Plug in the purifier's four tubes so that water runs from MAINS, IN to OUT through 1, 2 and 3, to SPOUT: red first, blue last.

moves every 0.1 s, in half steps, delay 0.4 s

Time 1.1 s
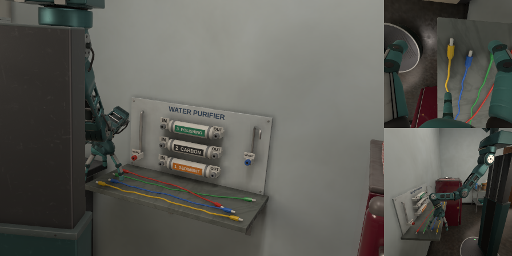C514 R422642620500599512577493563148t500416653i573542653m427542653e428580558

hold
R491502496t500506500i495497500m505497500
R474504490t500512500i490494500m510494500
R454504481504500502500t500511500i490494500m510494500
R437498469505500504500t500509500i491495500m509495500
R422486454510500507500t500506500i491495500m509495500
R414472443516502509500t500505500i491495500m509495500
R411462435517502512500t500505500i491495500m509495500
R410452433516502514500t500507500i491495500m509495500
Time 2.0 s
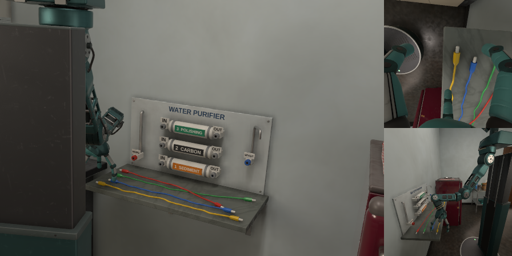C514 R415643617499599514577492563128t500427653i563536653m437536653e426582556

R412446432509502513500t500508500i491495500m509495500
R414444433503502512500t500508500i490494500m510494500
R417442436497502512500t500508500i490494500m510494500
R417440436492502512500t500508500i490494500m510494500
R418440434491502511500t500508500i490494500m510494500
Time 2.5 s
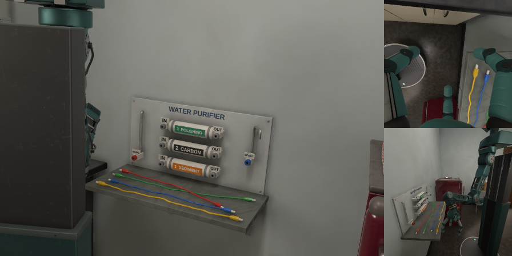C514 R391633601490596526579492561102t500437653i550529653m450529653e419592535

R419440432490502513500t500508500i489494500m511494500
R420442433492502514500t500511500i489494500m511494500
R422448434494502513500t500512500i490494500m510494500
R429456439498502510500t500513500i495497500m505497500
R438466448501502507500t500513499i496498499m504498499
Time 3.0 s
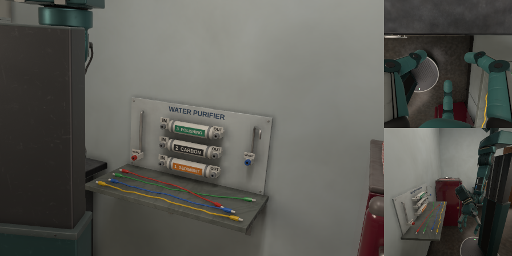C514 R369617583481596523581502559071t500450653i535520653m465520653e415595527

R452478461t500506498i492495497m508495497
R462488472498500504500t500518493i475486487m525486487
R479494484t500504500i501500500m499500500
R492498494t500510497i491495496m509495496
Rt500495503i513508506m487508506
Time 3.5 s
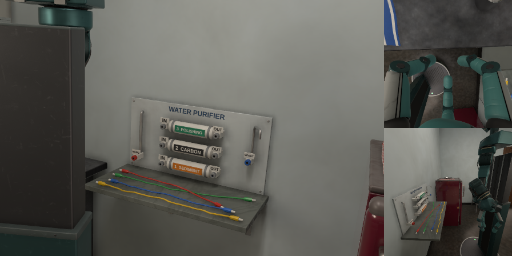C514 R349606567474594521581510557042t500468653i524514653m476514653e410595524

hold
Rt500495503
B502500496
Rt500499501 B506500487
B511500474
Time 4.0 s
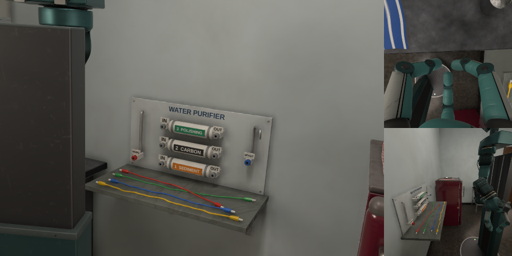C514 R345604564473594520581511557024t500476650i516509650m484509650e408595524

R502502505500500500500 B517499461
B522499449
B527499440
R503500503 B530498433
B532498426
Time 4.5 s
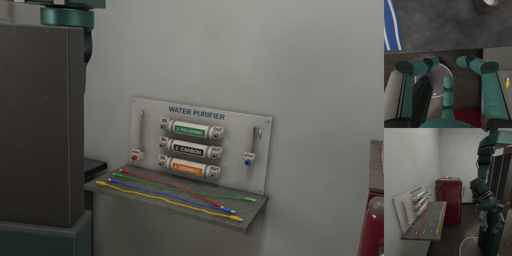C514 R350604570474594522584511553037t500473653i523513652m477513652e410595526

B534498423
B534497423
B534497424
B532498429
B529498436
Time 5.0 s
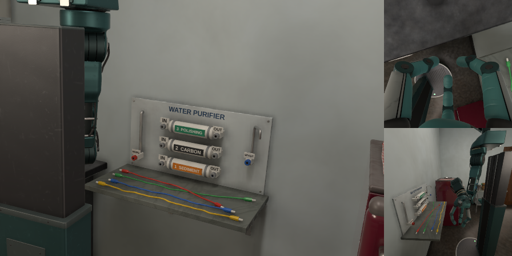C514 R375605601480594527594511531037t500472653i523513652m477513652e422595542

B526498442
B521499452
B516499465
B511499476
B505499488
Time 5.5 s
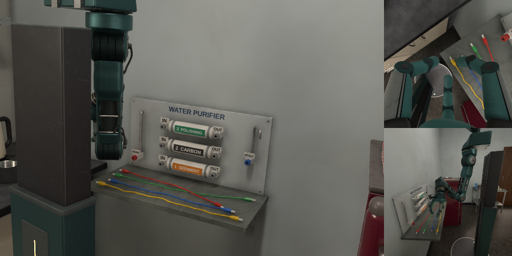C514 R411605626488594532599511505037t500472653i523513652m477513652e440595557

R495500498
hold
hold
hold
R504500502
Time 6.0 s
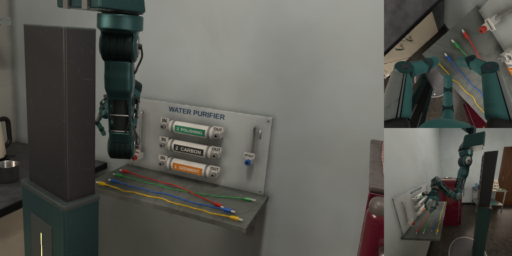C514 R425605633491594533599511495037t500472653i523513652m477513652e449595562

hold
hold
hold
R502512510t500499500i502501500m498501500 B500500500
R506528525498500499500t500494500i506503500m494503500
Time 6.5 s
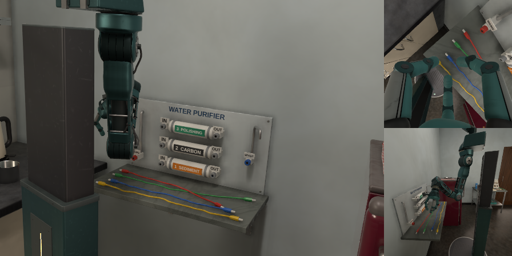C514 R425605632491594533599511495037t500472653i523513652m477513652e449595562

R508544541495498498500
R505554553495494498500
R501568562503490497500
R499582565508488497500
R501592562496488494500
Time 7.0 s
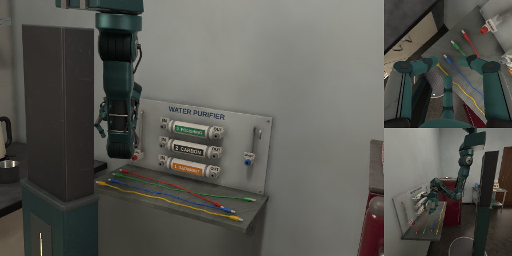C514 R425609635491594532599511495044t500469653i526515652m474515652e449594562

R501592555478488490500
R502578545466490489500
R504562535463492490500
R505552527467494490500
R508550526479496493500
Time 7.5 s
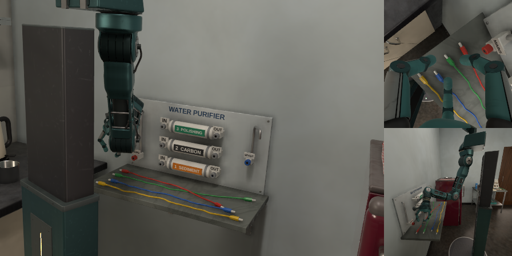C514 R426630651493596527600506504050t500467653i529517652m471517652e449592570

R512550523490498498500
R513546519
R509538515
R505530509
R497522497t500505500i497498500m503498500
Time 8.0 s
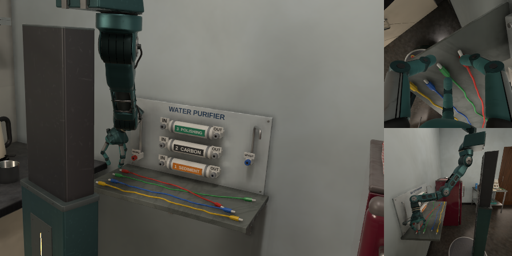C514 R427646660500600501600500510050t500467653i529517652m471517652e448577595

R488512477i496498500m504498500
R482504461t500505500
R482500452t500503499
R485494460t500513495i485492494m514492494
R490478478t500522490i474485486m526485486
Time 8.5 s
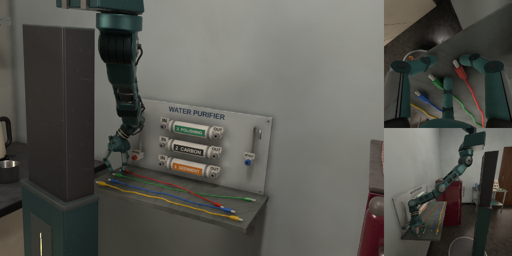C514 R428654662500600500600500510047t500469653i528516652m472516652e448568604

R501462494502498501500t500498501i501501501m499501501
R514454498509494504500i510506505
R527456495517488510500m485509508
R537462491524480515500
R541468488526478516500
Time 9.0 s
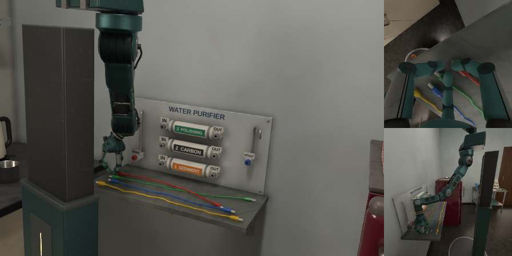C514 R425651653500600501599500510006t500487646i509505645m491505645e447581590

R537476486
R526482490503496503500
hold
R502498501500500500500
hold
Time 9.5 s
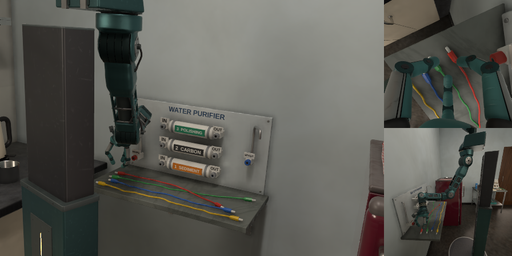C514 R433640652488598518597507524037t500473652i524514652m477514653e452587581

hold
R498520504500498496500
R495538511502494490500
R493550515503492484500
R493554516503490484500
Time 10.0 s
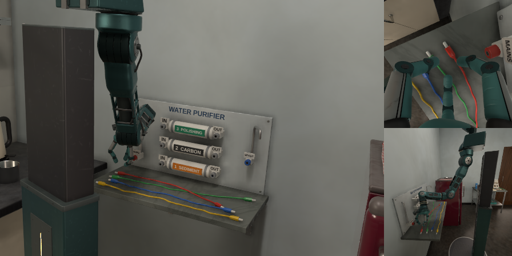C514 R435639651487597518597508525037t500473652i524514652m476514653e454588579

R494548513502494490500
R499536508502498496500t500502500i498499500m502499500
R501526503t500504499i495497498m506497498
R503522499t500514495i483490492m518490492
R501518498t500503501i497498501m503498501
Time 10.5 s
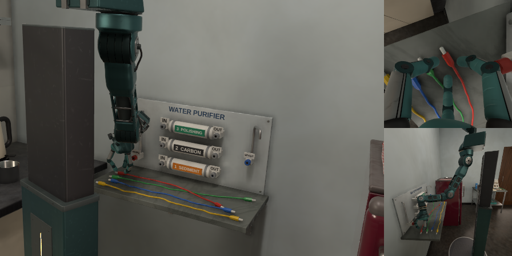C514 R434650654496598519595497531037t500473652i524514652m476514653e451586582

Rt500501502i500500503m499501503
Rt500503499i494497498m505497498
Rt500517490i474485482m522488485
Rt500529480i462478465m534480469
Rt500530480i461477463m535480467
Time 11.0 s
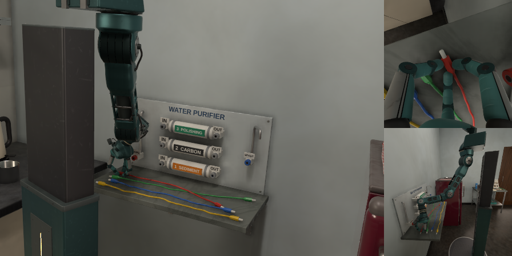C514 R434654655497598520595497531019t500482650i517510651m486508649e451585584

Rt500523484m532481469
Rt500520486m531482471
Rt500520486i458476463
Ri458476462m531482470
hold
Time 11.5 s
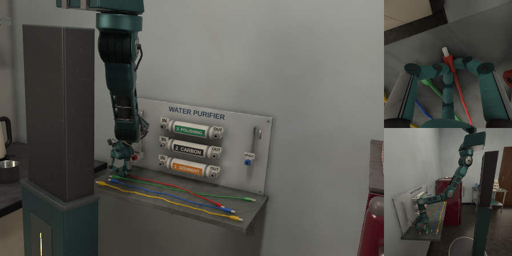C514 R434655655497598520595497531006t500494645i518510651m493504646e451585584

hold
hold
hold
hold
hold
hold
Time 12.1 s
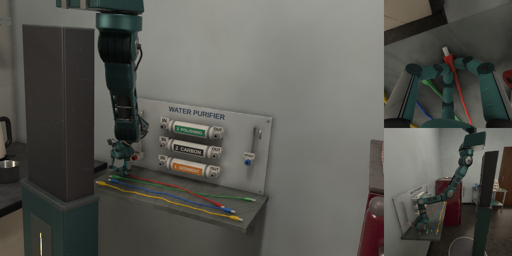C514 R434655655497598521595496531006t500494645i518510651m493504647e451585584

R490486498500500500500
R478466499502500501500
R461446509516500503500t500519487i459476465m530483472
R447436520527504508500t500515491i464479473m524486480
R439436527524520515500t500512493i466481477m521488483
R445446530514540522500t500513492i466480476m522488482
R477472518501558527500
R510498502489572528500t500515490i463479472m524486479
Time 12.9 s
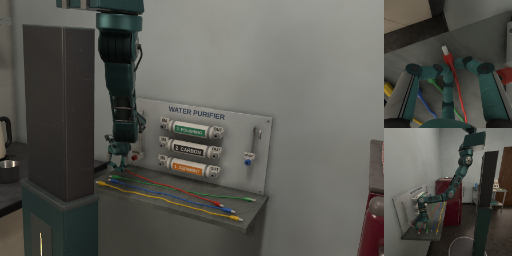C514 R430649656496597525595496531005t500494645i517510651m494503647e449587581

R527508493482578529500t500519487i460477467m528484474
R532508488480578530500t500522484i457475462m531482469
R530506487480576530500t500523482i456475459m532482466
R529504489480576530500
R528504491480576530500
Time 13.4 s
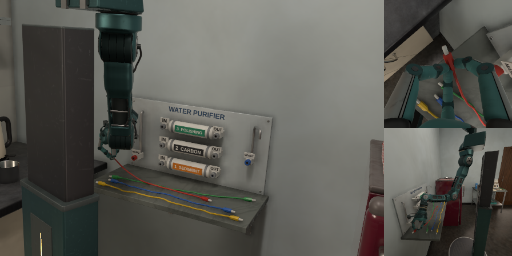C514 R421638661492593535599512490006t500493646i518510652m494503648e447591573

R530504492479574528500t500521485i457475463m530483470
R529502494482564525500t500516489i462478471m525486477
R528500495486552520500t500514491i465480475m522487481
R531500499491534511500
R531500505496516505500
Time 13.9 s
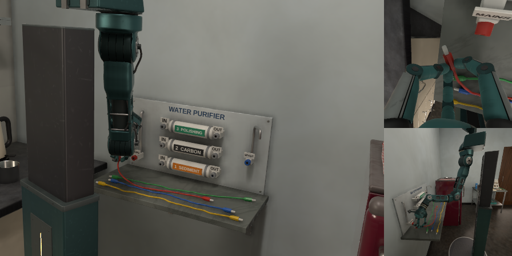C514 R429640658486596524561527426005t500494646i518510652m494503648e449594565

R519500506
R507500503
hold
hold
hold
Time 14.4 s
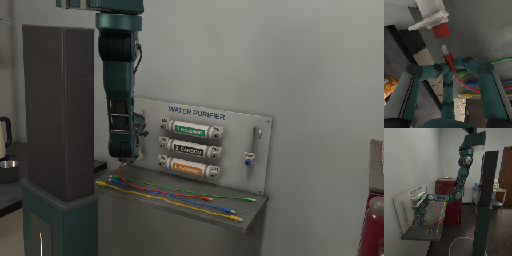C514 R437640658481596520523524406006t500493647i518510652m494503648e450594564

hold
hold
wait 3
R502498505
R505496509500498500500
R506496511
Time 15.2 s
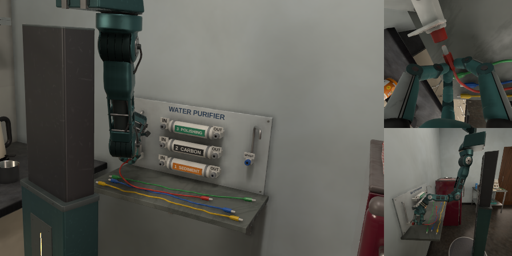C514 R437640658481596520523524406006t500493647i518510652m494503648e451594564

R505498513
R506498516
R507500514
Rt500516490i463479472m525486478
Rt500519487i460477467m528484473
R503498508t500522484i457475461m531482468
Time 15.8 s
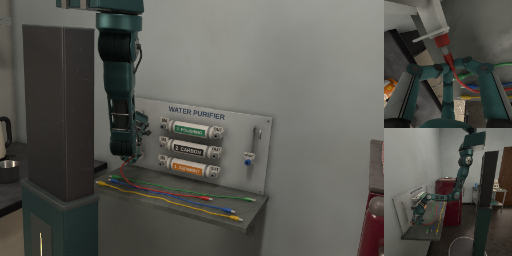C514 R438640660480596520524524406006t500493647i518510652m494503648e451593566

Rt500523482i455474458m533481465
R505498509
R507498514
R508498521
R511496525
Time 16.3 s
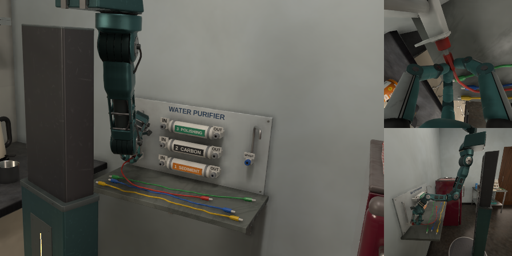C514 R439640661480596519524524406005t500494647i518510652m494503648e451593568

R511496525
R514496528
R516494533
R516494533
R514496528
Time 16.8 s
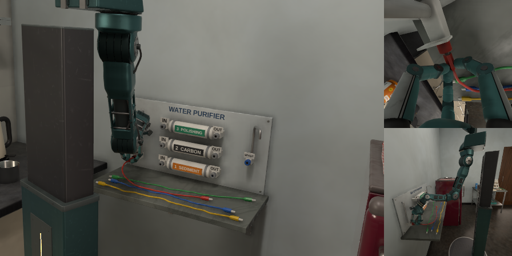C514 R439640662480596518524523406005t500494646i518510652m494503648e452592570

R503498508
R496500494
R495500491
R497500492500500500500
hold
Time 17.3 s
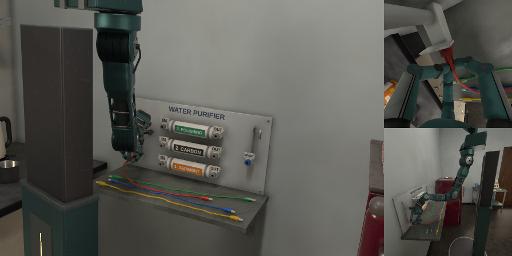C514 R440640664480596518524523406005t500494646i518510652m494503648e452591572

hold
R499500497t500520486i458476464m529483471
R500500500t500507496i473484483m514492488
Rt500489504i494496497m494504501
Rt500483506i502501501m486508505
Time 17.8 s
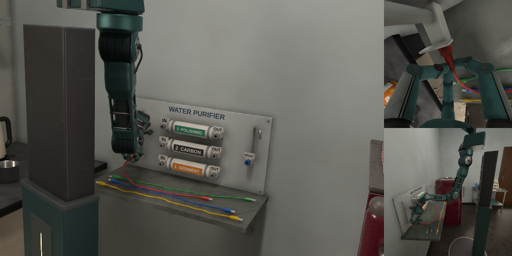C514 R440640663481596520523524406005t500494646i518510652m495503648e452592569

R497500501t500483506i503502500m484509505
Rt500488503m484509504
Rt500497501i502501500m494503501
Rm499500500
R500492491t500498500i504502500m499501500
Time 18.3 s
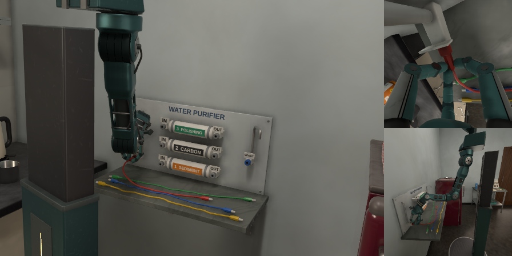C514 R440640663481596520523524406014t500486650i518510652m490506649e452592570

R498478479i504503500
R493470466501494498500i503501500
R485470456502486496500
R485478451506470492500t500499500i499499500
R493488453513452486500
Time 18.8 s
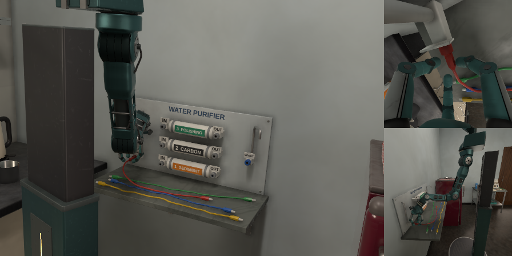C514 R440639663480596520524524406033t500476653i522513653m478513653e452592569

R505500454516440479500
R515506456518438475500
R525508459521438474500
R532508464522440471500
R535510467522442466500
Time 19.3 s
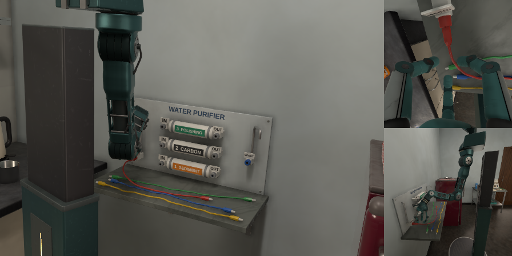C514 R437633652482596521545527415038t500473653i524514653m476514653e451595560

R537512471523446464500
R538510473522446462500
R540510474521448459500
R541510477521450454500
R541512477519450454500
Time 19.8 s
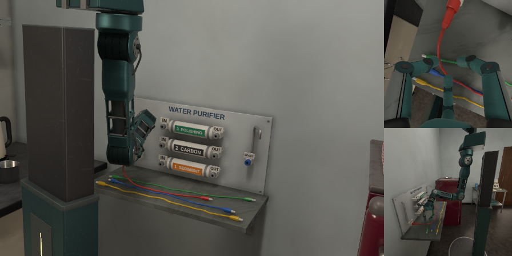C514 R444635641494594532588521458038t500473653i524514652m476514653e452597551

R542512475515452452500
R544510476514454449500
R546510477512454449500
R547510479509454447500
R549512478502456446500
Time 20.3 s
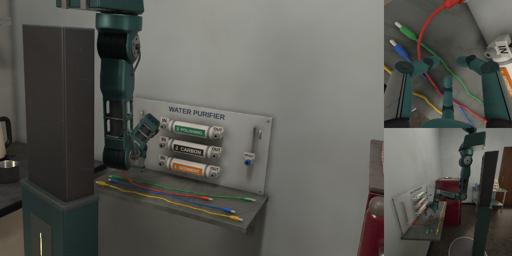C514 R455637635509586551599487505038t500472653i524514652m476514653e451597544

R552512477499456445500
R556510479492456446500
R558510478485456447500
R561508477478456451500
R563508478471456456500
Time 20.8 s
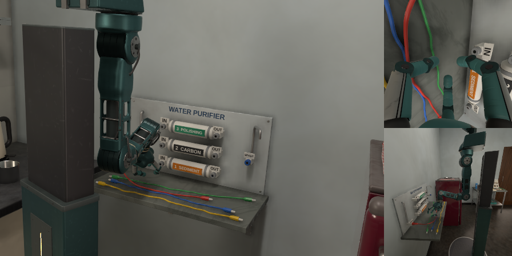C514 R468640629521573565572443540038t500472653i524514652m476514653e449597536

R565508479463458461500
R566506480457458465500
R566506480454458470500
R566504480449456477500
R569504479447456482500
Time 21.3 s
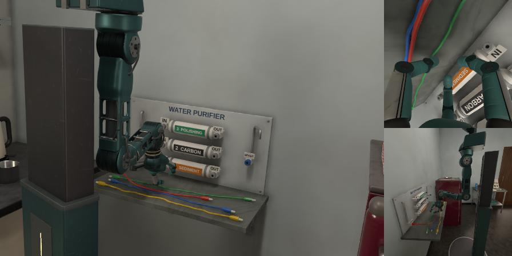C514 R484643623526571565518430569038t500472653i524514652m476514653e449597537

R572502478447458487500
R575500475448456489500
R580494468451456493500
R575486461458458496500
R562476456469464495500
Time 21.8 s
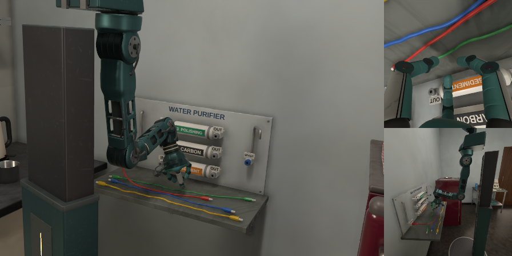C514 R502645616524588541470467590038t500472653i524514652m476514653e455597550

R534474458480474495500
R501478468491486496500
R486486483
R487494494
hold
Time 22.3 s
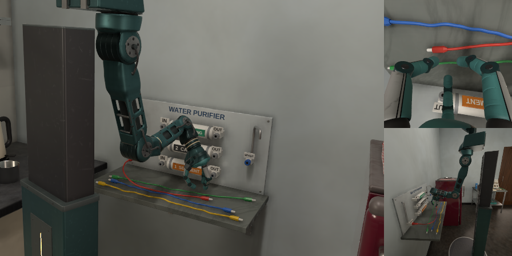C514 R522642606520597511437504577038t500472653i524514652m476514653e463594559

hold
hold
R504518500
R507538499
R509550500
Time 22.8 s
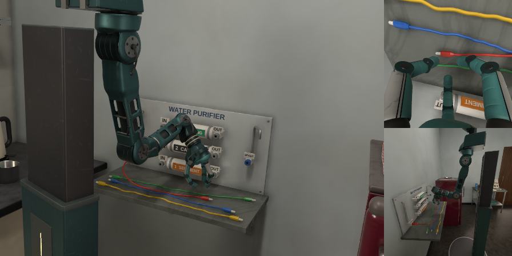C514 R521639602521597508432508573038t500472653i524514652m476514653e461595556

R510554502
R509546504
R507534503t500503500i498499500m503498500
R504528502t500507498i492495497m509495497
R500524500t500503500i498499500m502499500
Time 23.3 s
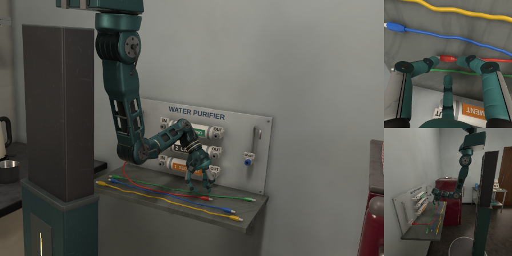C514 R522646602521597508432508573038t500472653i524514652m476514653e461595556

R500518500t500507497i493496498m509495496
Rt500517492i482490491m521488488
Rt500530482i470483478m535480473
Rt500532479i466480470m538478465
Rt500526482
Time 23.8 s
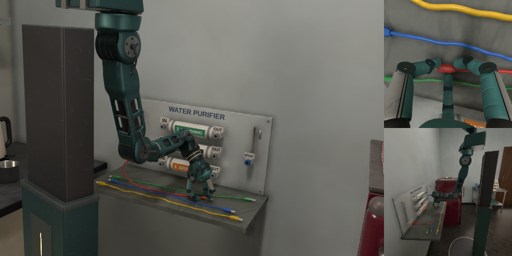C514 R523654602521598508432508573025t500477652i516510649m481511651e462595557

Rt500522485i471483473m540477464
Ri471483473
Rm541476464
R500504500499500502500t500521485i471483472
hold
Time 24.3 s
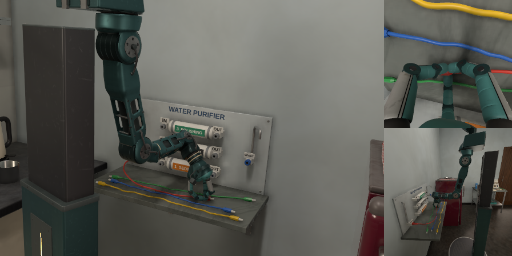C514 R524655602521597509432508573007t500492645i507504645m483510650e462595557

R498502499
R491490505499498502500
R480472511501494503500
R469454521504484506500t500520486i472484474m540477465
R455442528506474507500t500515491i477487481m535480473
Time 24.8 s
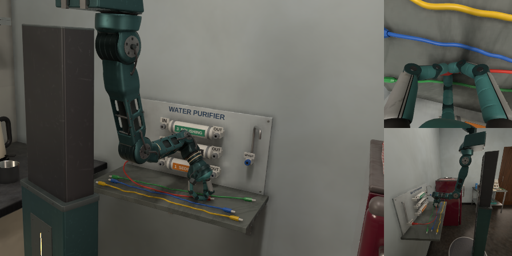C514 R524655602521597509432508573006t500493645i507504646m483510650e462595557

R442432535510462502500t500513493i480489485m533481477
R434424543512450497500t500515491i478487482m535480474
R429420545511444490500t500518488i474485477m538478469
R426418548507440485500t500522484i471483472m542476463
R422422550501438487500t500523483i469482469m543475460
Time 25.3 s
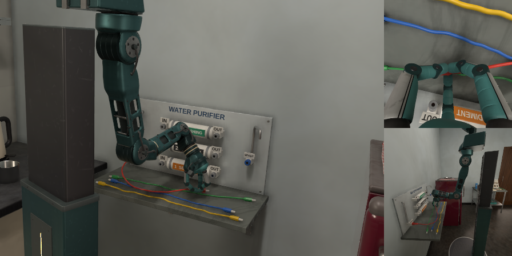C514 R517647606516598513424504565006t500493646i506504646m483510651e459596555

R422432555501436494500
R423472557502438505500
R426518561502440516500
R438558560504444524500
R451576555508452526500
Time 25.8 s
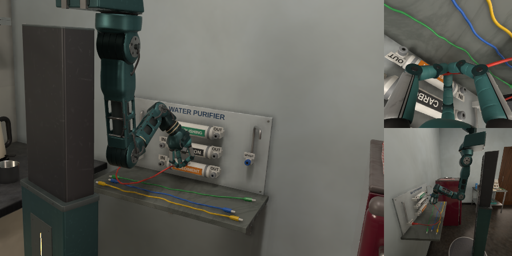C514 R498626619514595527402508520006t500493646i506504647m483510651e453597549

R461574548509466519500
R468560541508478512500
R477546531505488504500
R485532524
R492518512502500501500t500521485i471483473m542476464
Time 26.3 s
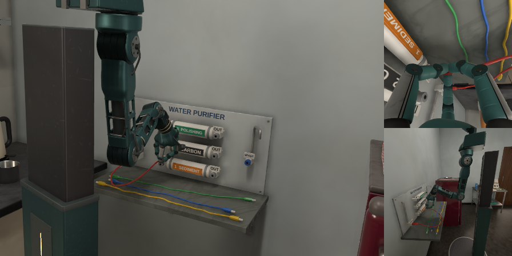C514 R479631635486594531406496467006t500493646i506504647m483510651e453597551

Rt500516490i476486480m537479472
Rt500514492i479488483m534480476
Rt500514491m535480475
hold
hold
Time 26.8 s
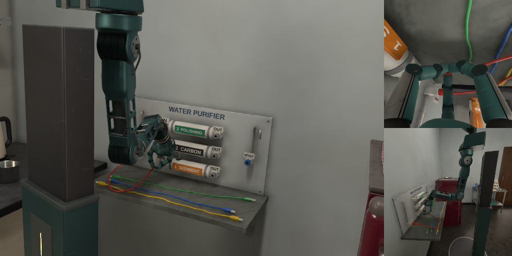C514 R473642643478592532410493457006t500493646i506504647m483510651e454596553

R502496505499502502500
R506494511499504502500
R507496514
R507498514
R507498514
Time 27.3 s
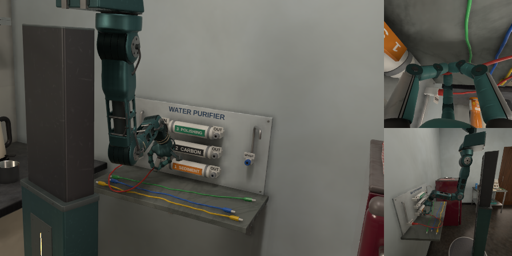C514 R473642642477592532410493457006t500493647i506504647m483510652e453596553

R507500514t500518488i474485478m539478469
Rt500521485i471483473m542476464
Rt500524482i468482467m545474458
R506500507
hold
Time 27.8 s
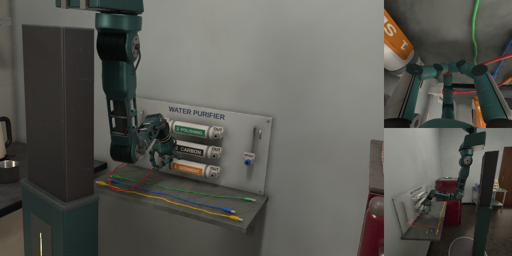C514 R474641645477592532409492458006t500493647i506504647m482510652e455596556

hold
R506498511
R510498518
R512498523
R513496525
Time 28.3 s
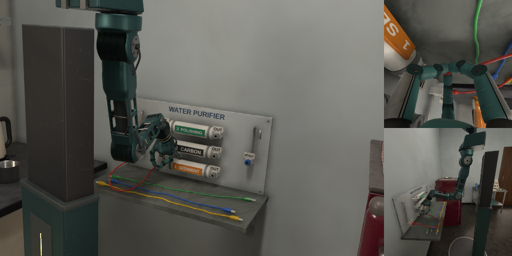C514 R475641646477592532410492458006t500494647i506504647m483510652e455595557

R515496531
R517496534
R514496528
R513496525
R506498511
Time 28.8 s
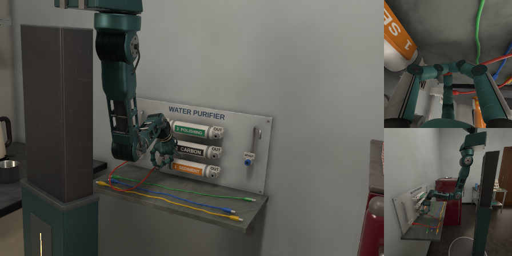C514 R475641647477592531410492458006t500494647i506504647m482510652e455595559

R499498497
R498498495
hold
R500498496
hold
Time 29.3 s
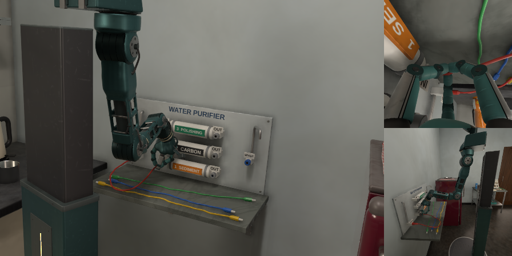C514 R476641648477592531410492458005t500494647i506503647m482510652e456595560

hold
R501500498i469482468
R502500501t500515490i477487480m537479472
Rt500498500i497498497m517490491
Rt500484505i512507504m500500499
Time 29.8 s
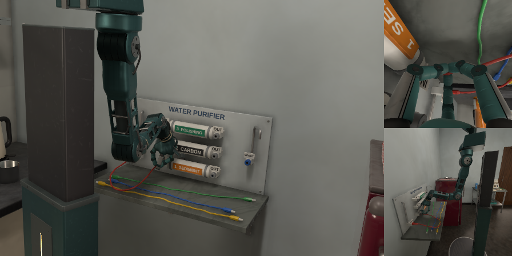C514 R475641648477592532409492458005t500494647i506503647m482510652e455595558

Rt500482506i515509505m497501500
Rt500482506i516509506
Rt500494502m498501500
R500498496t500498500i504502501m497502500
R497486483t500498499i502501499m497502500
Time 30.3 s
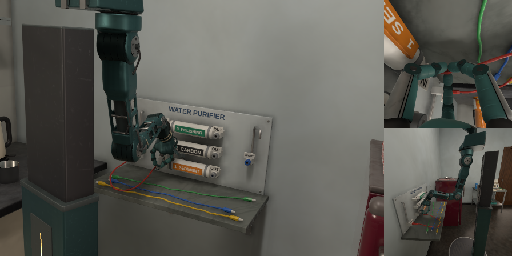C514 R475641648477592532409492458015t500486649i510506648m482511652e455595559

R500474467
R514470449498502499500
R532472433495508496500
R558482421492522488500
R579492413488536479500
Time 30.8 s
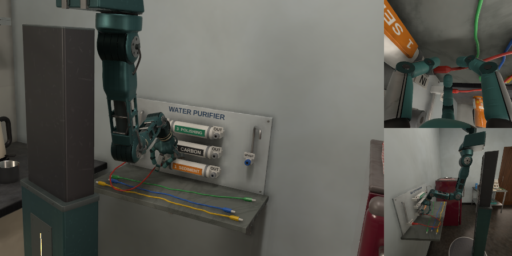C514 R475639645477592532409492459036t500474652i523513653m477513652e455595557

R587498410488548473500
R590502409494556471500
R590506409497562477500
R592506408500566485500
R594506409500568496500
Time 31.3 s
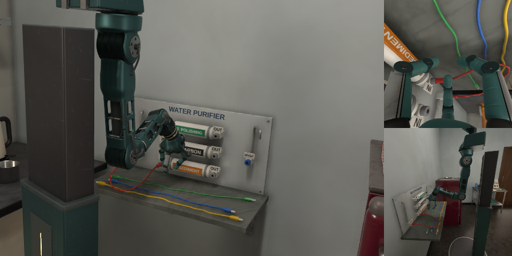C514 R490634625494595529403501477038t500472652i524514652m476514653e453597547

R593508406499568506500
R593508406495568511500
R590508407488566512500
R588506408483560508500
R583504410484554502500
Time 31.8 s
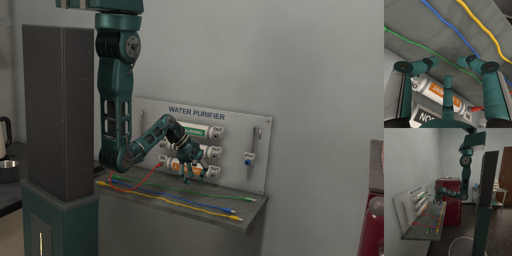C514 R515635601521595522407512534038t500472652i524514652m476514653e450597540

R572504419488542497500
R560506431492530494500
R545508450495516496500
R530510468
R516508485
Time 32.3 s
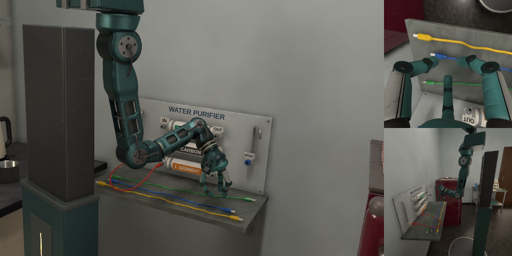C514 R537637575521598501437512577038t500472652i524514652m476514653e461596549

hold
hold
hold
R503516497
R507536494
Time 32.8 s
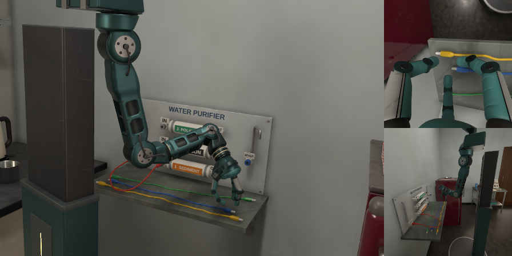C514 R546639565523597497445515582038t500472652i524514652m476514653e467595549

R510550493
R511552496500498500500
R510544498
R508534497t500502500i498499500m502499500
R503526497t500504499i495497499m506497498
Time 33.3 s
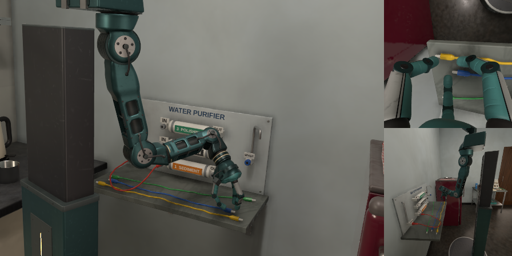C514 R547644565523597497445516582038t500472652i524514652m476514653e467595549

R500522500t500516494i481489491m520488490
R499516502t500502500i499499500m503498499
R502510501t500511496i488493495m514492494
Rt500494503i509505505m493504504
Rt500500501i501501502m502499500
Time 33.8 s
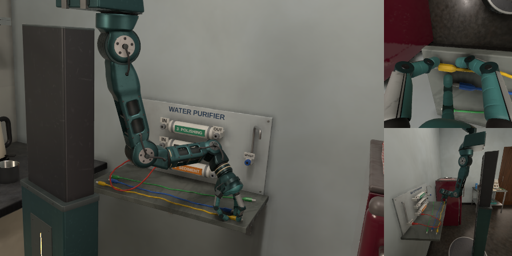C514 R549654564523597497445516582030t500475652i519511650m480512652e468595549

Rt500515493i483490491m521488488
Rt500531481i469482475m536479470
Rt500533478i465480468m540477463
Rt500526482i467481469
Rt500522484i469482471m542476462
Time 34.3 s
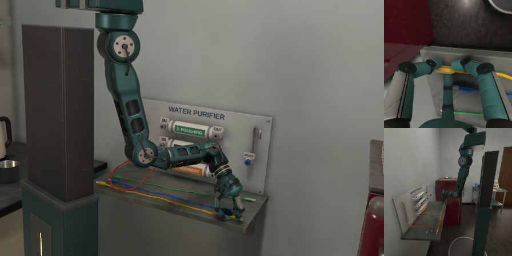C514 R549655564523597497445516582020t500479651i513508648m483510651e468595549

Rt500521485
hold
hold
R503484503500500500500
R506460507499500497500
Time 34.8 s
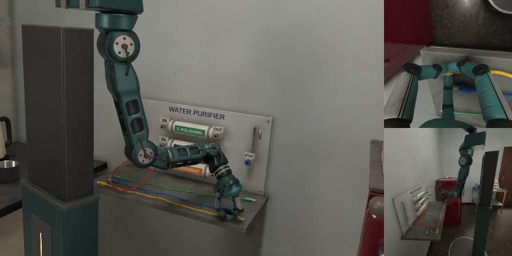C514 R549655564523597497445516582006t500493645i507504646m483510651e468595549

R512430512500500491500t500520486i471484473m542476463
R518410515499498487500t500515490i476486480m537479471
R521390516499498482500t500514491i477487481m536479473
R524378520500498476500t500517488i474485476m540477467
R524372524503496475500t500520486i471483472m543475462
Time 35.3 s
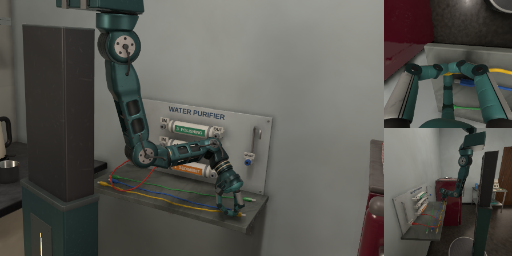C514 R550649565525597497445517582006t500494645i506504647m482510651e468595549

R522372525505494478500t500522484i469482469m544474459
R517370525506494483500
R514370526508496488500
R510368526507496494500
R506368525505494498500
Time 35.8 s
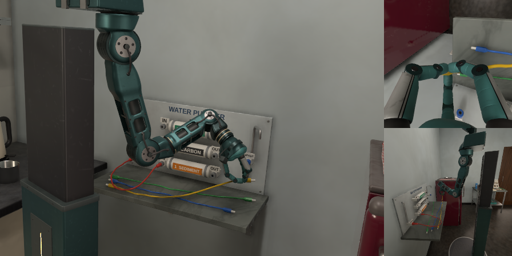C514 R556618570543590499447526580006t500494646i506504647m482510652e469594551

R502368525
R499368526500496500500
R495368526495498496500
R491368525492500488500
R487368523489500482500
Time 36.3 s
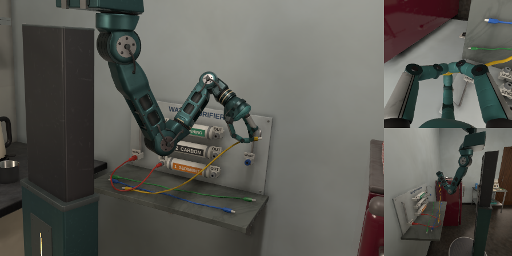C514 R559583577550586506445526579006t500494646i506504647m482510652e482588561

R486368522486502474500
R486370520482504468500
R486370520480504462500
R485370519482504461500
R483374519485504465500
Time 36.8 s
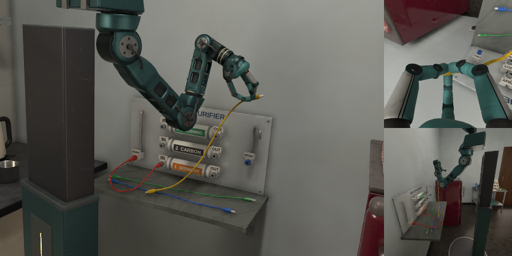C514 R557547583559581502447537577006t500494646i506504647m482510652e497571580

R478388519488502473500
R473412521491500481500
R462476527492494494500
R453542536489488506500
R451586541489482519500
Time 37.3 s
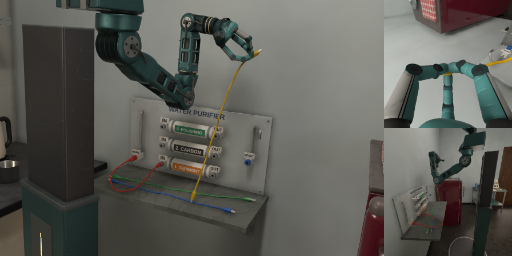C514 R553512588581558488466562571006t500494646i506504647m482510652e495556598

R451604546489478530500
R453608547492472538500t500519487i472484474m542476465
R453608547494468541500t500522484i469482469m544474459
R450608548497464540500
R445606548497462536500
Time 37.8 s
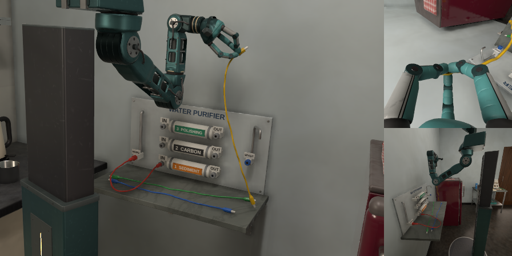C514 R542516597580560491457566561006t500494646i506504647m482510652e485557603

R442604546496460529500
R437604546494460524500
R435602547493462516500
R433602546491462511500
R431600546490462508500
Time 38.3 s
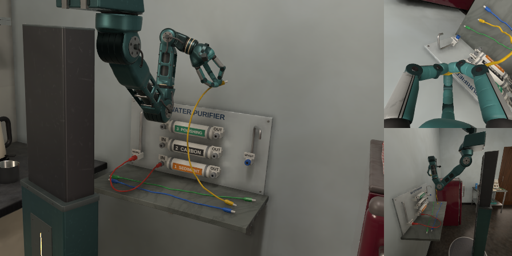C514 R528546611555583509421549538006t500494646i506504647m482510652e476569598

R430600543490464508500
R430600543492464514500
R428600542493464521500
R427598539498466528500
R427596539504466535500
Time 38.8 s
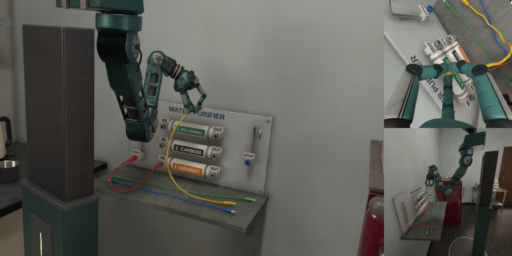C514 R509574623540590517408540503006t500494646i506504647m482510652e463585583

R428594538510468540500
R430590534513472539500
R437578527513478530500
R449566525512484523500
R465548524508492512500
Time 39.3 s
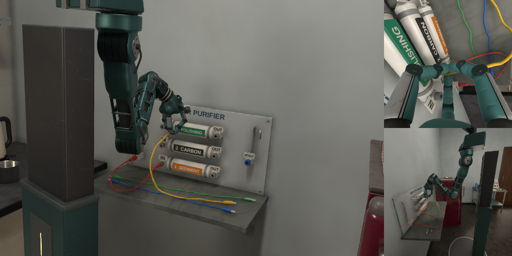C514 R488601634511596524406518472006t500494646i506504647m482510652e456592569

R479532521
R490516513502498501500t500521485i470483472m543475462
Rt500516490i475486479m538478470
Rt500513492i478487482m535480474
Rt500514491m536479474
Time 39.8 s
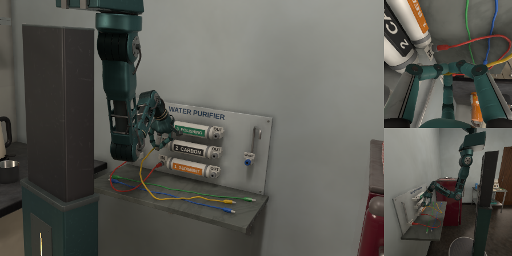C514 R474619641487594532409501459006t500494646i506504647m482510652e454595559

hold
hold
R505500504
R507498508501498498500
R508498512
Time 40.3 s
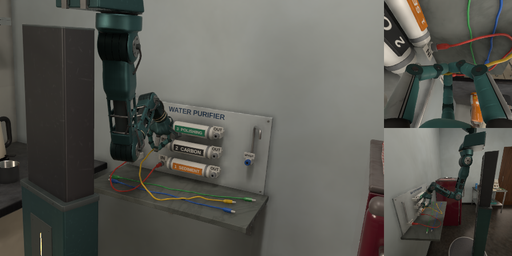C514 R473620642487594532409501458006t500494646i506504647m482510652e454595559

R506498511
R507500514
R507500514
R506500511t500517489i474485477m540477468
Rt500520485i471483472m543475462
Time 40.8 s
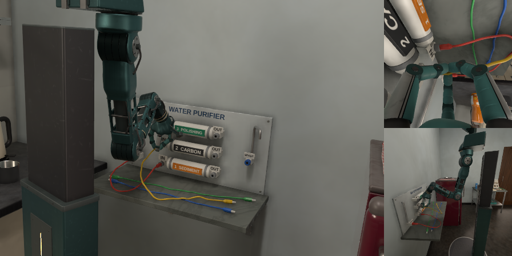C514 R474620644487594532410502457006t500494646i506504647m482510653e454595560

Rt500523483i468481467m546474457
hold
R504500511
R506498516
R510498522
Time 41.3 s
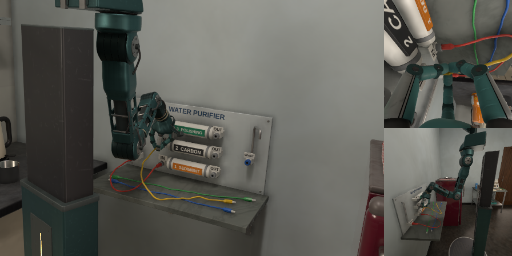C514 R475620645487594532410502457006t500494646i507504647m482510653e455594562

R511500525
R510498526
R513496530
R515496535
R515498535
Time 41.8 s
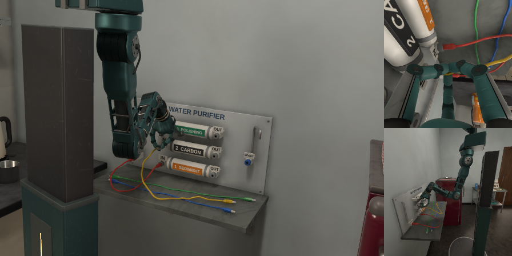C514 R475620646487594531410501457006t500494646i506504648m482510653e455594563

R513498530
R505498509
R498500495
R497500492
hold
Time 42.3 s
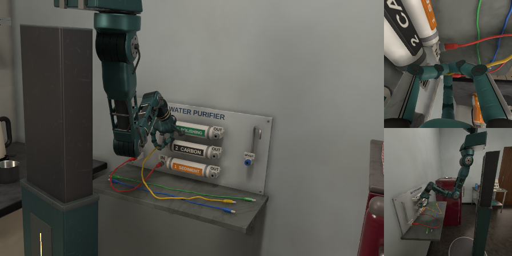C514 R476620648486594530410501456006t500495646i506504647m482510653e456593565

Rt500520485i471483472m543475462
Rt500523482i468482467m546473456
hold
hold
R501500498t500523483i469482468m546474458
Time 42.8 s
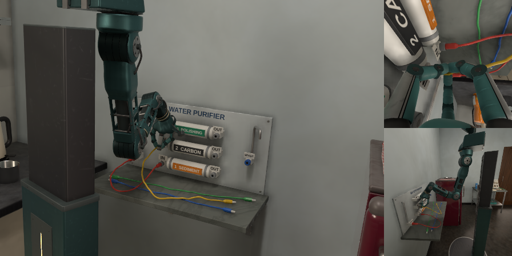C514 R476620648487594532410502457005t500494646i506503647m482510653e455594563

R500500500t500514490i477487480m538478471
Rt500497501i496498497m517490491
Rt500484505i512507504m500500499
R502500501t500483506i515509505m498501500
Rt500485505i516509505m498501499
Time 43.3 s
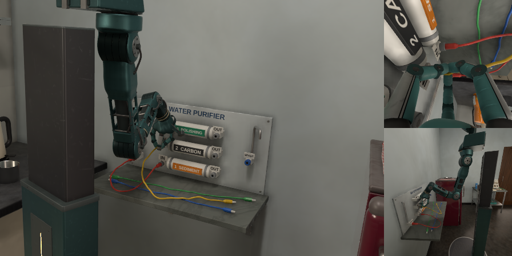C514 R476620648487594532410502457005t500494646i506503648m482510653e455594563

Rt500494502i509505503m498501499
R500498496t500497500m498501499
R498486484t500496500i502501500m495503500
R498476471m497502500
R513476457500502500500t500498500
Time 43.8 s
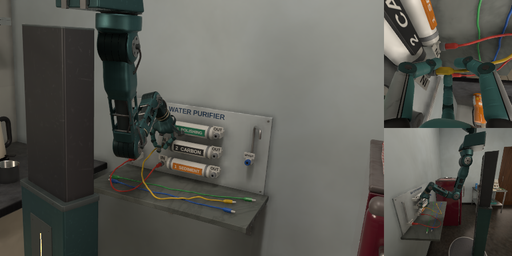C514 R476620648487594532410502457030t500477652i520512652m480512653e455594563

R535484448498506499500
R566502442495518491500m501500500
R590518442493532481500
R600530440496546476500
R601534438499554478500
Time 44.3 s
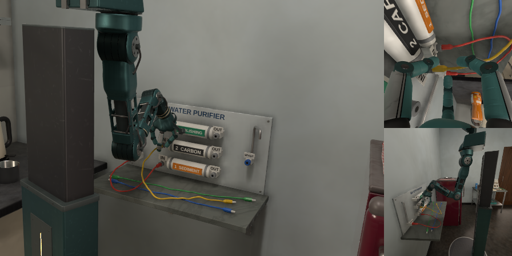C514 R478615641488594532409502458038t500473652i523513653m476514652e455595560

R600538435500556485500
R600538434502558495500
R599540433498560504500
R599540433493558510500
R597538436487554509500
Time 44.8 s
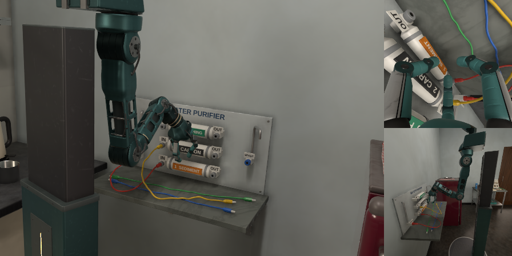C514 R503621624513595529402516493037t500473652i523513653m476514652e455597551

R593536441484548506500
R580532449487538501500
R567528458490526498500
R548524471495514498500
R532520484
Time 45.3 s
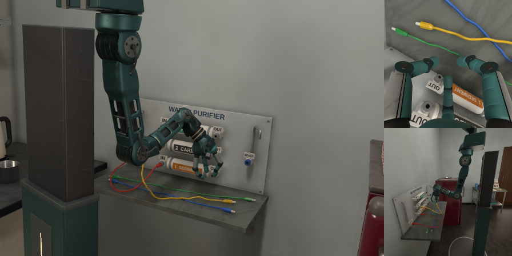C514 R529632606520597515410512542037t500473652i523513653m476514652e461596554

R517512492
R505504498501500498500
hold
hold
hold
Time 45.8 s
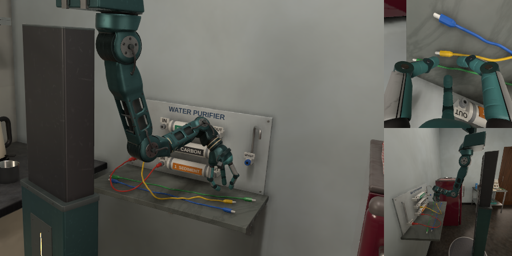C514 R543639597522597505418515555037t500473652i523513653m476514652e469593558

R504518502
R508538501500498500500
R511550500
R511552500500498500500
R511544500500498500500
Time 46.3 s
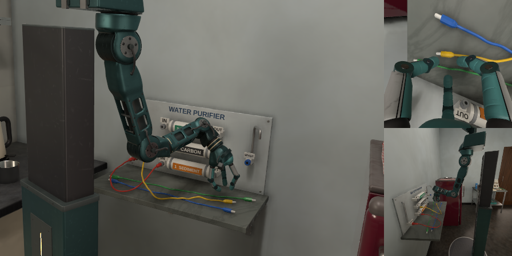C514 R543639597523597506418516556037t500473652i523513653m476514652e469593558

R508536501t500503500i498499500m502499500
R504528502t500504499i495497498m504498499
R500524500t500513495i483490492m516491493
R500518500t500522490i474485485m527485485
Rt500523488i474485483m528484481
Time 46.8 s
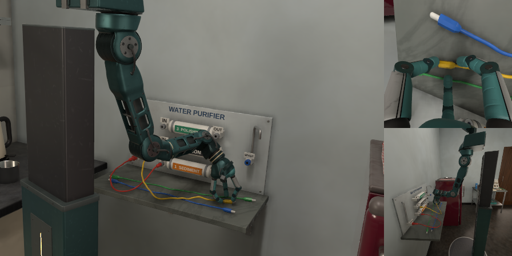C514 R546652598522597506417516554037t500473652i523513653m476514652e470593559

Rt500529481i467481471m537479467
Ri468481471m538478467
Rt500522485m539478466
Rt500521485
Rt500521485i470483472m540477465
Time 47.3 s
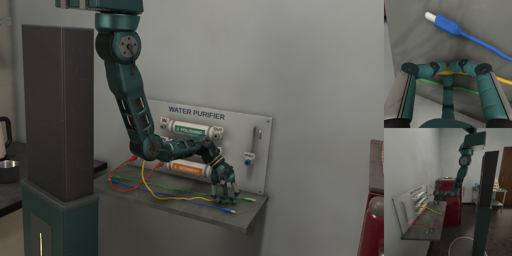C514 R546655598523597506417516554010t500489647i509505646m484509649e471593559

hold
R494496504500498500500
R486482507502494501500
R479470512504484500500t500519487i472484474m540477467
R475466517510468498500t500515491i477487481m535480474
R473468521510454492500t500512493i480488484m532481478
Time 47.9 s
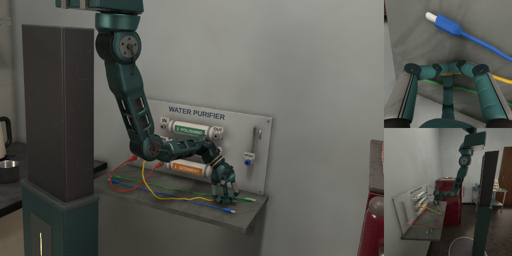C514 R546655598523597506417516554006t500492645i506504646m483510650e471593559

R471472524507444485500t500514492i477487482m534480475
R472478529501438487500t500515491i477487481
R474482532496436498500t500513492i478488483m533481476
R477486531495438511500t500514491m534481476
R480490528501442522500t500516490i476486480m535480474
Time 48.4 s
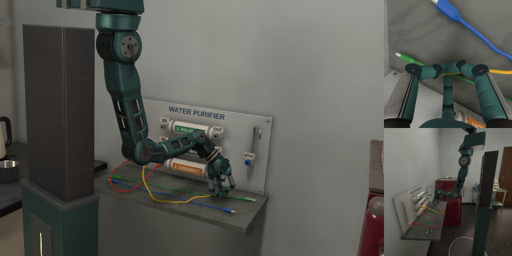C514 R541648602523596517408515536006t500493646i506504646m482510651e464595553

R482490525506448529500
R485490524512456527500t500519487i473484475m539477468
R486490526511470518500t500522484i469482470m542476463
R488492532507486510500i470483471
R491494529503494503500t500517488i475485478m537479471
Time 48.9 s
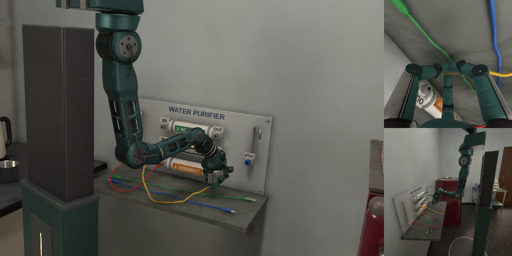C514 R534644610507596526403512481006t500493647i506504647m482510651e462596549

Rt500514491i478487482m534480476
hold
Rm534480475
hold
hold
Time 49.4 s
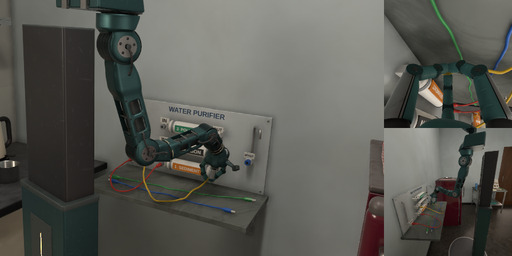C514 R530642617487594532409501459006t500493647i506503647m482510651e468594553

R503496503
R507494508503502499500
R508496510
R508500512
R507500514t500516489i475486479m537479472
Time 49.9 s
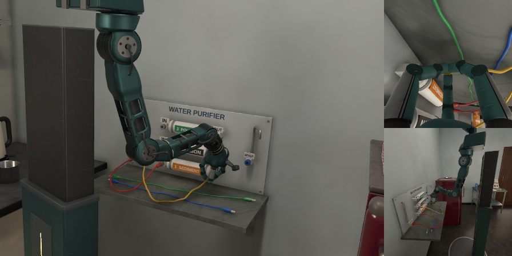C514 R530642618486594532409501459006t500493647i506503647m482510652e468594553

R508500517t500519486i472484474m540477467
Rt500522483i469482469m543475461
Rt500524482i468481467m544475459
hold
hold
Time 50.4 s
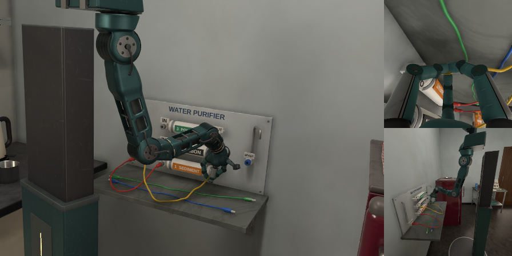C514 R531641620487594533409501459006t500493647i506504648m482510652e470594554

R507498514
R511498520
R513498525
R515496531
R515496535
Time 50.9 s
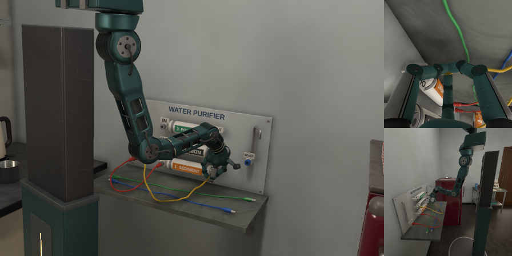C514 R531641621487594533409502459006t500494647i506503647m482510652e470594555

R516498533
R514498533
R513498530
R506498516
R500500500
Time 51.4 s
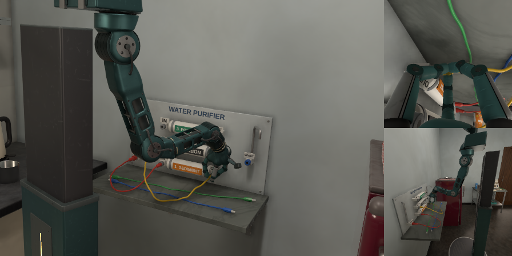C514 R532641622486594532409501459005t500494646i506504647m482510652e473593557

R499500497
hold
hold
R503498508
R506498516
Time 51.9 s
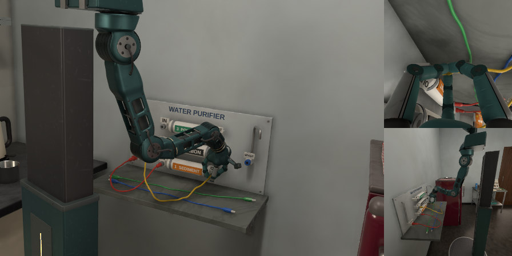C514 R532641622487594533409502459005t500494647i506503647m482510652e471593556

R510498522t500520485i470483471m542476464
R512498527t500523482i468481467m544474459
R516496533
R518496539
R518496539
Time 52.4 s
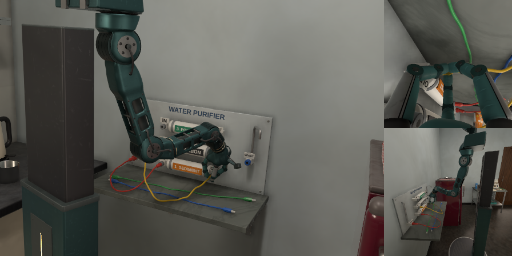C514 R532641622487594532409501459005t500494647i506503648m482510652e472593556

hold
R511496529
R507498519
R503498508
R500498500
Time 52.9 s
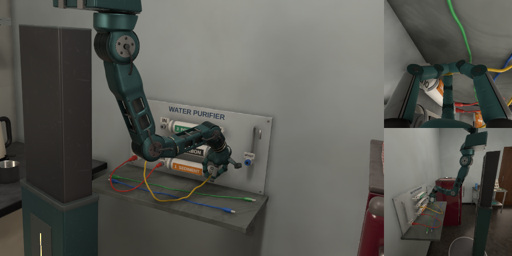C514 R532641622486594531409500459005t500495646i506504648m482510652e473592558

R498500499
hold
hold
R503498508
R508498517
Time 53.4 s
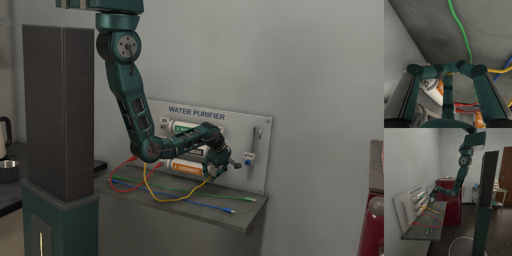C514 R532641622487594533409501459005t500494646i506503648m482510652e471593556

R511498525
R513498530
R516496538
R520496544
R520496544
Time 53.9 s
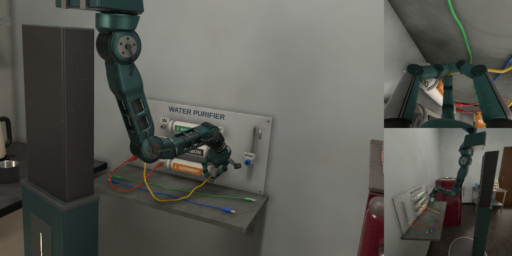C514 R532641622487594532409501459005t500494646i506503648m482510652e472593556

R519496541
R514496533
R508498521
R502498510
R500498500
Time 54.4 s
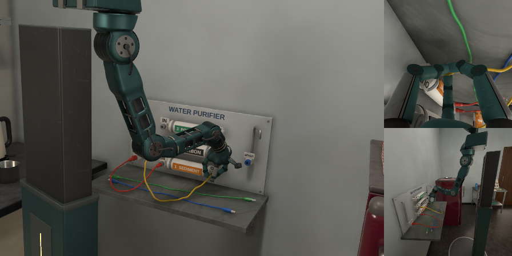C514 R532641622486594531409500459005t500495646i506504648m482510652e474592558

R498500499
hold
hold
R502500501t500520485i471483471m542476464
Rt500507496i485492489m527484483
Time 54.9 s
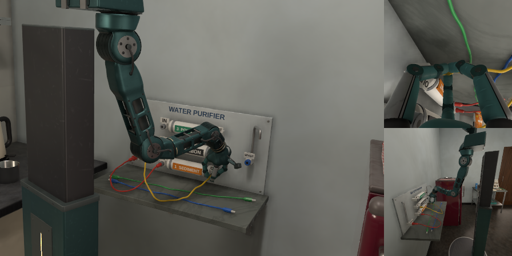C514 R532641622487594533409501459005t500494646i506503648m482510652e471593556

Rt500489504i506504502m506496497
R501500503t500483506i514508505m498501501
Ri516509505m497501500
Rt500490503i516509505
Rt500497501i506504502
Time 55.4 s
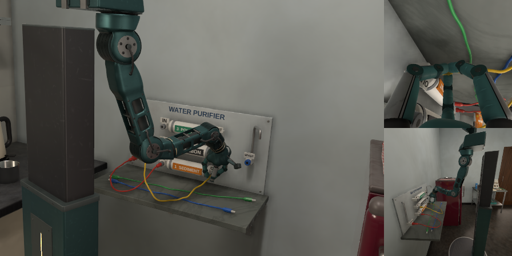C514 R532641622487593533409502459006t500494647i506503648m482510652e471593556

Rt500499500i501500500
Ri497498499
hold
hold
R498488486t500496500i503502500m497502500
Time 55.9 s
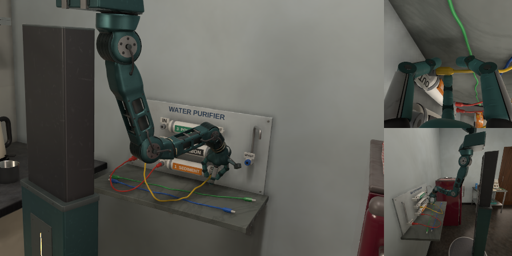C514 R532641622487593533409502460033t500477653i523513653m479512653e471593556

R498476471
R511476461496502498500
R529484460492506494500
R542500462482518481500
R546516466471530472500
R543530478462534476500
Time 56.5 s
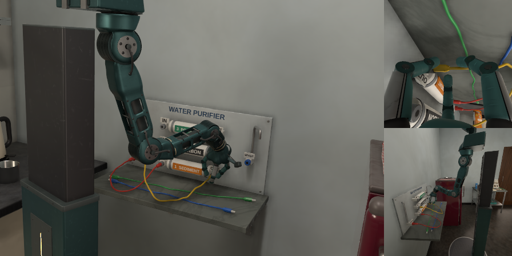C514 R532638618488594533408502460037t500473652i523513653m477513652e470594554

R542540490462534487500
R541540506471524491500
R537538519483514494500
R523538522493506497500
R509536519
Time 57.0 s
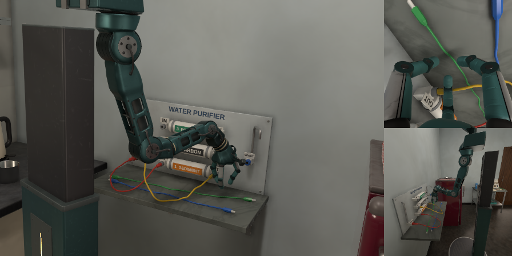C514 R544641609508599511403510479038t500473653i524514653m476514653e470593556

R500530511
R499522502
R497514483
R494506464
R493502453
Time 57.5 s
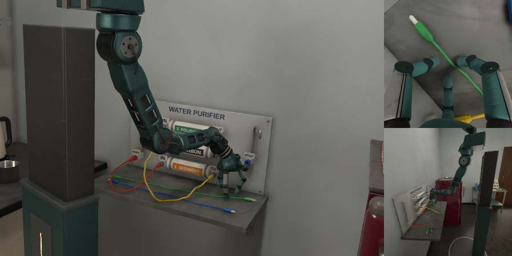C514 R550651613512599499401511487038t500473653i524514653m476514653e478588566

R493498453
R496484470498500499500
R500468489
R512464497503508499500
R524466496507520494500
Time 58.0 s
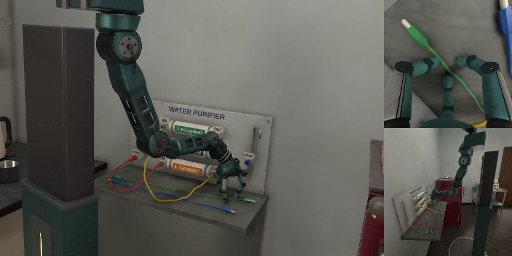C514 R549654606512599499402512487038t500473652i524514653m476514652e476590562

R525476489516536490500
R519486482521548488500
R517492477522560490500
R517492477522568495500
R517490477517570501500
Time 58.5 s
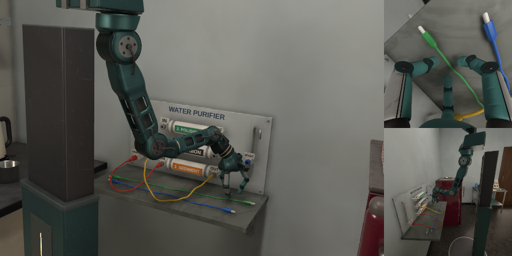C514 R552646603515599501401515498038t500473652i524514653m476514652e475591560

R517490481514566508500
R519486491511558509500
R521484498508546506500
R524482504505526504500
R524482506
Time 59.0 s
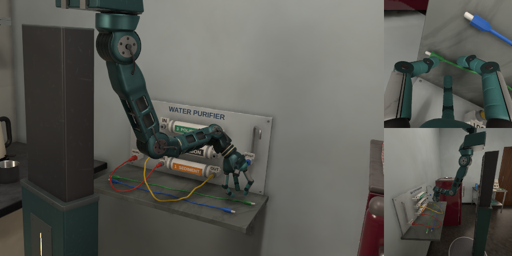C514 R557643597523597508418515555038t500473652i524514653m476514652e476591560

R515488505
hold
hold
hold
R501518503
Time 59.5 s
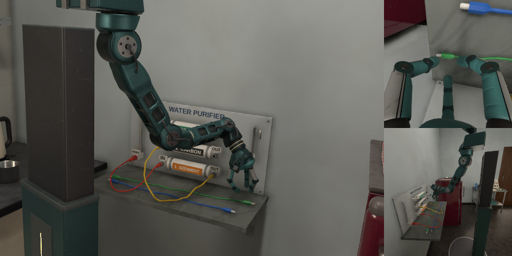C514 R563639597521598508436508576038t500473652i524514653m476514652e486585566

R505536504500502500500
R508550506
R508552506500502500500
R506546505
R505534504501502498500t500503500i497498500m502499500
R504528502t500504499i494497498m505497498
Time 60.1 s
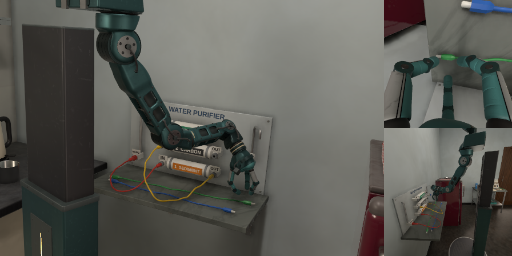C514 R563643597521598507436508576038t500473652i524514653m476514652e487584567

R500522500t500514495i482490492m518490492
R498518499t500503499i498499500m504498499
Rt500510496i490494496m512493495
Rt500493503i510506505m494504504
Rt500508497i492495497m512493495
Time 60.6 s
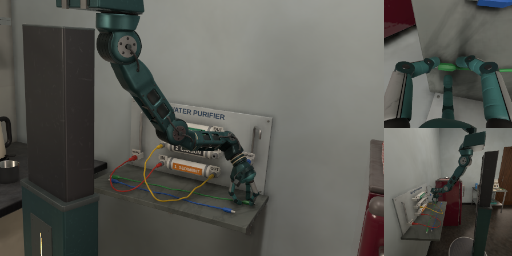C514 R565653599521597507437508577033t500475652i521512651m478513652e491580570

Rt500521489i476486484m528484480
Rt500533477i465480468m539477463
Rt500529480i466481469m540477463
Rt500523484
Rt500521486i470483472
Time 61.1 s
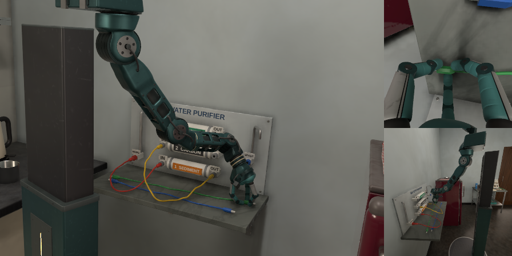C514 R565655599521597507437508577019t500480651i513507648m483510651e491580570

Ri470483471
Rt500521485m542476462
hold
R500494496
R498474490
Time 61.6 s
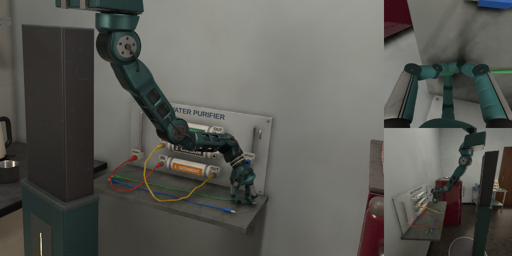C514 R565655598521597507437508577006t500493645i507504646m483510651e491580570

R498448486499498497500t500520486i471483473m541476464
R501422483501498494500t500515491i476486481m536479473
R504402482502496490500t500514492i477487482m535480474
R507384484504496486500t500517488i473485476m539478468
R508376486505494485500t500521485i470483471m542475462
R511370490506494483500t500523483i468482468m544475459
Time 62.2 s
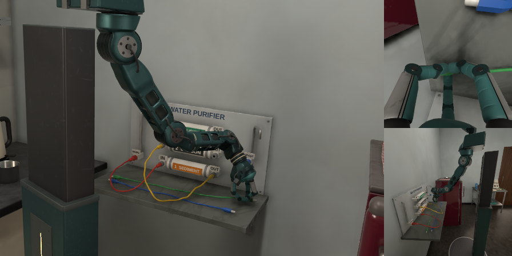C514 R565650597522597507437509577006t500493645i507504646m483510651e488583568

R511370490505492485500
R510368493505492489500
R505368494503492493500
R503366497502490496500
R500368500499490497500
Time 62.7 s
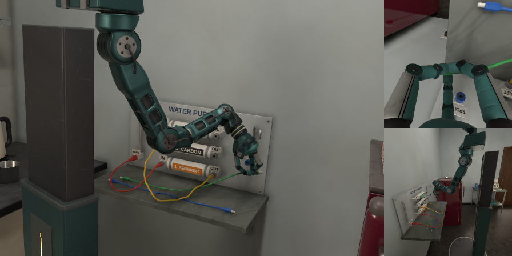C514 R567619593534593512435514575006t500494646i506504647m482510652e484587563

R497368501496490498500
R493370501495492496500
R490368502493492490500
R490370502492494483500
R490370502490496474500
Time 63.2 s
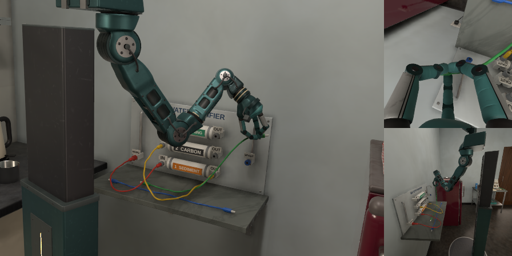C514 R568583592539590518430517569006t500494646i506504647m482510652e494580568

R491370500490496465500
R491370500489498456500
R494372499490500454500
R496372498490500454500
R494380499493498462500
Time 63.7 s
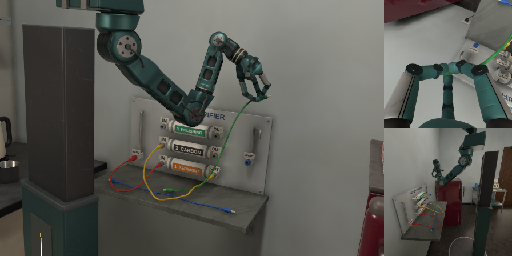C514 R566548592549586515429530563006t500494646i506504647m482510652e504565579

R488394503495498472500
R476438515491496485500
R462502531486490498500
R451554546480482511500
R447580555477478522500
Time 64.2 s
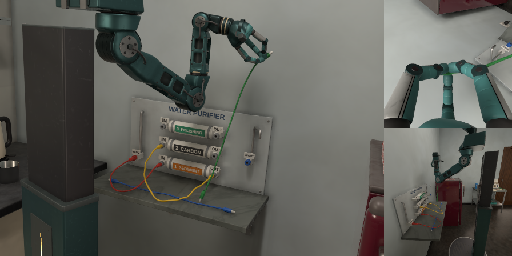C514 R565513592578561509446560559006t500494646i506504647m482510652e504554591

R443588558477474531500
R441590557480472535500t500519486i471483473m541476465
R438590553482470534500t500522483i468482468m544475459
R436590550486468531500
R429588549488468525500
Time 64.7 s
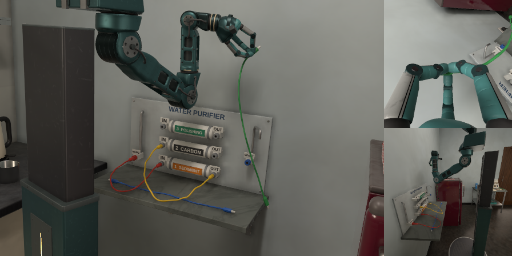C514 R555515600576564510439567543006t500494646i506504647m482510652e496556597

R426586548491468520500
R422584546492470514500t500521485i470483471m542476463
R419584542492472507500t500518488i473485476m539477468
R417584542491474505500t500514491i477486480m536479473
R416582539490474507500t500513492i478487482m535480475
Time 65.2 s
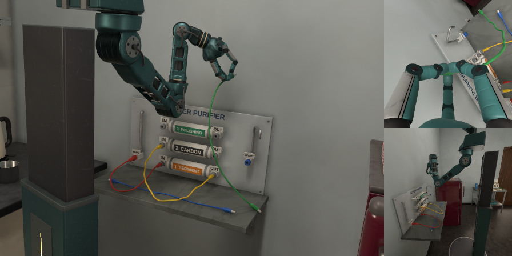C514 R537540615552584516415551512006t500494646i506504647m482510652e485565597

R416580539491474509500
R415580536493476515500t500516490i476486479m537479472
R414580534494478524500t500514491i477487481m535480474
R413580533494478528500t500517488i474485477m539478469
R412576530495478531500t500520485i470483472m542476464
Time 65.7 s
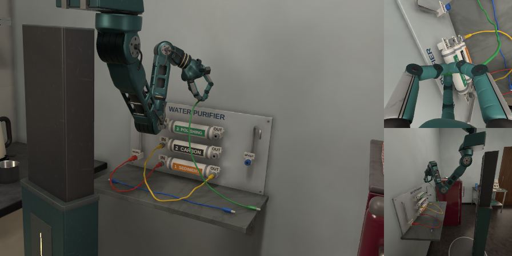C514 R515562627540589521411544485006t500494646i506504647m482510652e468580589

R413572527498482530500t500523482i468481467m545474458
R421566524499484526500
R432556520500488520500
R448540518501492512500
R465528519t500521485i470482471m543475462
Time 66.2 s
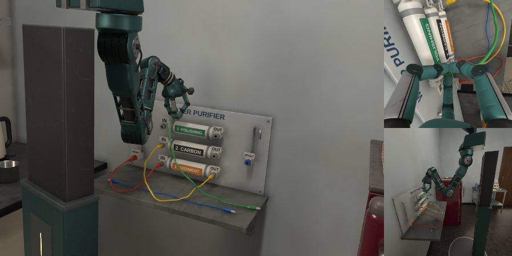C514 R491584636517596521410524464006t500494647i506504647m482510652e458587580

R482516516501500503500t500516489i475485478m538478470
R494508508t500514491i477487481m535480474
hold
hold
R501498498
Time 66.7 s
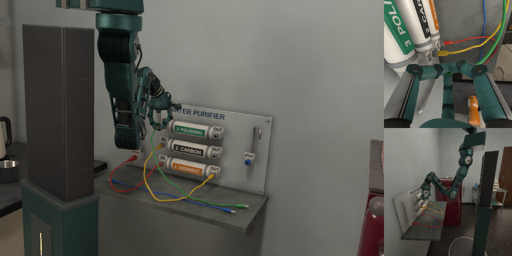C514 R474597641501598522411511456006t500494646i506504647m482510652e453590575

hold
hold
R502498505
R507496510500498500500
R508496512
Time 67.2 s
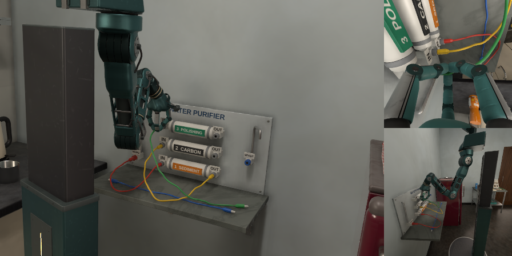C514 R473598642500598522411510456006t500494647i506504648m482510652e453590575

R505498513
R505500513
R505500513
R504498511t500516489i475486478m537478471
Rt500519487i472484474m541477466
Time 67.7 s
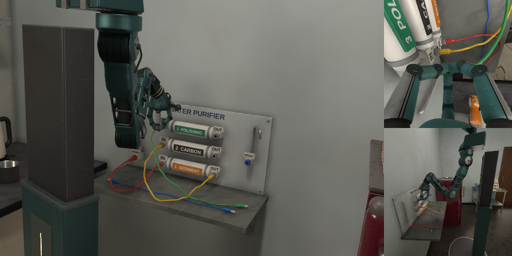C514 R474598644500598522411510455006t500494647i506504648m482510652e454589576

R505500509t500522484i469482469m543475461
Rt500523482i467481467m545474458
hold
hold
R507500514
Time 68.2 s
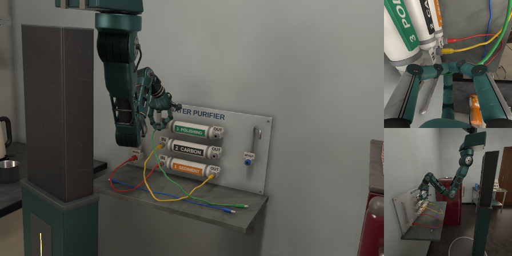C514 R475598645500598522411510455006t500494647i506504648m482510652e454588578

R509498519
R510498522
R511498525
R513496530
R515496535
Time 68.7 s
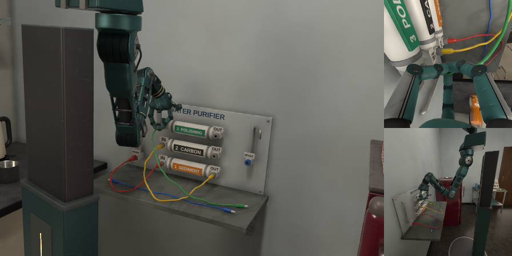C514 R475598646500598522411510455006t500494646i506504648m482510652e454588578

hold
R511500525503502499500
R503498508
R496500494
R497500492
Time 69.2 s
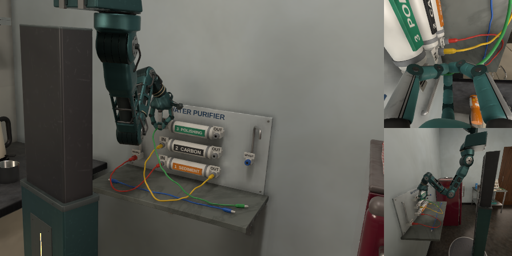C514 R476598648500598521411509454006t500494646i506504648m482510652e455587580

R497500492t500521484i470483470m543475461
Ri469482469
R499498493t500519487i472484474m541476466
Rt500522484i469482469m544475461
Rt500522483i468482468m545474459
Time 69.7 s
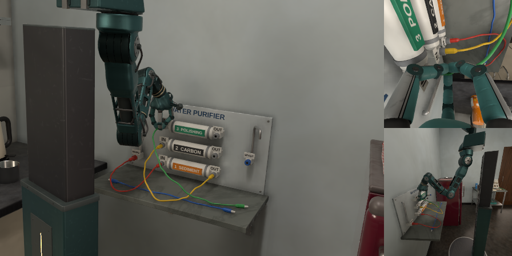C514 R476598648500598522411510455005t500494646i506503648m482510652e454588579

R499500497t500514490i477487479m537479471
R501500498t500497501i496498497m517490491
Rt500484505i512507504m500500499
R501500498t500483506i515509505m498501500
Rt500484505i516509505
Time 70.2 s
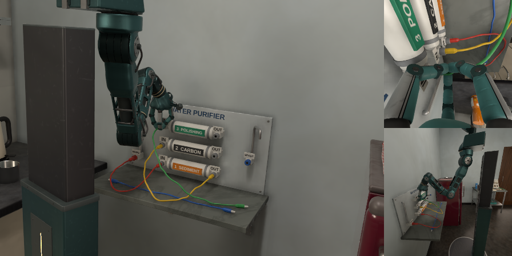C514 R475598648500598522411510455005t500494646i506503648m482510652e454588578

Rt500494502i509505503m498501500
Ri502501501
Rt500501500i499499500
R497492492t500497500i502501500m497502500
R492478479
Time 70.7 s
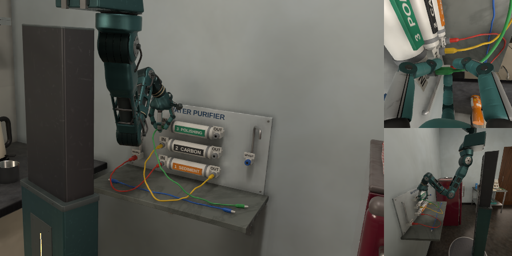C514 R475598648500598522411510455028t500478652i519511652m480512653e454588579

R503472464500502500500m498501500
R528480449500504500500
R559500439501510498500i500500499
R586522436502520495500
R603540437506532492500
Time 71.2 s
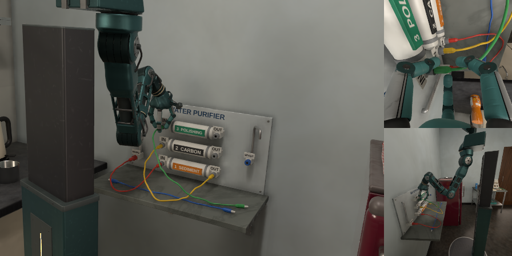C514 R475596646500598522411510455036t500474653i523513653m477513653e454588578

R606550436511540490500
R601556436512544488500
R599560437510548492500
R597566436508550497500
R597568436504552502500
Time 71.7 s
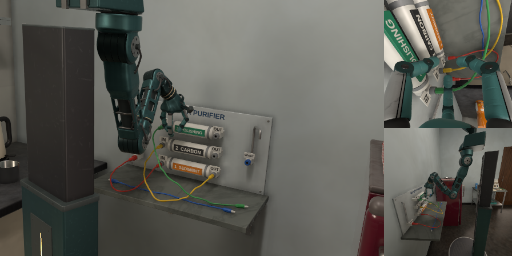C514 R492598630507597524406514469037t500473653i523513652m476514653e458592568

R597570436498552504500
R597570436492552507500
R594568437490550508500
R594564437489546506500
R587556443490538502500
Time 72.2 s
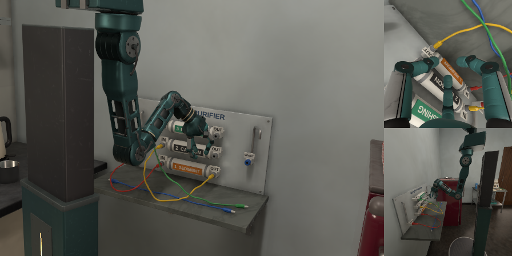C514 R519614613521594525403518513037t500473653i523513652m476514653e459596553

R577548451495528502500
R560538464497518501500
R542530475
R524520487499502497500
R509510495
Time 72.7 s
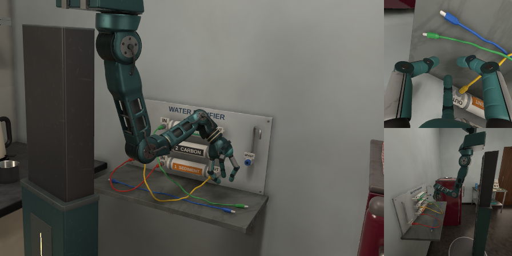C514 R544632596522597508415515551037t500473653i523513652m476514653e469594557

hold
hold
R503516499
R508536497
R512548497500498500500
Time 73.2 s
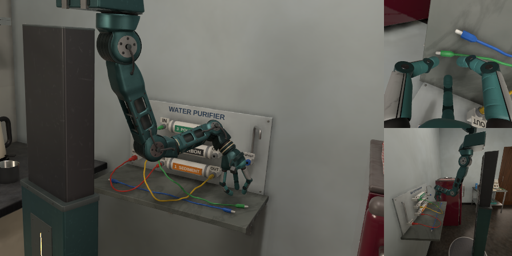C514 R554639590523597505420516558037t500473653i523513652m476514653e474592557

R512552497
R509544500
R508534501t500503500i498499500m503499500
R505528502t500504499i496497499m505497498
R500524500t500513495i485491493m516491492
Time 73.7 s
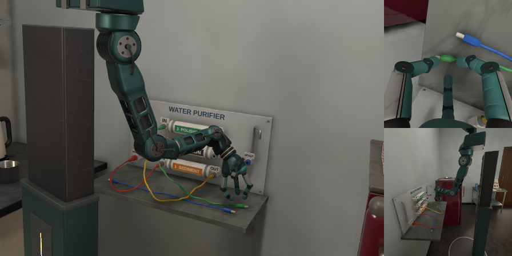C514 R555645589523597505420516557037t500473653i523513652m476514653e475592557

R498516499t500503499i499499500m504498499
Rt500510496i490494496m512493495
R502506501t500508497m511494495
Rt500510496i490495496m514492493
Rt500509497i490494496m514492493
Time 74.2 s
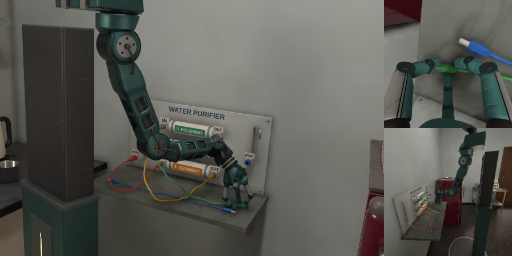C514 R557654589523597505419516557025t500478651i517510649m482510650e477591558

Rt500509496i489494495m515491492
Rt500510496i488493494m517490491
Rt500510495i487492493m518489490
Rt500511495i486492492m520489489
Rt500511494i485491491m521488488
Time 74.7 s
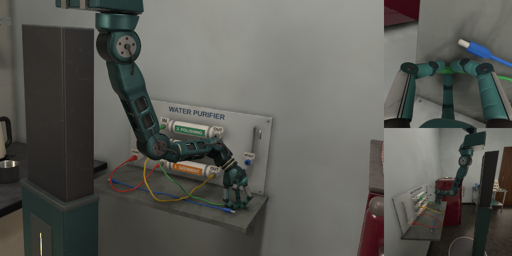C514 R557655589523597505419516557014t500485649i512507648m485509650e477591558

Rt500512494i484491490m522487487
Rt500512494i483490490m523487486
Rt500512494i483490489m525486485
Rt500512494i482490489m526485484
Rt500513493i481489487m527484483
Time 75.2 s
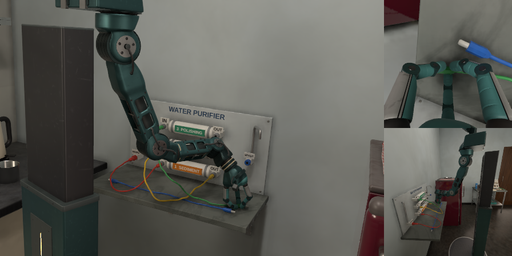C514 R557655589523597505419516557012t500488648i510506648m484509650e477591558

R496498505499498502500t500514492i480489486m528484481
R488484508499494502500i480488485m529483480
R478466514504486502500t500514492i479488485m531482478
R468454523508472501500t500514491i479488484m533481477
R460448530510458498500t500515491i478488484m534481476
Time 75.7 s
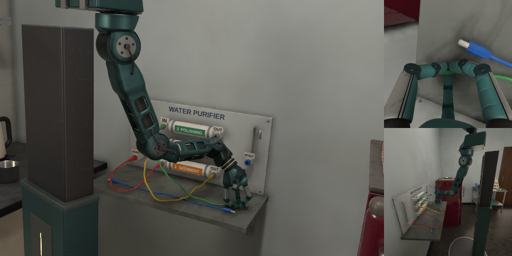C514 R557655589523597505419516557010t500490648i509505648m484510651e476591558

R457448536509448491500i478487482m535480474
R455450541507442485500t500516490i477487481m536479473
R457452546500440485500t500516489i476486480m537479472
R459452547498438495500t500517489i475486479m538478471
R463452543498440510500t500518488i475485478m539478469
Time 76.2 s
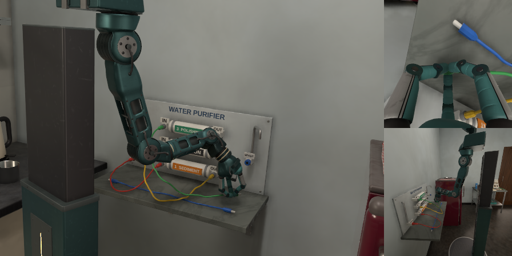C514 R549644595521596516408514536007t500493647i507504647m482510652e469594554

R467454538503444523500t500518487i474485477m539477468
R472456533509450533500t500519487i473484476m540477467
R473458530513458534500t500520486i472484475m541476466
R474460528515466529500i472484474m542476465
R478466529513476519500t500521485i471483473m542475464
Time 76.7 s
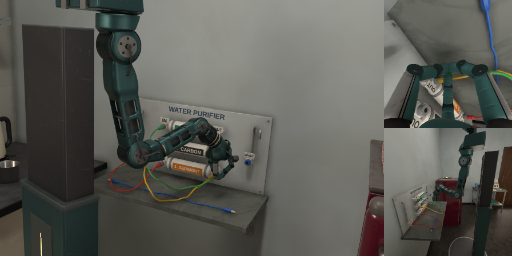C514 R538631607512596527403517483006t500494647i507504647m482510652e462596549

R486474531t500521484i470483471m543475462
R492484523t500522483i470483470m544475461
R497494512t500523483i469482469m544474460
Rt500523482i469482468m545474458
Ri468482467
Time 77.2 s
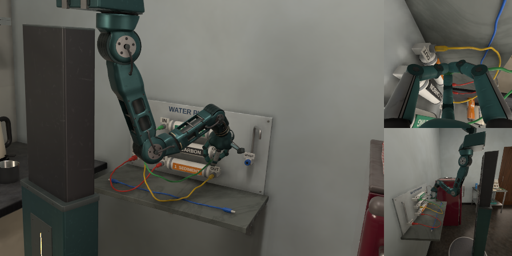C514 R530621616480591536411499454006t500494647i507504648m482510652e474593554

hold
hold
hold
hold
hold
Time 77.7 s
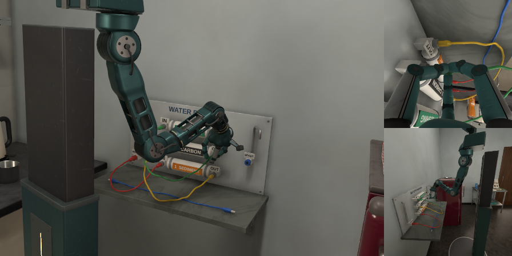C514 R530620618480591536411498454006t500494647i506504648m482510652e475592556

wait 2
R504500500499504502500
R507500503498508504500
R507500508
R506500511
R507498514
R505498513
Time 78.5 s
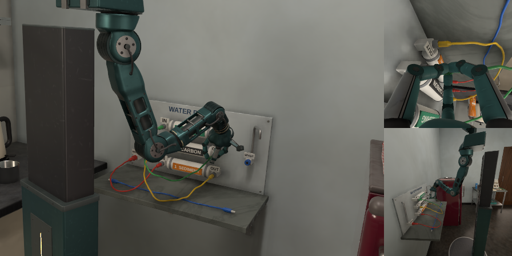C514 R530620618480591536410498456006t500494647i506504648m482510652e475592556

R504500511
R504500511
hold
hold
hold
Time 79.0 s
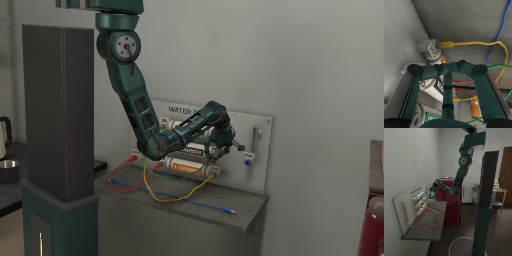C514 R532620620479591535410496457006t500495647i506504648m482510652e477591558

hold
hold
R504498511
R506498516502502501500
R508498521503504499500
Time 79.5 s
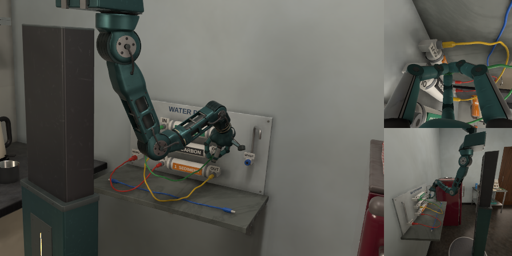C514 R532620620479591536410496457006t500494647i506504648m482510652e477591558

R510498526
R513496530
R515498531503504499500
R514498528
R511498525505502498500
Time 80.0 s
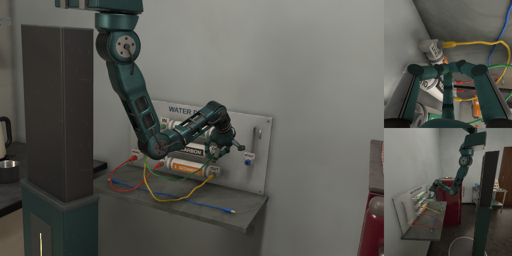C514 R532620621480591536409496458006t500495646i507504648m482510652e478591559

R505498509
R500500496
R499500493
hold
R498498495
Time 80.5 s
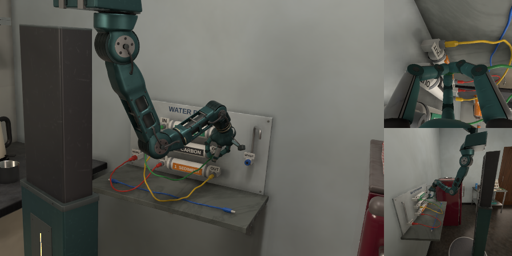C514 R532620622480591537409496459006t500495646i506504648m482510652e478590560

hold
hold
hold
hold
hold
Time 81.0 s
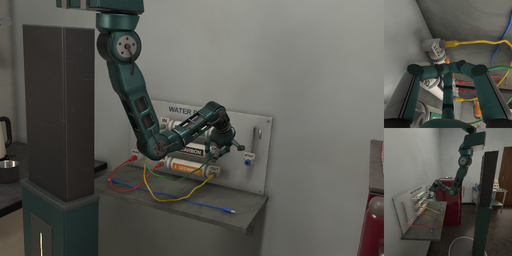C514 R532620622481590538409498459006t500495646i506504648m482510652e477591558

hold
hold
R501500498i469482469m545474459
R502500501t500513491i478487481m536479473
Rt500495501i498499498m515491492
Rt500483506i512507505m499500500
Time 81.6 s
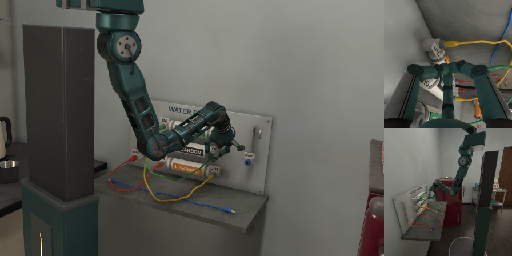C514 R532620622481590538409498460006t500495646i506504648m482510652e477591558

Rt500483506i515509505m498501500
Ri516509505m498501499
R502498496i509505502
R498488484t500495500i505503500m496503499
R495476467500502500500m496503500
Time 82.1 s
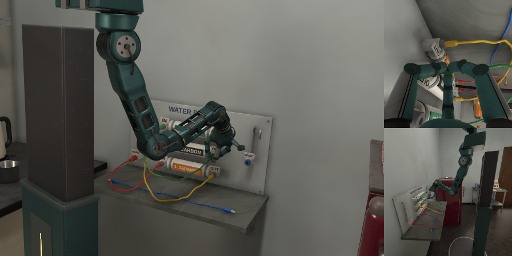C514 R532620622481590538409498459016t500485650i511506650m481511653e477591558

R498474455497510503500m497502501
R505478450491520505500
R509494456485538500500m501500500
R512512464479556493500
R507522470479564484500
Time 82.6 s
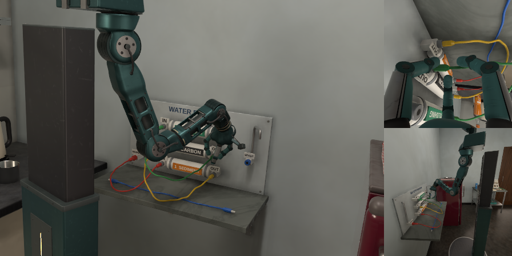C514 R532616617481591538408497461037t500474652i524514652m476514652e476592557

R504524471483564475500
R501526468488564473500
R502530461494564475500
R503536455501568487500
R504540451506568501500
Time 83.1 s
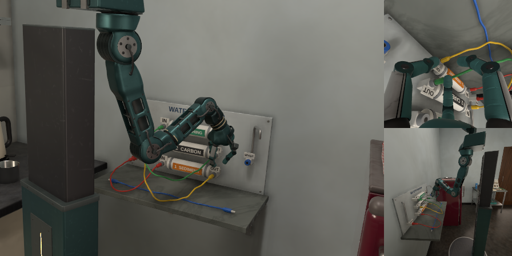C514 R535618606503596529400501505038t500473652i524514652m476514652e471593555

R508542449501566513500
R510544445491562520500
R511542446483552512500
R514540449481540502500
R515534463487524499500
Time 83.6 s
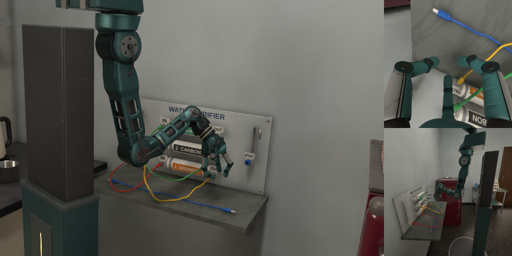C514 R536627595527595517421512561038t500473652i524514652m476514652e462596552

R513528475494510499500
R508518486
hold
hold
hold
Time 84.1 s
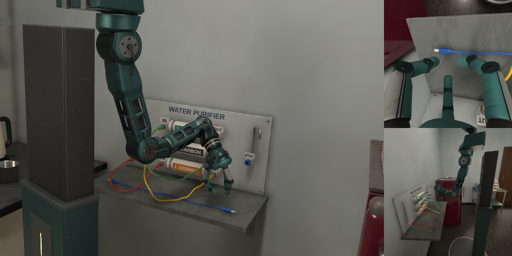C514 R540637582523597496448515584038t500473652i524514652m476514652e468594555

R503518499
R508536497
R511548494500498500500
R511550494
R511546496500498500500
R510534498501498498500t500502500i498499500m502499500
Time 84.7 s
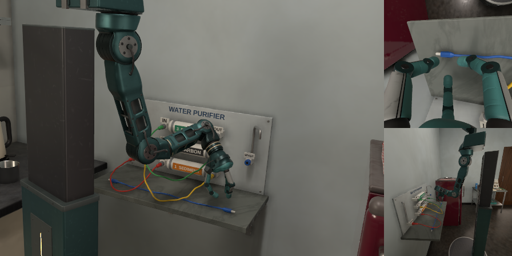C514 R541640580523597496448516584038t500473652i524514652m476514652e468594555

R504528500t500504499i495497498m505497498
R500524500t500515494i481489491m518489491
R500516500t500503500i499499501m503498500
Rt500501502i502501504m500500503
Rt500503499i497498500m506496498
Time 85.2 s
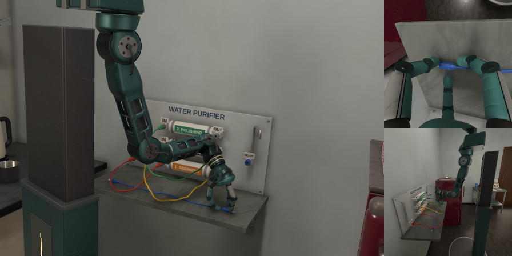C514 R544652579523597496447516583037t500473652i524514652m477514652e470594555

Rt500520489i480488488m526485483
Rt500532478i467481471m538478465
Rt500530479i466480468m539477463
Rt500524483i468482470
R500504500t500521486i471483473m541476463
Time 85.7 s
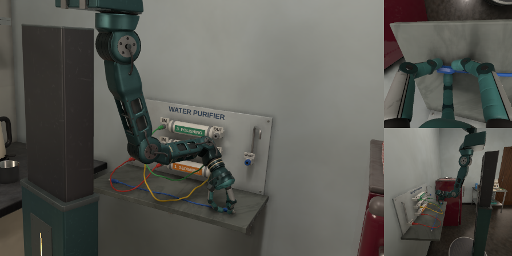C514 R544655579523597497447516583020t500480652i514508649m483510652e470594555

hold
Rm542476463
Rt500521485i470483472
R502502501
R502484501
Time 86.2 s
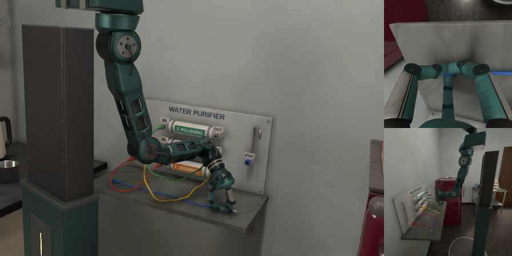C514 R544655579524597497447516583006t500493645i507504646m483510650e470594555

R503462503498498499500i470483471m543475462
R509434504498496495500
R513412506499494488500
R517394506501494483500
R521382507502492481500t500521484i470483470m544475460
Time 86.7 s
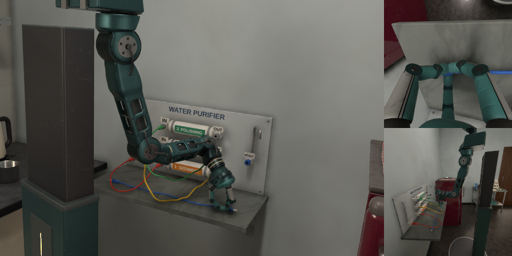C514 R544653579524597497446516583006t500494645i506504646m482510651e469594555

R524374511506490483500
R523372513509488484500
R519372511511488490500
R517370512511488496500
R512370512507488499500
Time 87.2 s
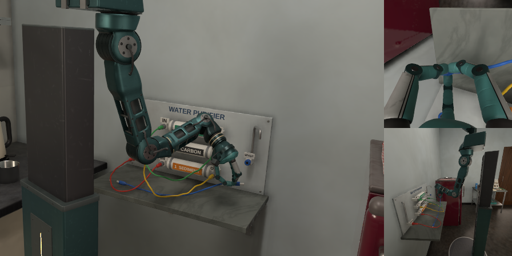C514 R549626581536593499444523580006t500494645i506504646m482510652e469594555

R509370513504488500500
R505372513497492497500
R502372514489494491500
R498370514480496482500
R492370512472500470500
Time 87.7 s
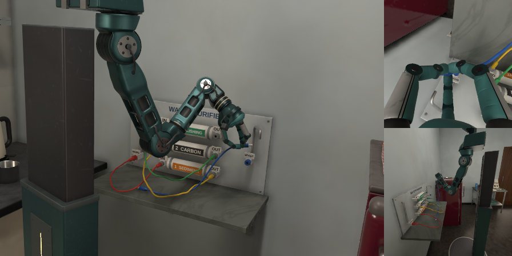C514 R553591585542590511437520575006t500494645i506504646m482510652e479590561

R489372510466502458500
R487374509462504452500
R489374506461506450500
R489376506465506451500
R481390507473504462500
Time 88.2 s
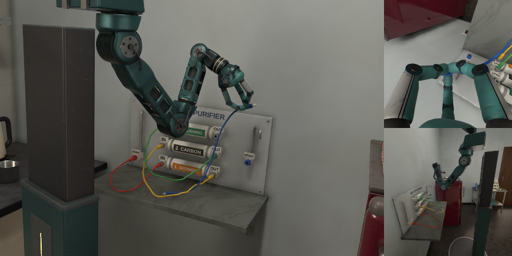C514 R553556588556583499440542568006t500494645i506504646m482510652e491576578

R475416511482500477500
R474480519492494499500
R476546529498488519500
R484584535502478538500
R493596534507468552500
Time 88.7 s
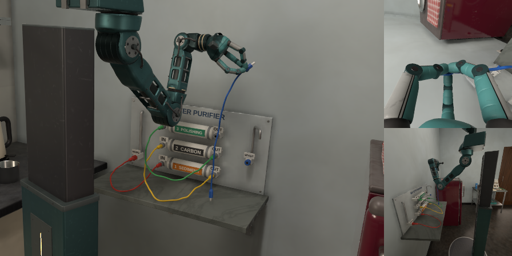C514 R549524589582552477466578552006t500494645i506504646m482510652e484571592

R491598533507460556500
R485598533503454552500
R475602535495448540500
R467610538489440530500
R463614538483438523500
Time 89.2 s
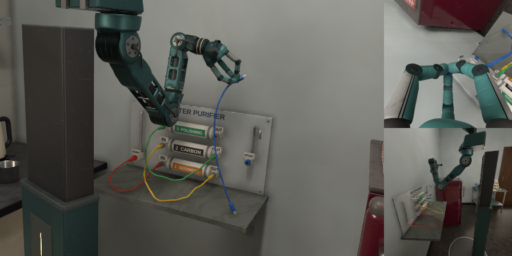C514 R544539597568573492436564543006t500494645i506504646m482510652e482571592

R464614536482436520500
R468614532490440526500
R474610528499444532500
R484596526505456528500
R488580525509468524500
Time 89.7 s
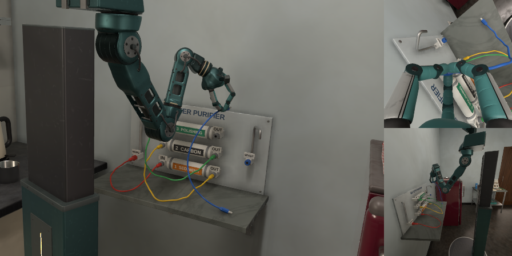C514 R536569607540591510409540496006t500494645i506504646m482510652e480581579

R495558526507482514500
R499538522505492504500
R501518513
hold
hold
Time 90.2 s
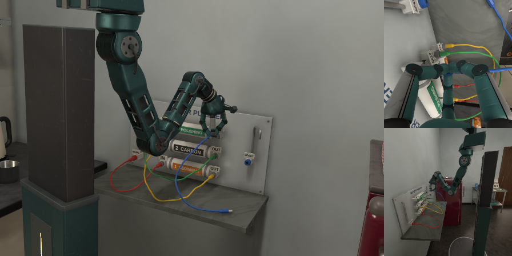C514 R529595615511597521411519458006t500494645i506504646m482510652e475590565

hold
hold
hold
hold
hold
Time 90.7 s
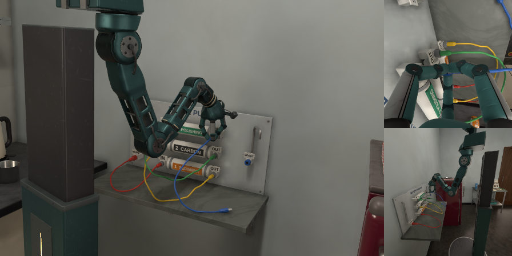C514 R530598617510597523412519457006t500494645i506504646m482510652e474591563

hold
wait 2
R504500506
R506500511
R505500513
R505500513
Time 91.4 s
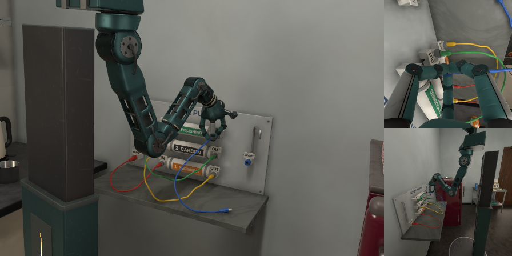C514 R530598617510597523412519457006t500494645i506504646m482510652e474591563

R507500514
R507500514
R505500513
hold
hold
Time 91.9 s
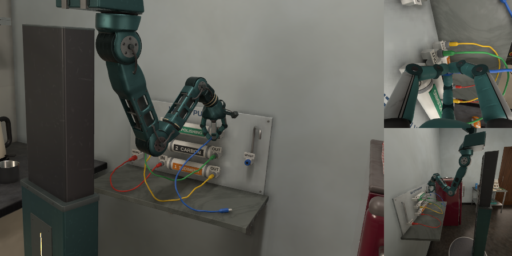C514 R531598620510597522412519457006t500494645i506504646m482510652e475590564

hold
hold
hold
R505500513
R507500519
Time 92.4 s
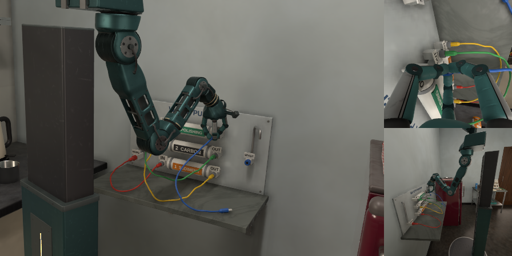C514 R531598621510597522412519457006t500494645i506504646m482510652e476589565

R509498524
R511498529
R513498534
R514500533
R513498530
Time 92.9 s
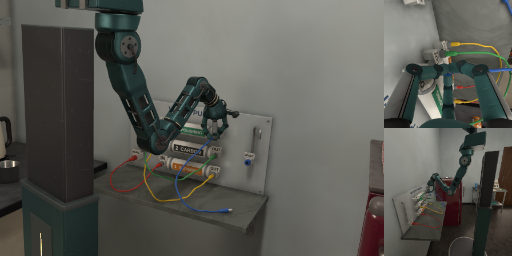C514 R532598621510597522412518457006t500494645i506504646m482510652e476589566

R512498527
R505500513
R498500499
R497502497
R497502497500500500500
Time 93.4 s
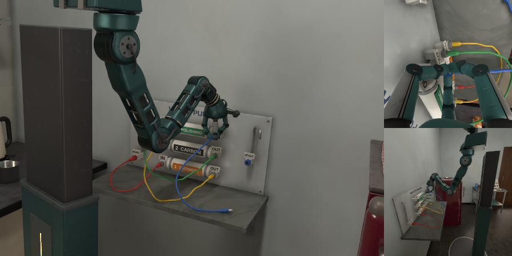C514 R532598622509597521412518457006t500495645i506504646m482511652e477588568

hold
hold
hold
R500500500t500511493i483490487m526485484
R502500501t500499500i499500500m501500500
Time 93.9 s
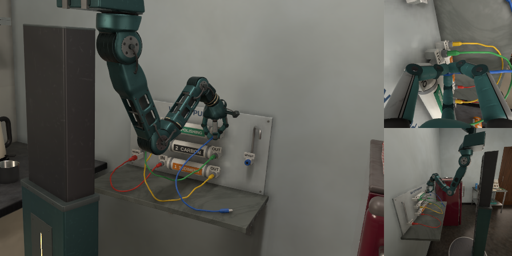C514 R532598622510597523412519457006t500494645i506504646m482510652e476589566

Ri501500500m499500500
Rt500498500i501501500
Rt500498500i501501500m499500500
Ri501501500
R498500499t500499500i502501500
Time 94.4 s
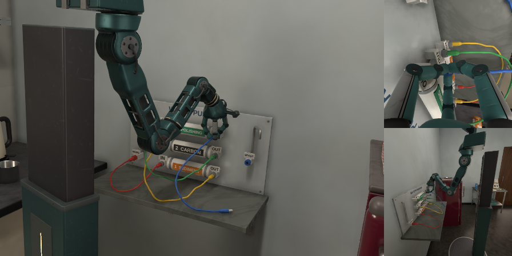C514 R532598622510597522412519457007t500494646i507504647m481511652e476589566

R494488489t500491503i510506502m496502499
R490476474t500487505i515508504m495503499
R493468453500504500500t500486505i512507504m497502500
R500472436500508500500t500490503i507504503m500500501
R513498418501524494500t500494502
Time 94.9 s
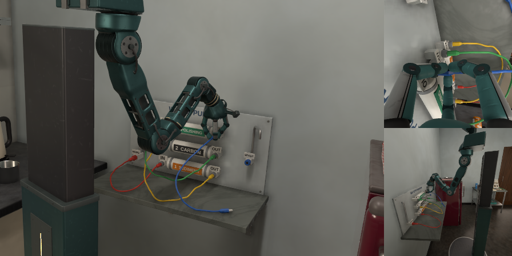C514 R532598622510597522412519457012t500491646i509505647m479512653e476589566

R522532407503540488500
R519566410506550487500i501501501
R512586420507554490500
R507598431507556499500
R508604438505554509500t500499500
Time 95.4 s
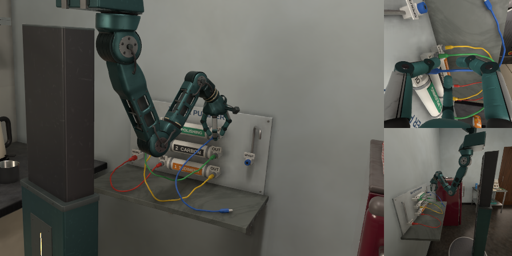C514 R532593608514597522409521465036t500475651i522513652m476514653e475591561

R510604445502550516500
R511598448499542517500
R509584456498532510500
R508570464498522505500
R506552476499512502500
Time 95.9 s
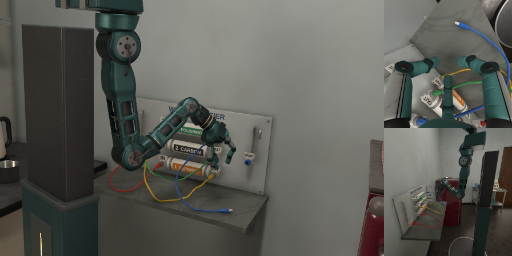C514 R536615587526595517404524513037t500473652i524514653m476514653e458597545

R505536485
R503520493
hold
hold
hold
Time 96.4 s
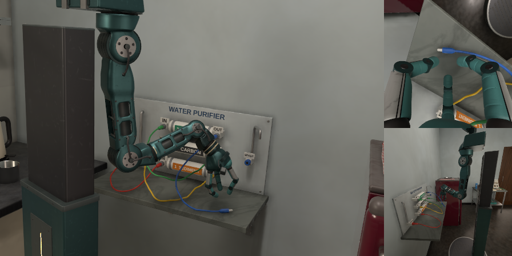C514 R538637576521597510409516538038t500472652i524514653m476514653e455597543

R502516501
R505534502500498500500
R507548503
R509552504
R509544504
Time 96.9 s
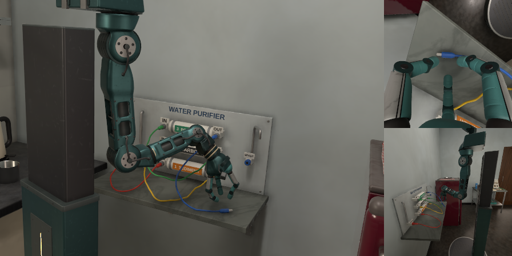C514 R539639575521597510409516538038t500472652i524514653m476514653e455597542

R507534503t500502501i497499500m502499500
R504528502t500503499i495497498m506497498
R500524500t500514495i482490492m519489491
R500516500t500504499i498499500m504497499
Rt500510496i490494496m512493494
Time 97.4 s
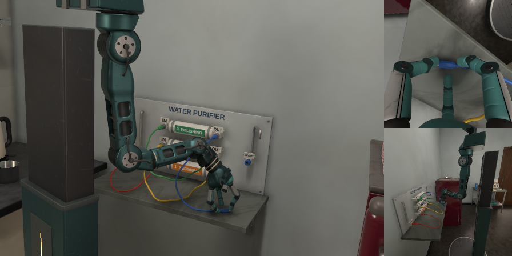C514 R541651576521597510408516537038t500472652i524514653m477514653e456597543

Rt500521489i477487485m526485482
Rt500533478i465480468m539478464
R500504500t500528481i466480469
Rt500524484m540477464
Rt500520486i471483472
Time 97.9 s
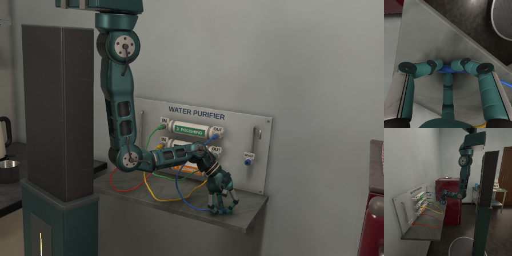C514 R541655576521597510409516537016t500482649i513507648m485509650e456597543

Rt500520486m542476463
hold
hold
hold
hold
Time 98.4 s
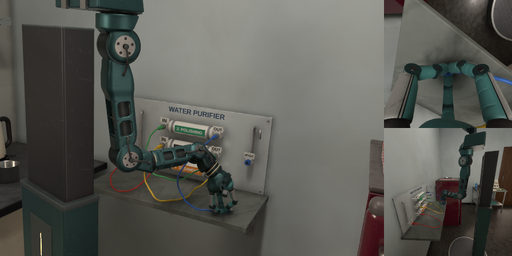C514 R541655576521597510409516537006t500493645i507504646m483510650e456597543

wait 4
R503486508498496499500
R509466515497490497500
R519450526493478486500t500519487i472484474m541476465
R525444533490464478500t500514492i477487482m536479473
R532440545491452476500t500512493i480488484m533481476
R540438553488442477500t500514492i478487482m536479474
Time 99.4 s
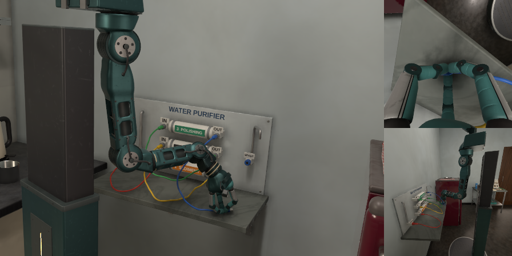C514 R541654577521597510408516536006t500493645i507504646m483510651e456597543

R542438558480442476500t500518488i474485477m539477468
R537442559473448472500t500521485i470483472m542475462
R528444550466460465500t500523483i469482469m544474459
R518448537462472458500
R514450528466482458500
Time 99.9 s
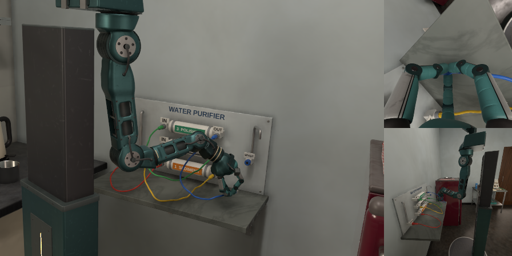C514 R549639587534593513406534500007t500493646i507504647m483510652e458597544

R514454526474488466500t500521485i471483472m543475462
R517464525485492480500i470483471
R518476523493496492500t500522483i469482469m545474459
R512488517498500499500i469482468
Rt500523483
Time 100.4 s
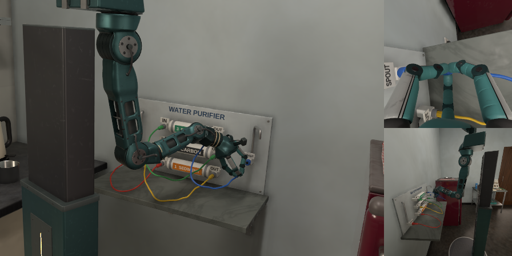C514 R557624599560580500427554457006t500494646i506504647m482510652e460596548

hold
hold
hold
hold
hold
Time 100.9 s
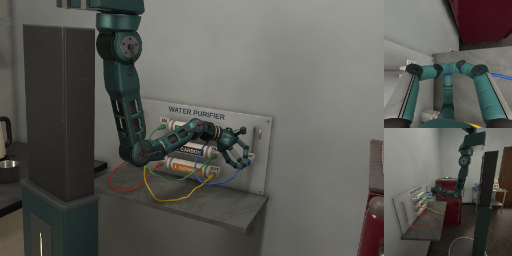C514 R561618604567574496434557451006t500494646i506504647m482510652e463596552

hold
hold
hold
hold
R503500503498496499500
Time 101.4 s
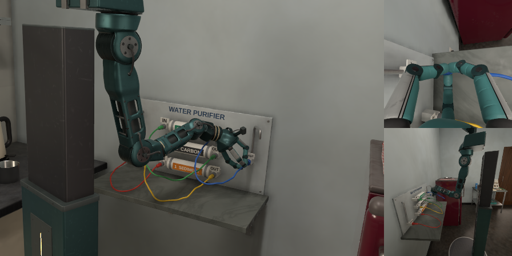C514 R560618603567574496434557451006t500494646i506504647m482510652e463596552

R505500509496494500500
R506500511496496500500
R505500513
R505500513
R507500514
R505500513
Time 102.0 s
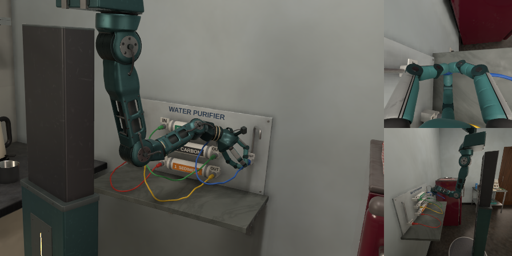C514 R561618604567574496435556448006t500494646i506504647m482510652e463595552

hold
hold
hold
R503500508
hold
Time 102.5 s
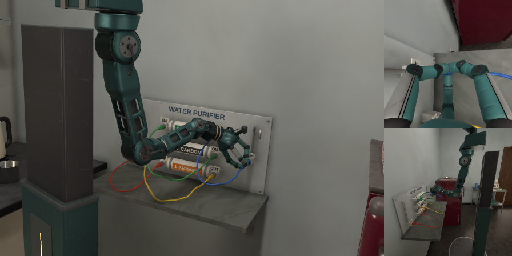C514 R562618606567574496435555448006t500494646i506504647m482510652e465595554

R503498508
R507500514
R508500521
R510498526
R513498530
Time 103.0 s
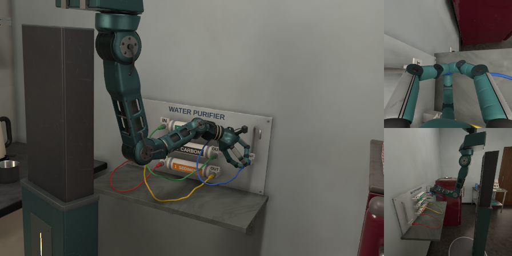C514 R562618607567574496435555448006t500494646i506504647m482510652e465595554

R515496535
R516496538
hold
R509500519
R501500503
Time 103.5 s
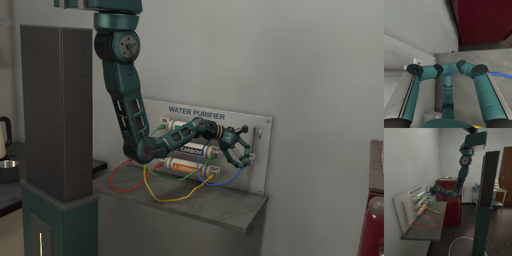C514 R563618607566575494434554447006t500495646i506504647m482510652e467594556

R498500495
hold
R499500497
hold
hold
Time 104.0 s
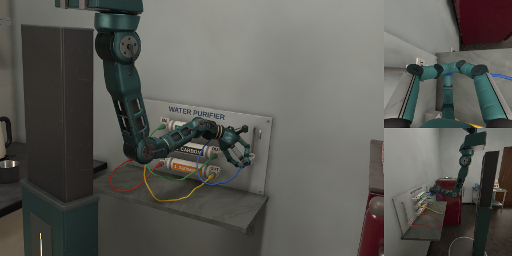C514 R563618608567574496435555447005t500494646i506503647m482510652e467594556

Rt500519486i471484473m543475463
R501502498t500506496i486492489m528484482
Rt500489504i506503502m507496497
R500500500t500483506i514508505m498501500
Rt500484506i516509506m497502500
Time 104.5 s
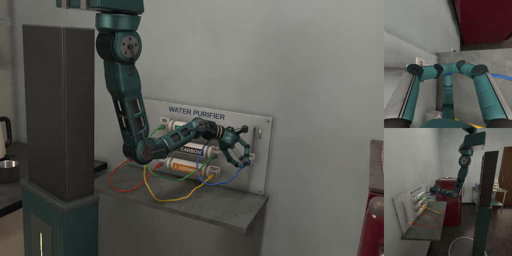C514 R563618608567574497435556448005t500494646i506503647m482510652e466595555

Rt500490503i516509505
Rt500497501i506503502
R500500500i500500499
R492494494t500496500i501500499m497502500
R478484486
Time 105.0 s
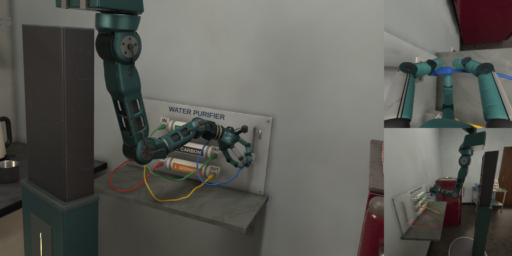C514 R562618608567574496435556448028t500478652i519511652m480512653e466595555

R470472475504502502500m498501500
R469460466513508506500
R476458461523514517500
R489462466534520531500
R499464473544526540500
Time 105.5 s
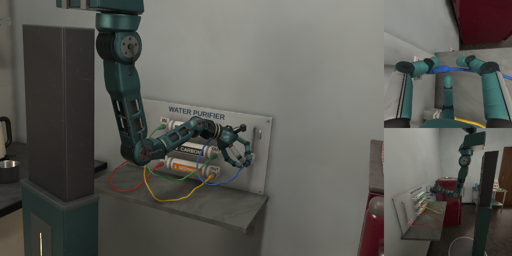C514 R560616606567574496435556448037t500473653i523513652m477514653e464595554

R501464474545532542500
R499458469539540535500
R496448461528552521500
R489442456519554515500
R483446455517546516500
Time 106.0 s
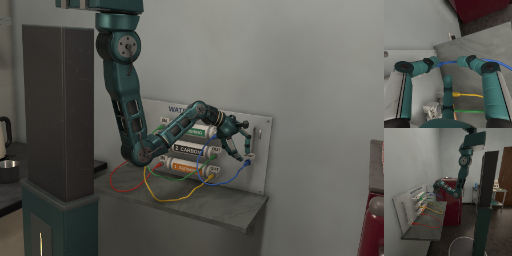C514 R555606598548587510416549477038t500473653i524514652m476514653e465595552

R487454457511532514500
R492464465505516509500
R496476476
R498488490
hold
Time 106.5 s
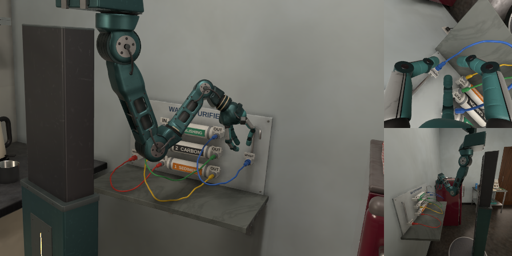C514 R552593587536592515408531524038t500473653i524514652m476514653e475592556

hold
hold
hold
hold
hold
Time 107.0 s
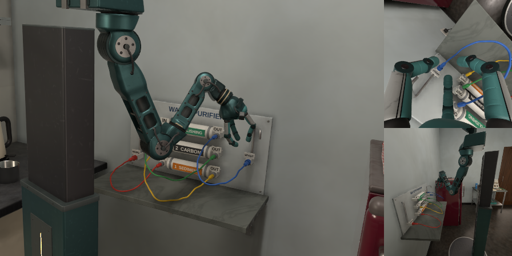C514 R551588583534593515409529528038t500473653i524514652m476514653e479590557

hold
R500500500
hold
hold
hold
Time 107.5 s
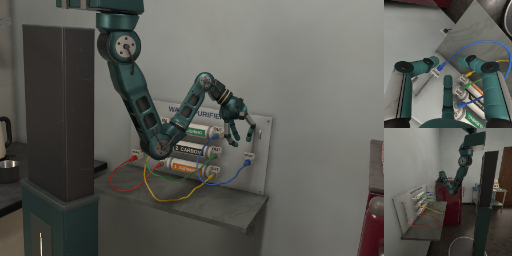C514 R551588583534593514409529528038t500473653i524514652m476514653e479590557

hold
hold
hold
hold
hold
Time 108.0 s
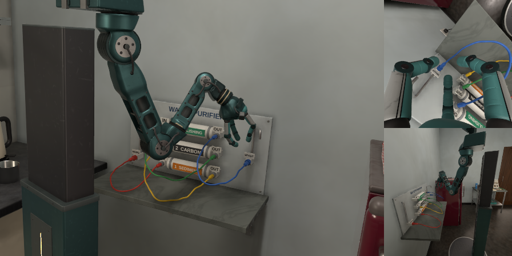C514 R551588583534593514409529528038t500473653i524514652m476514653e479590557

done
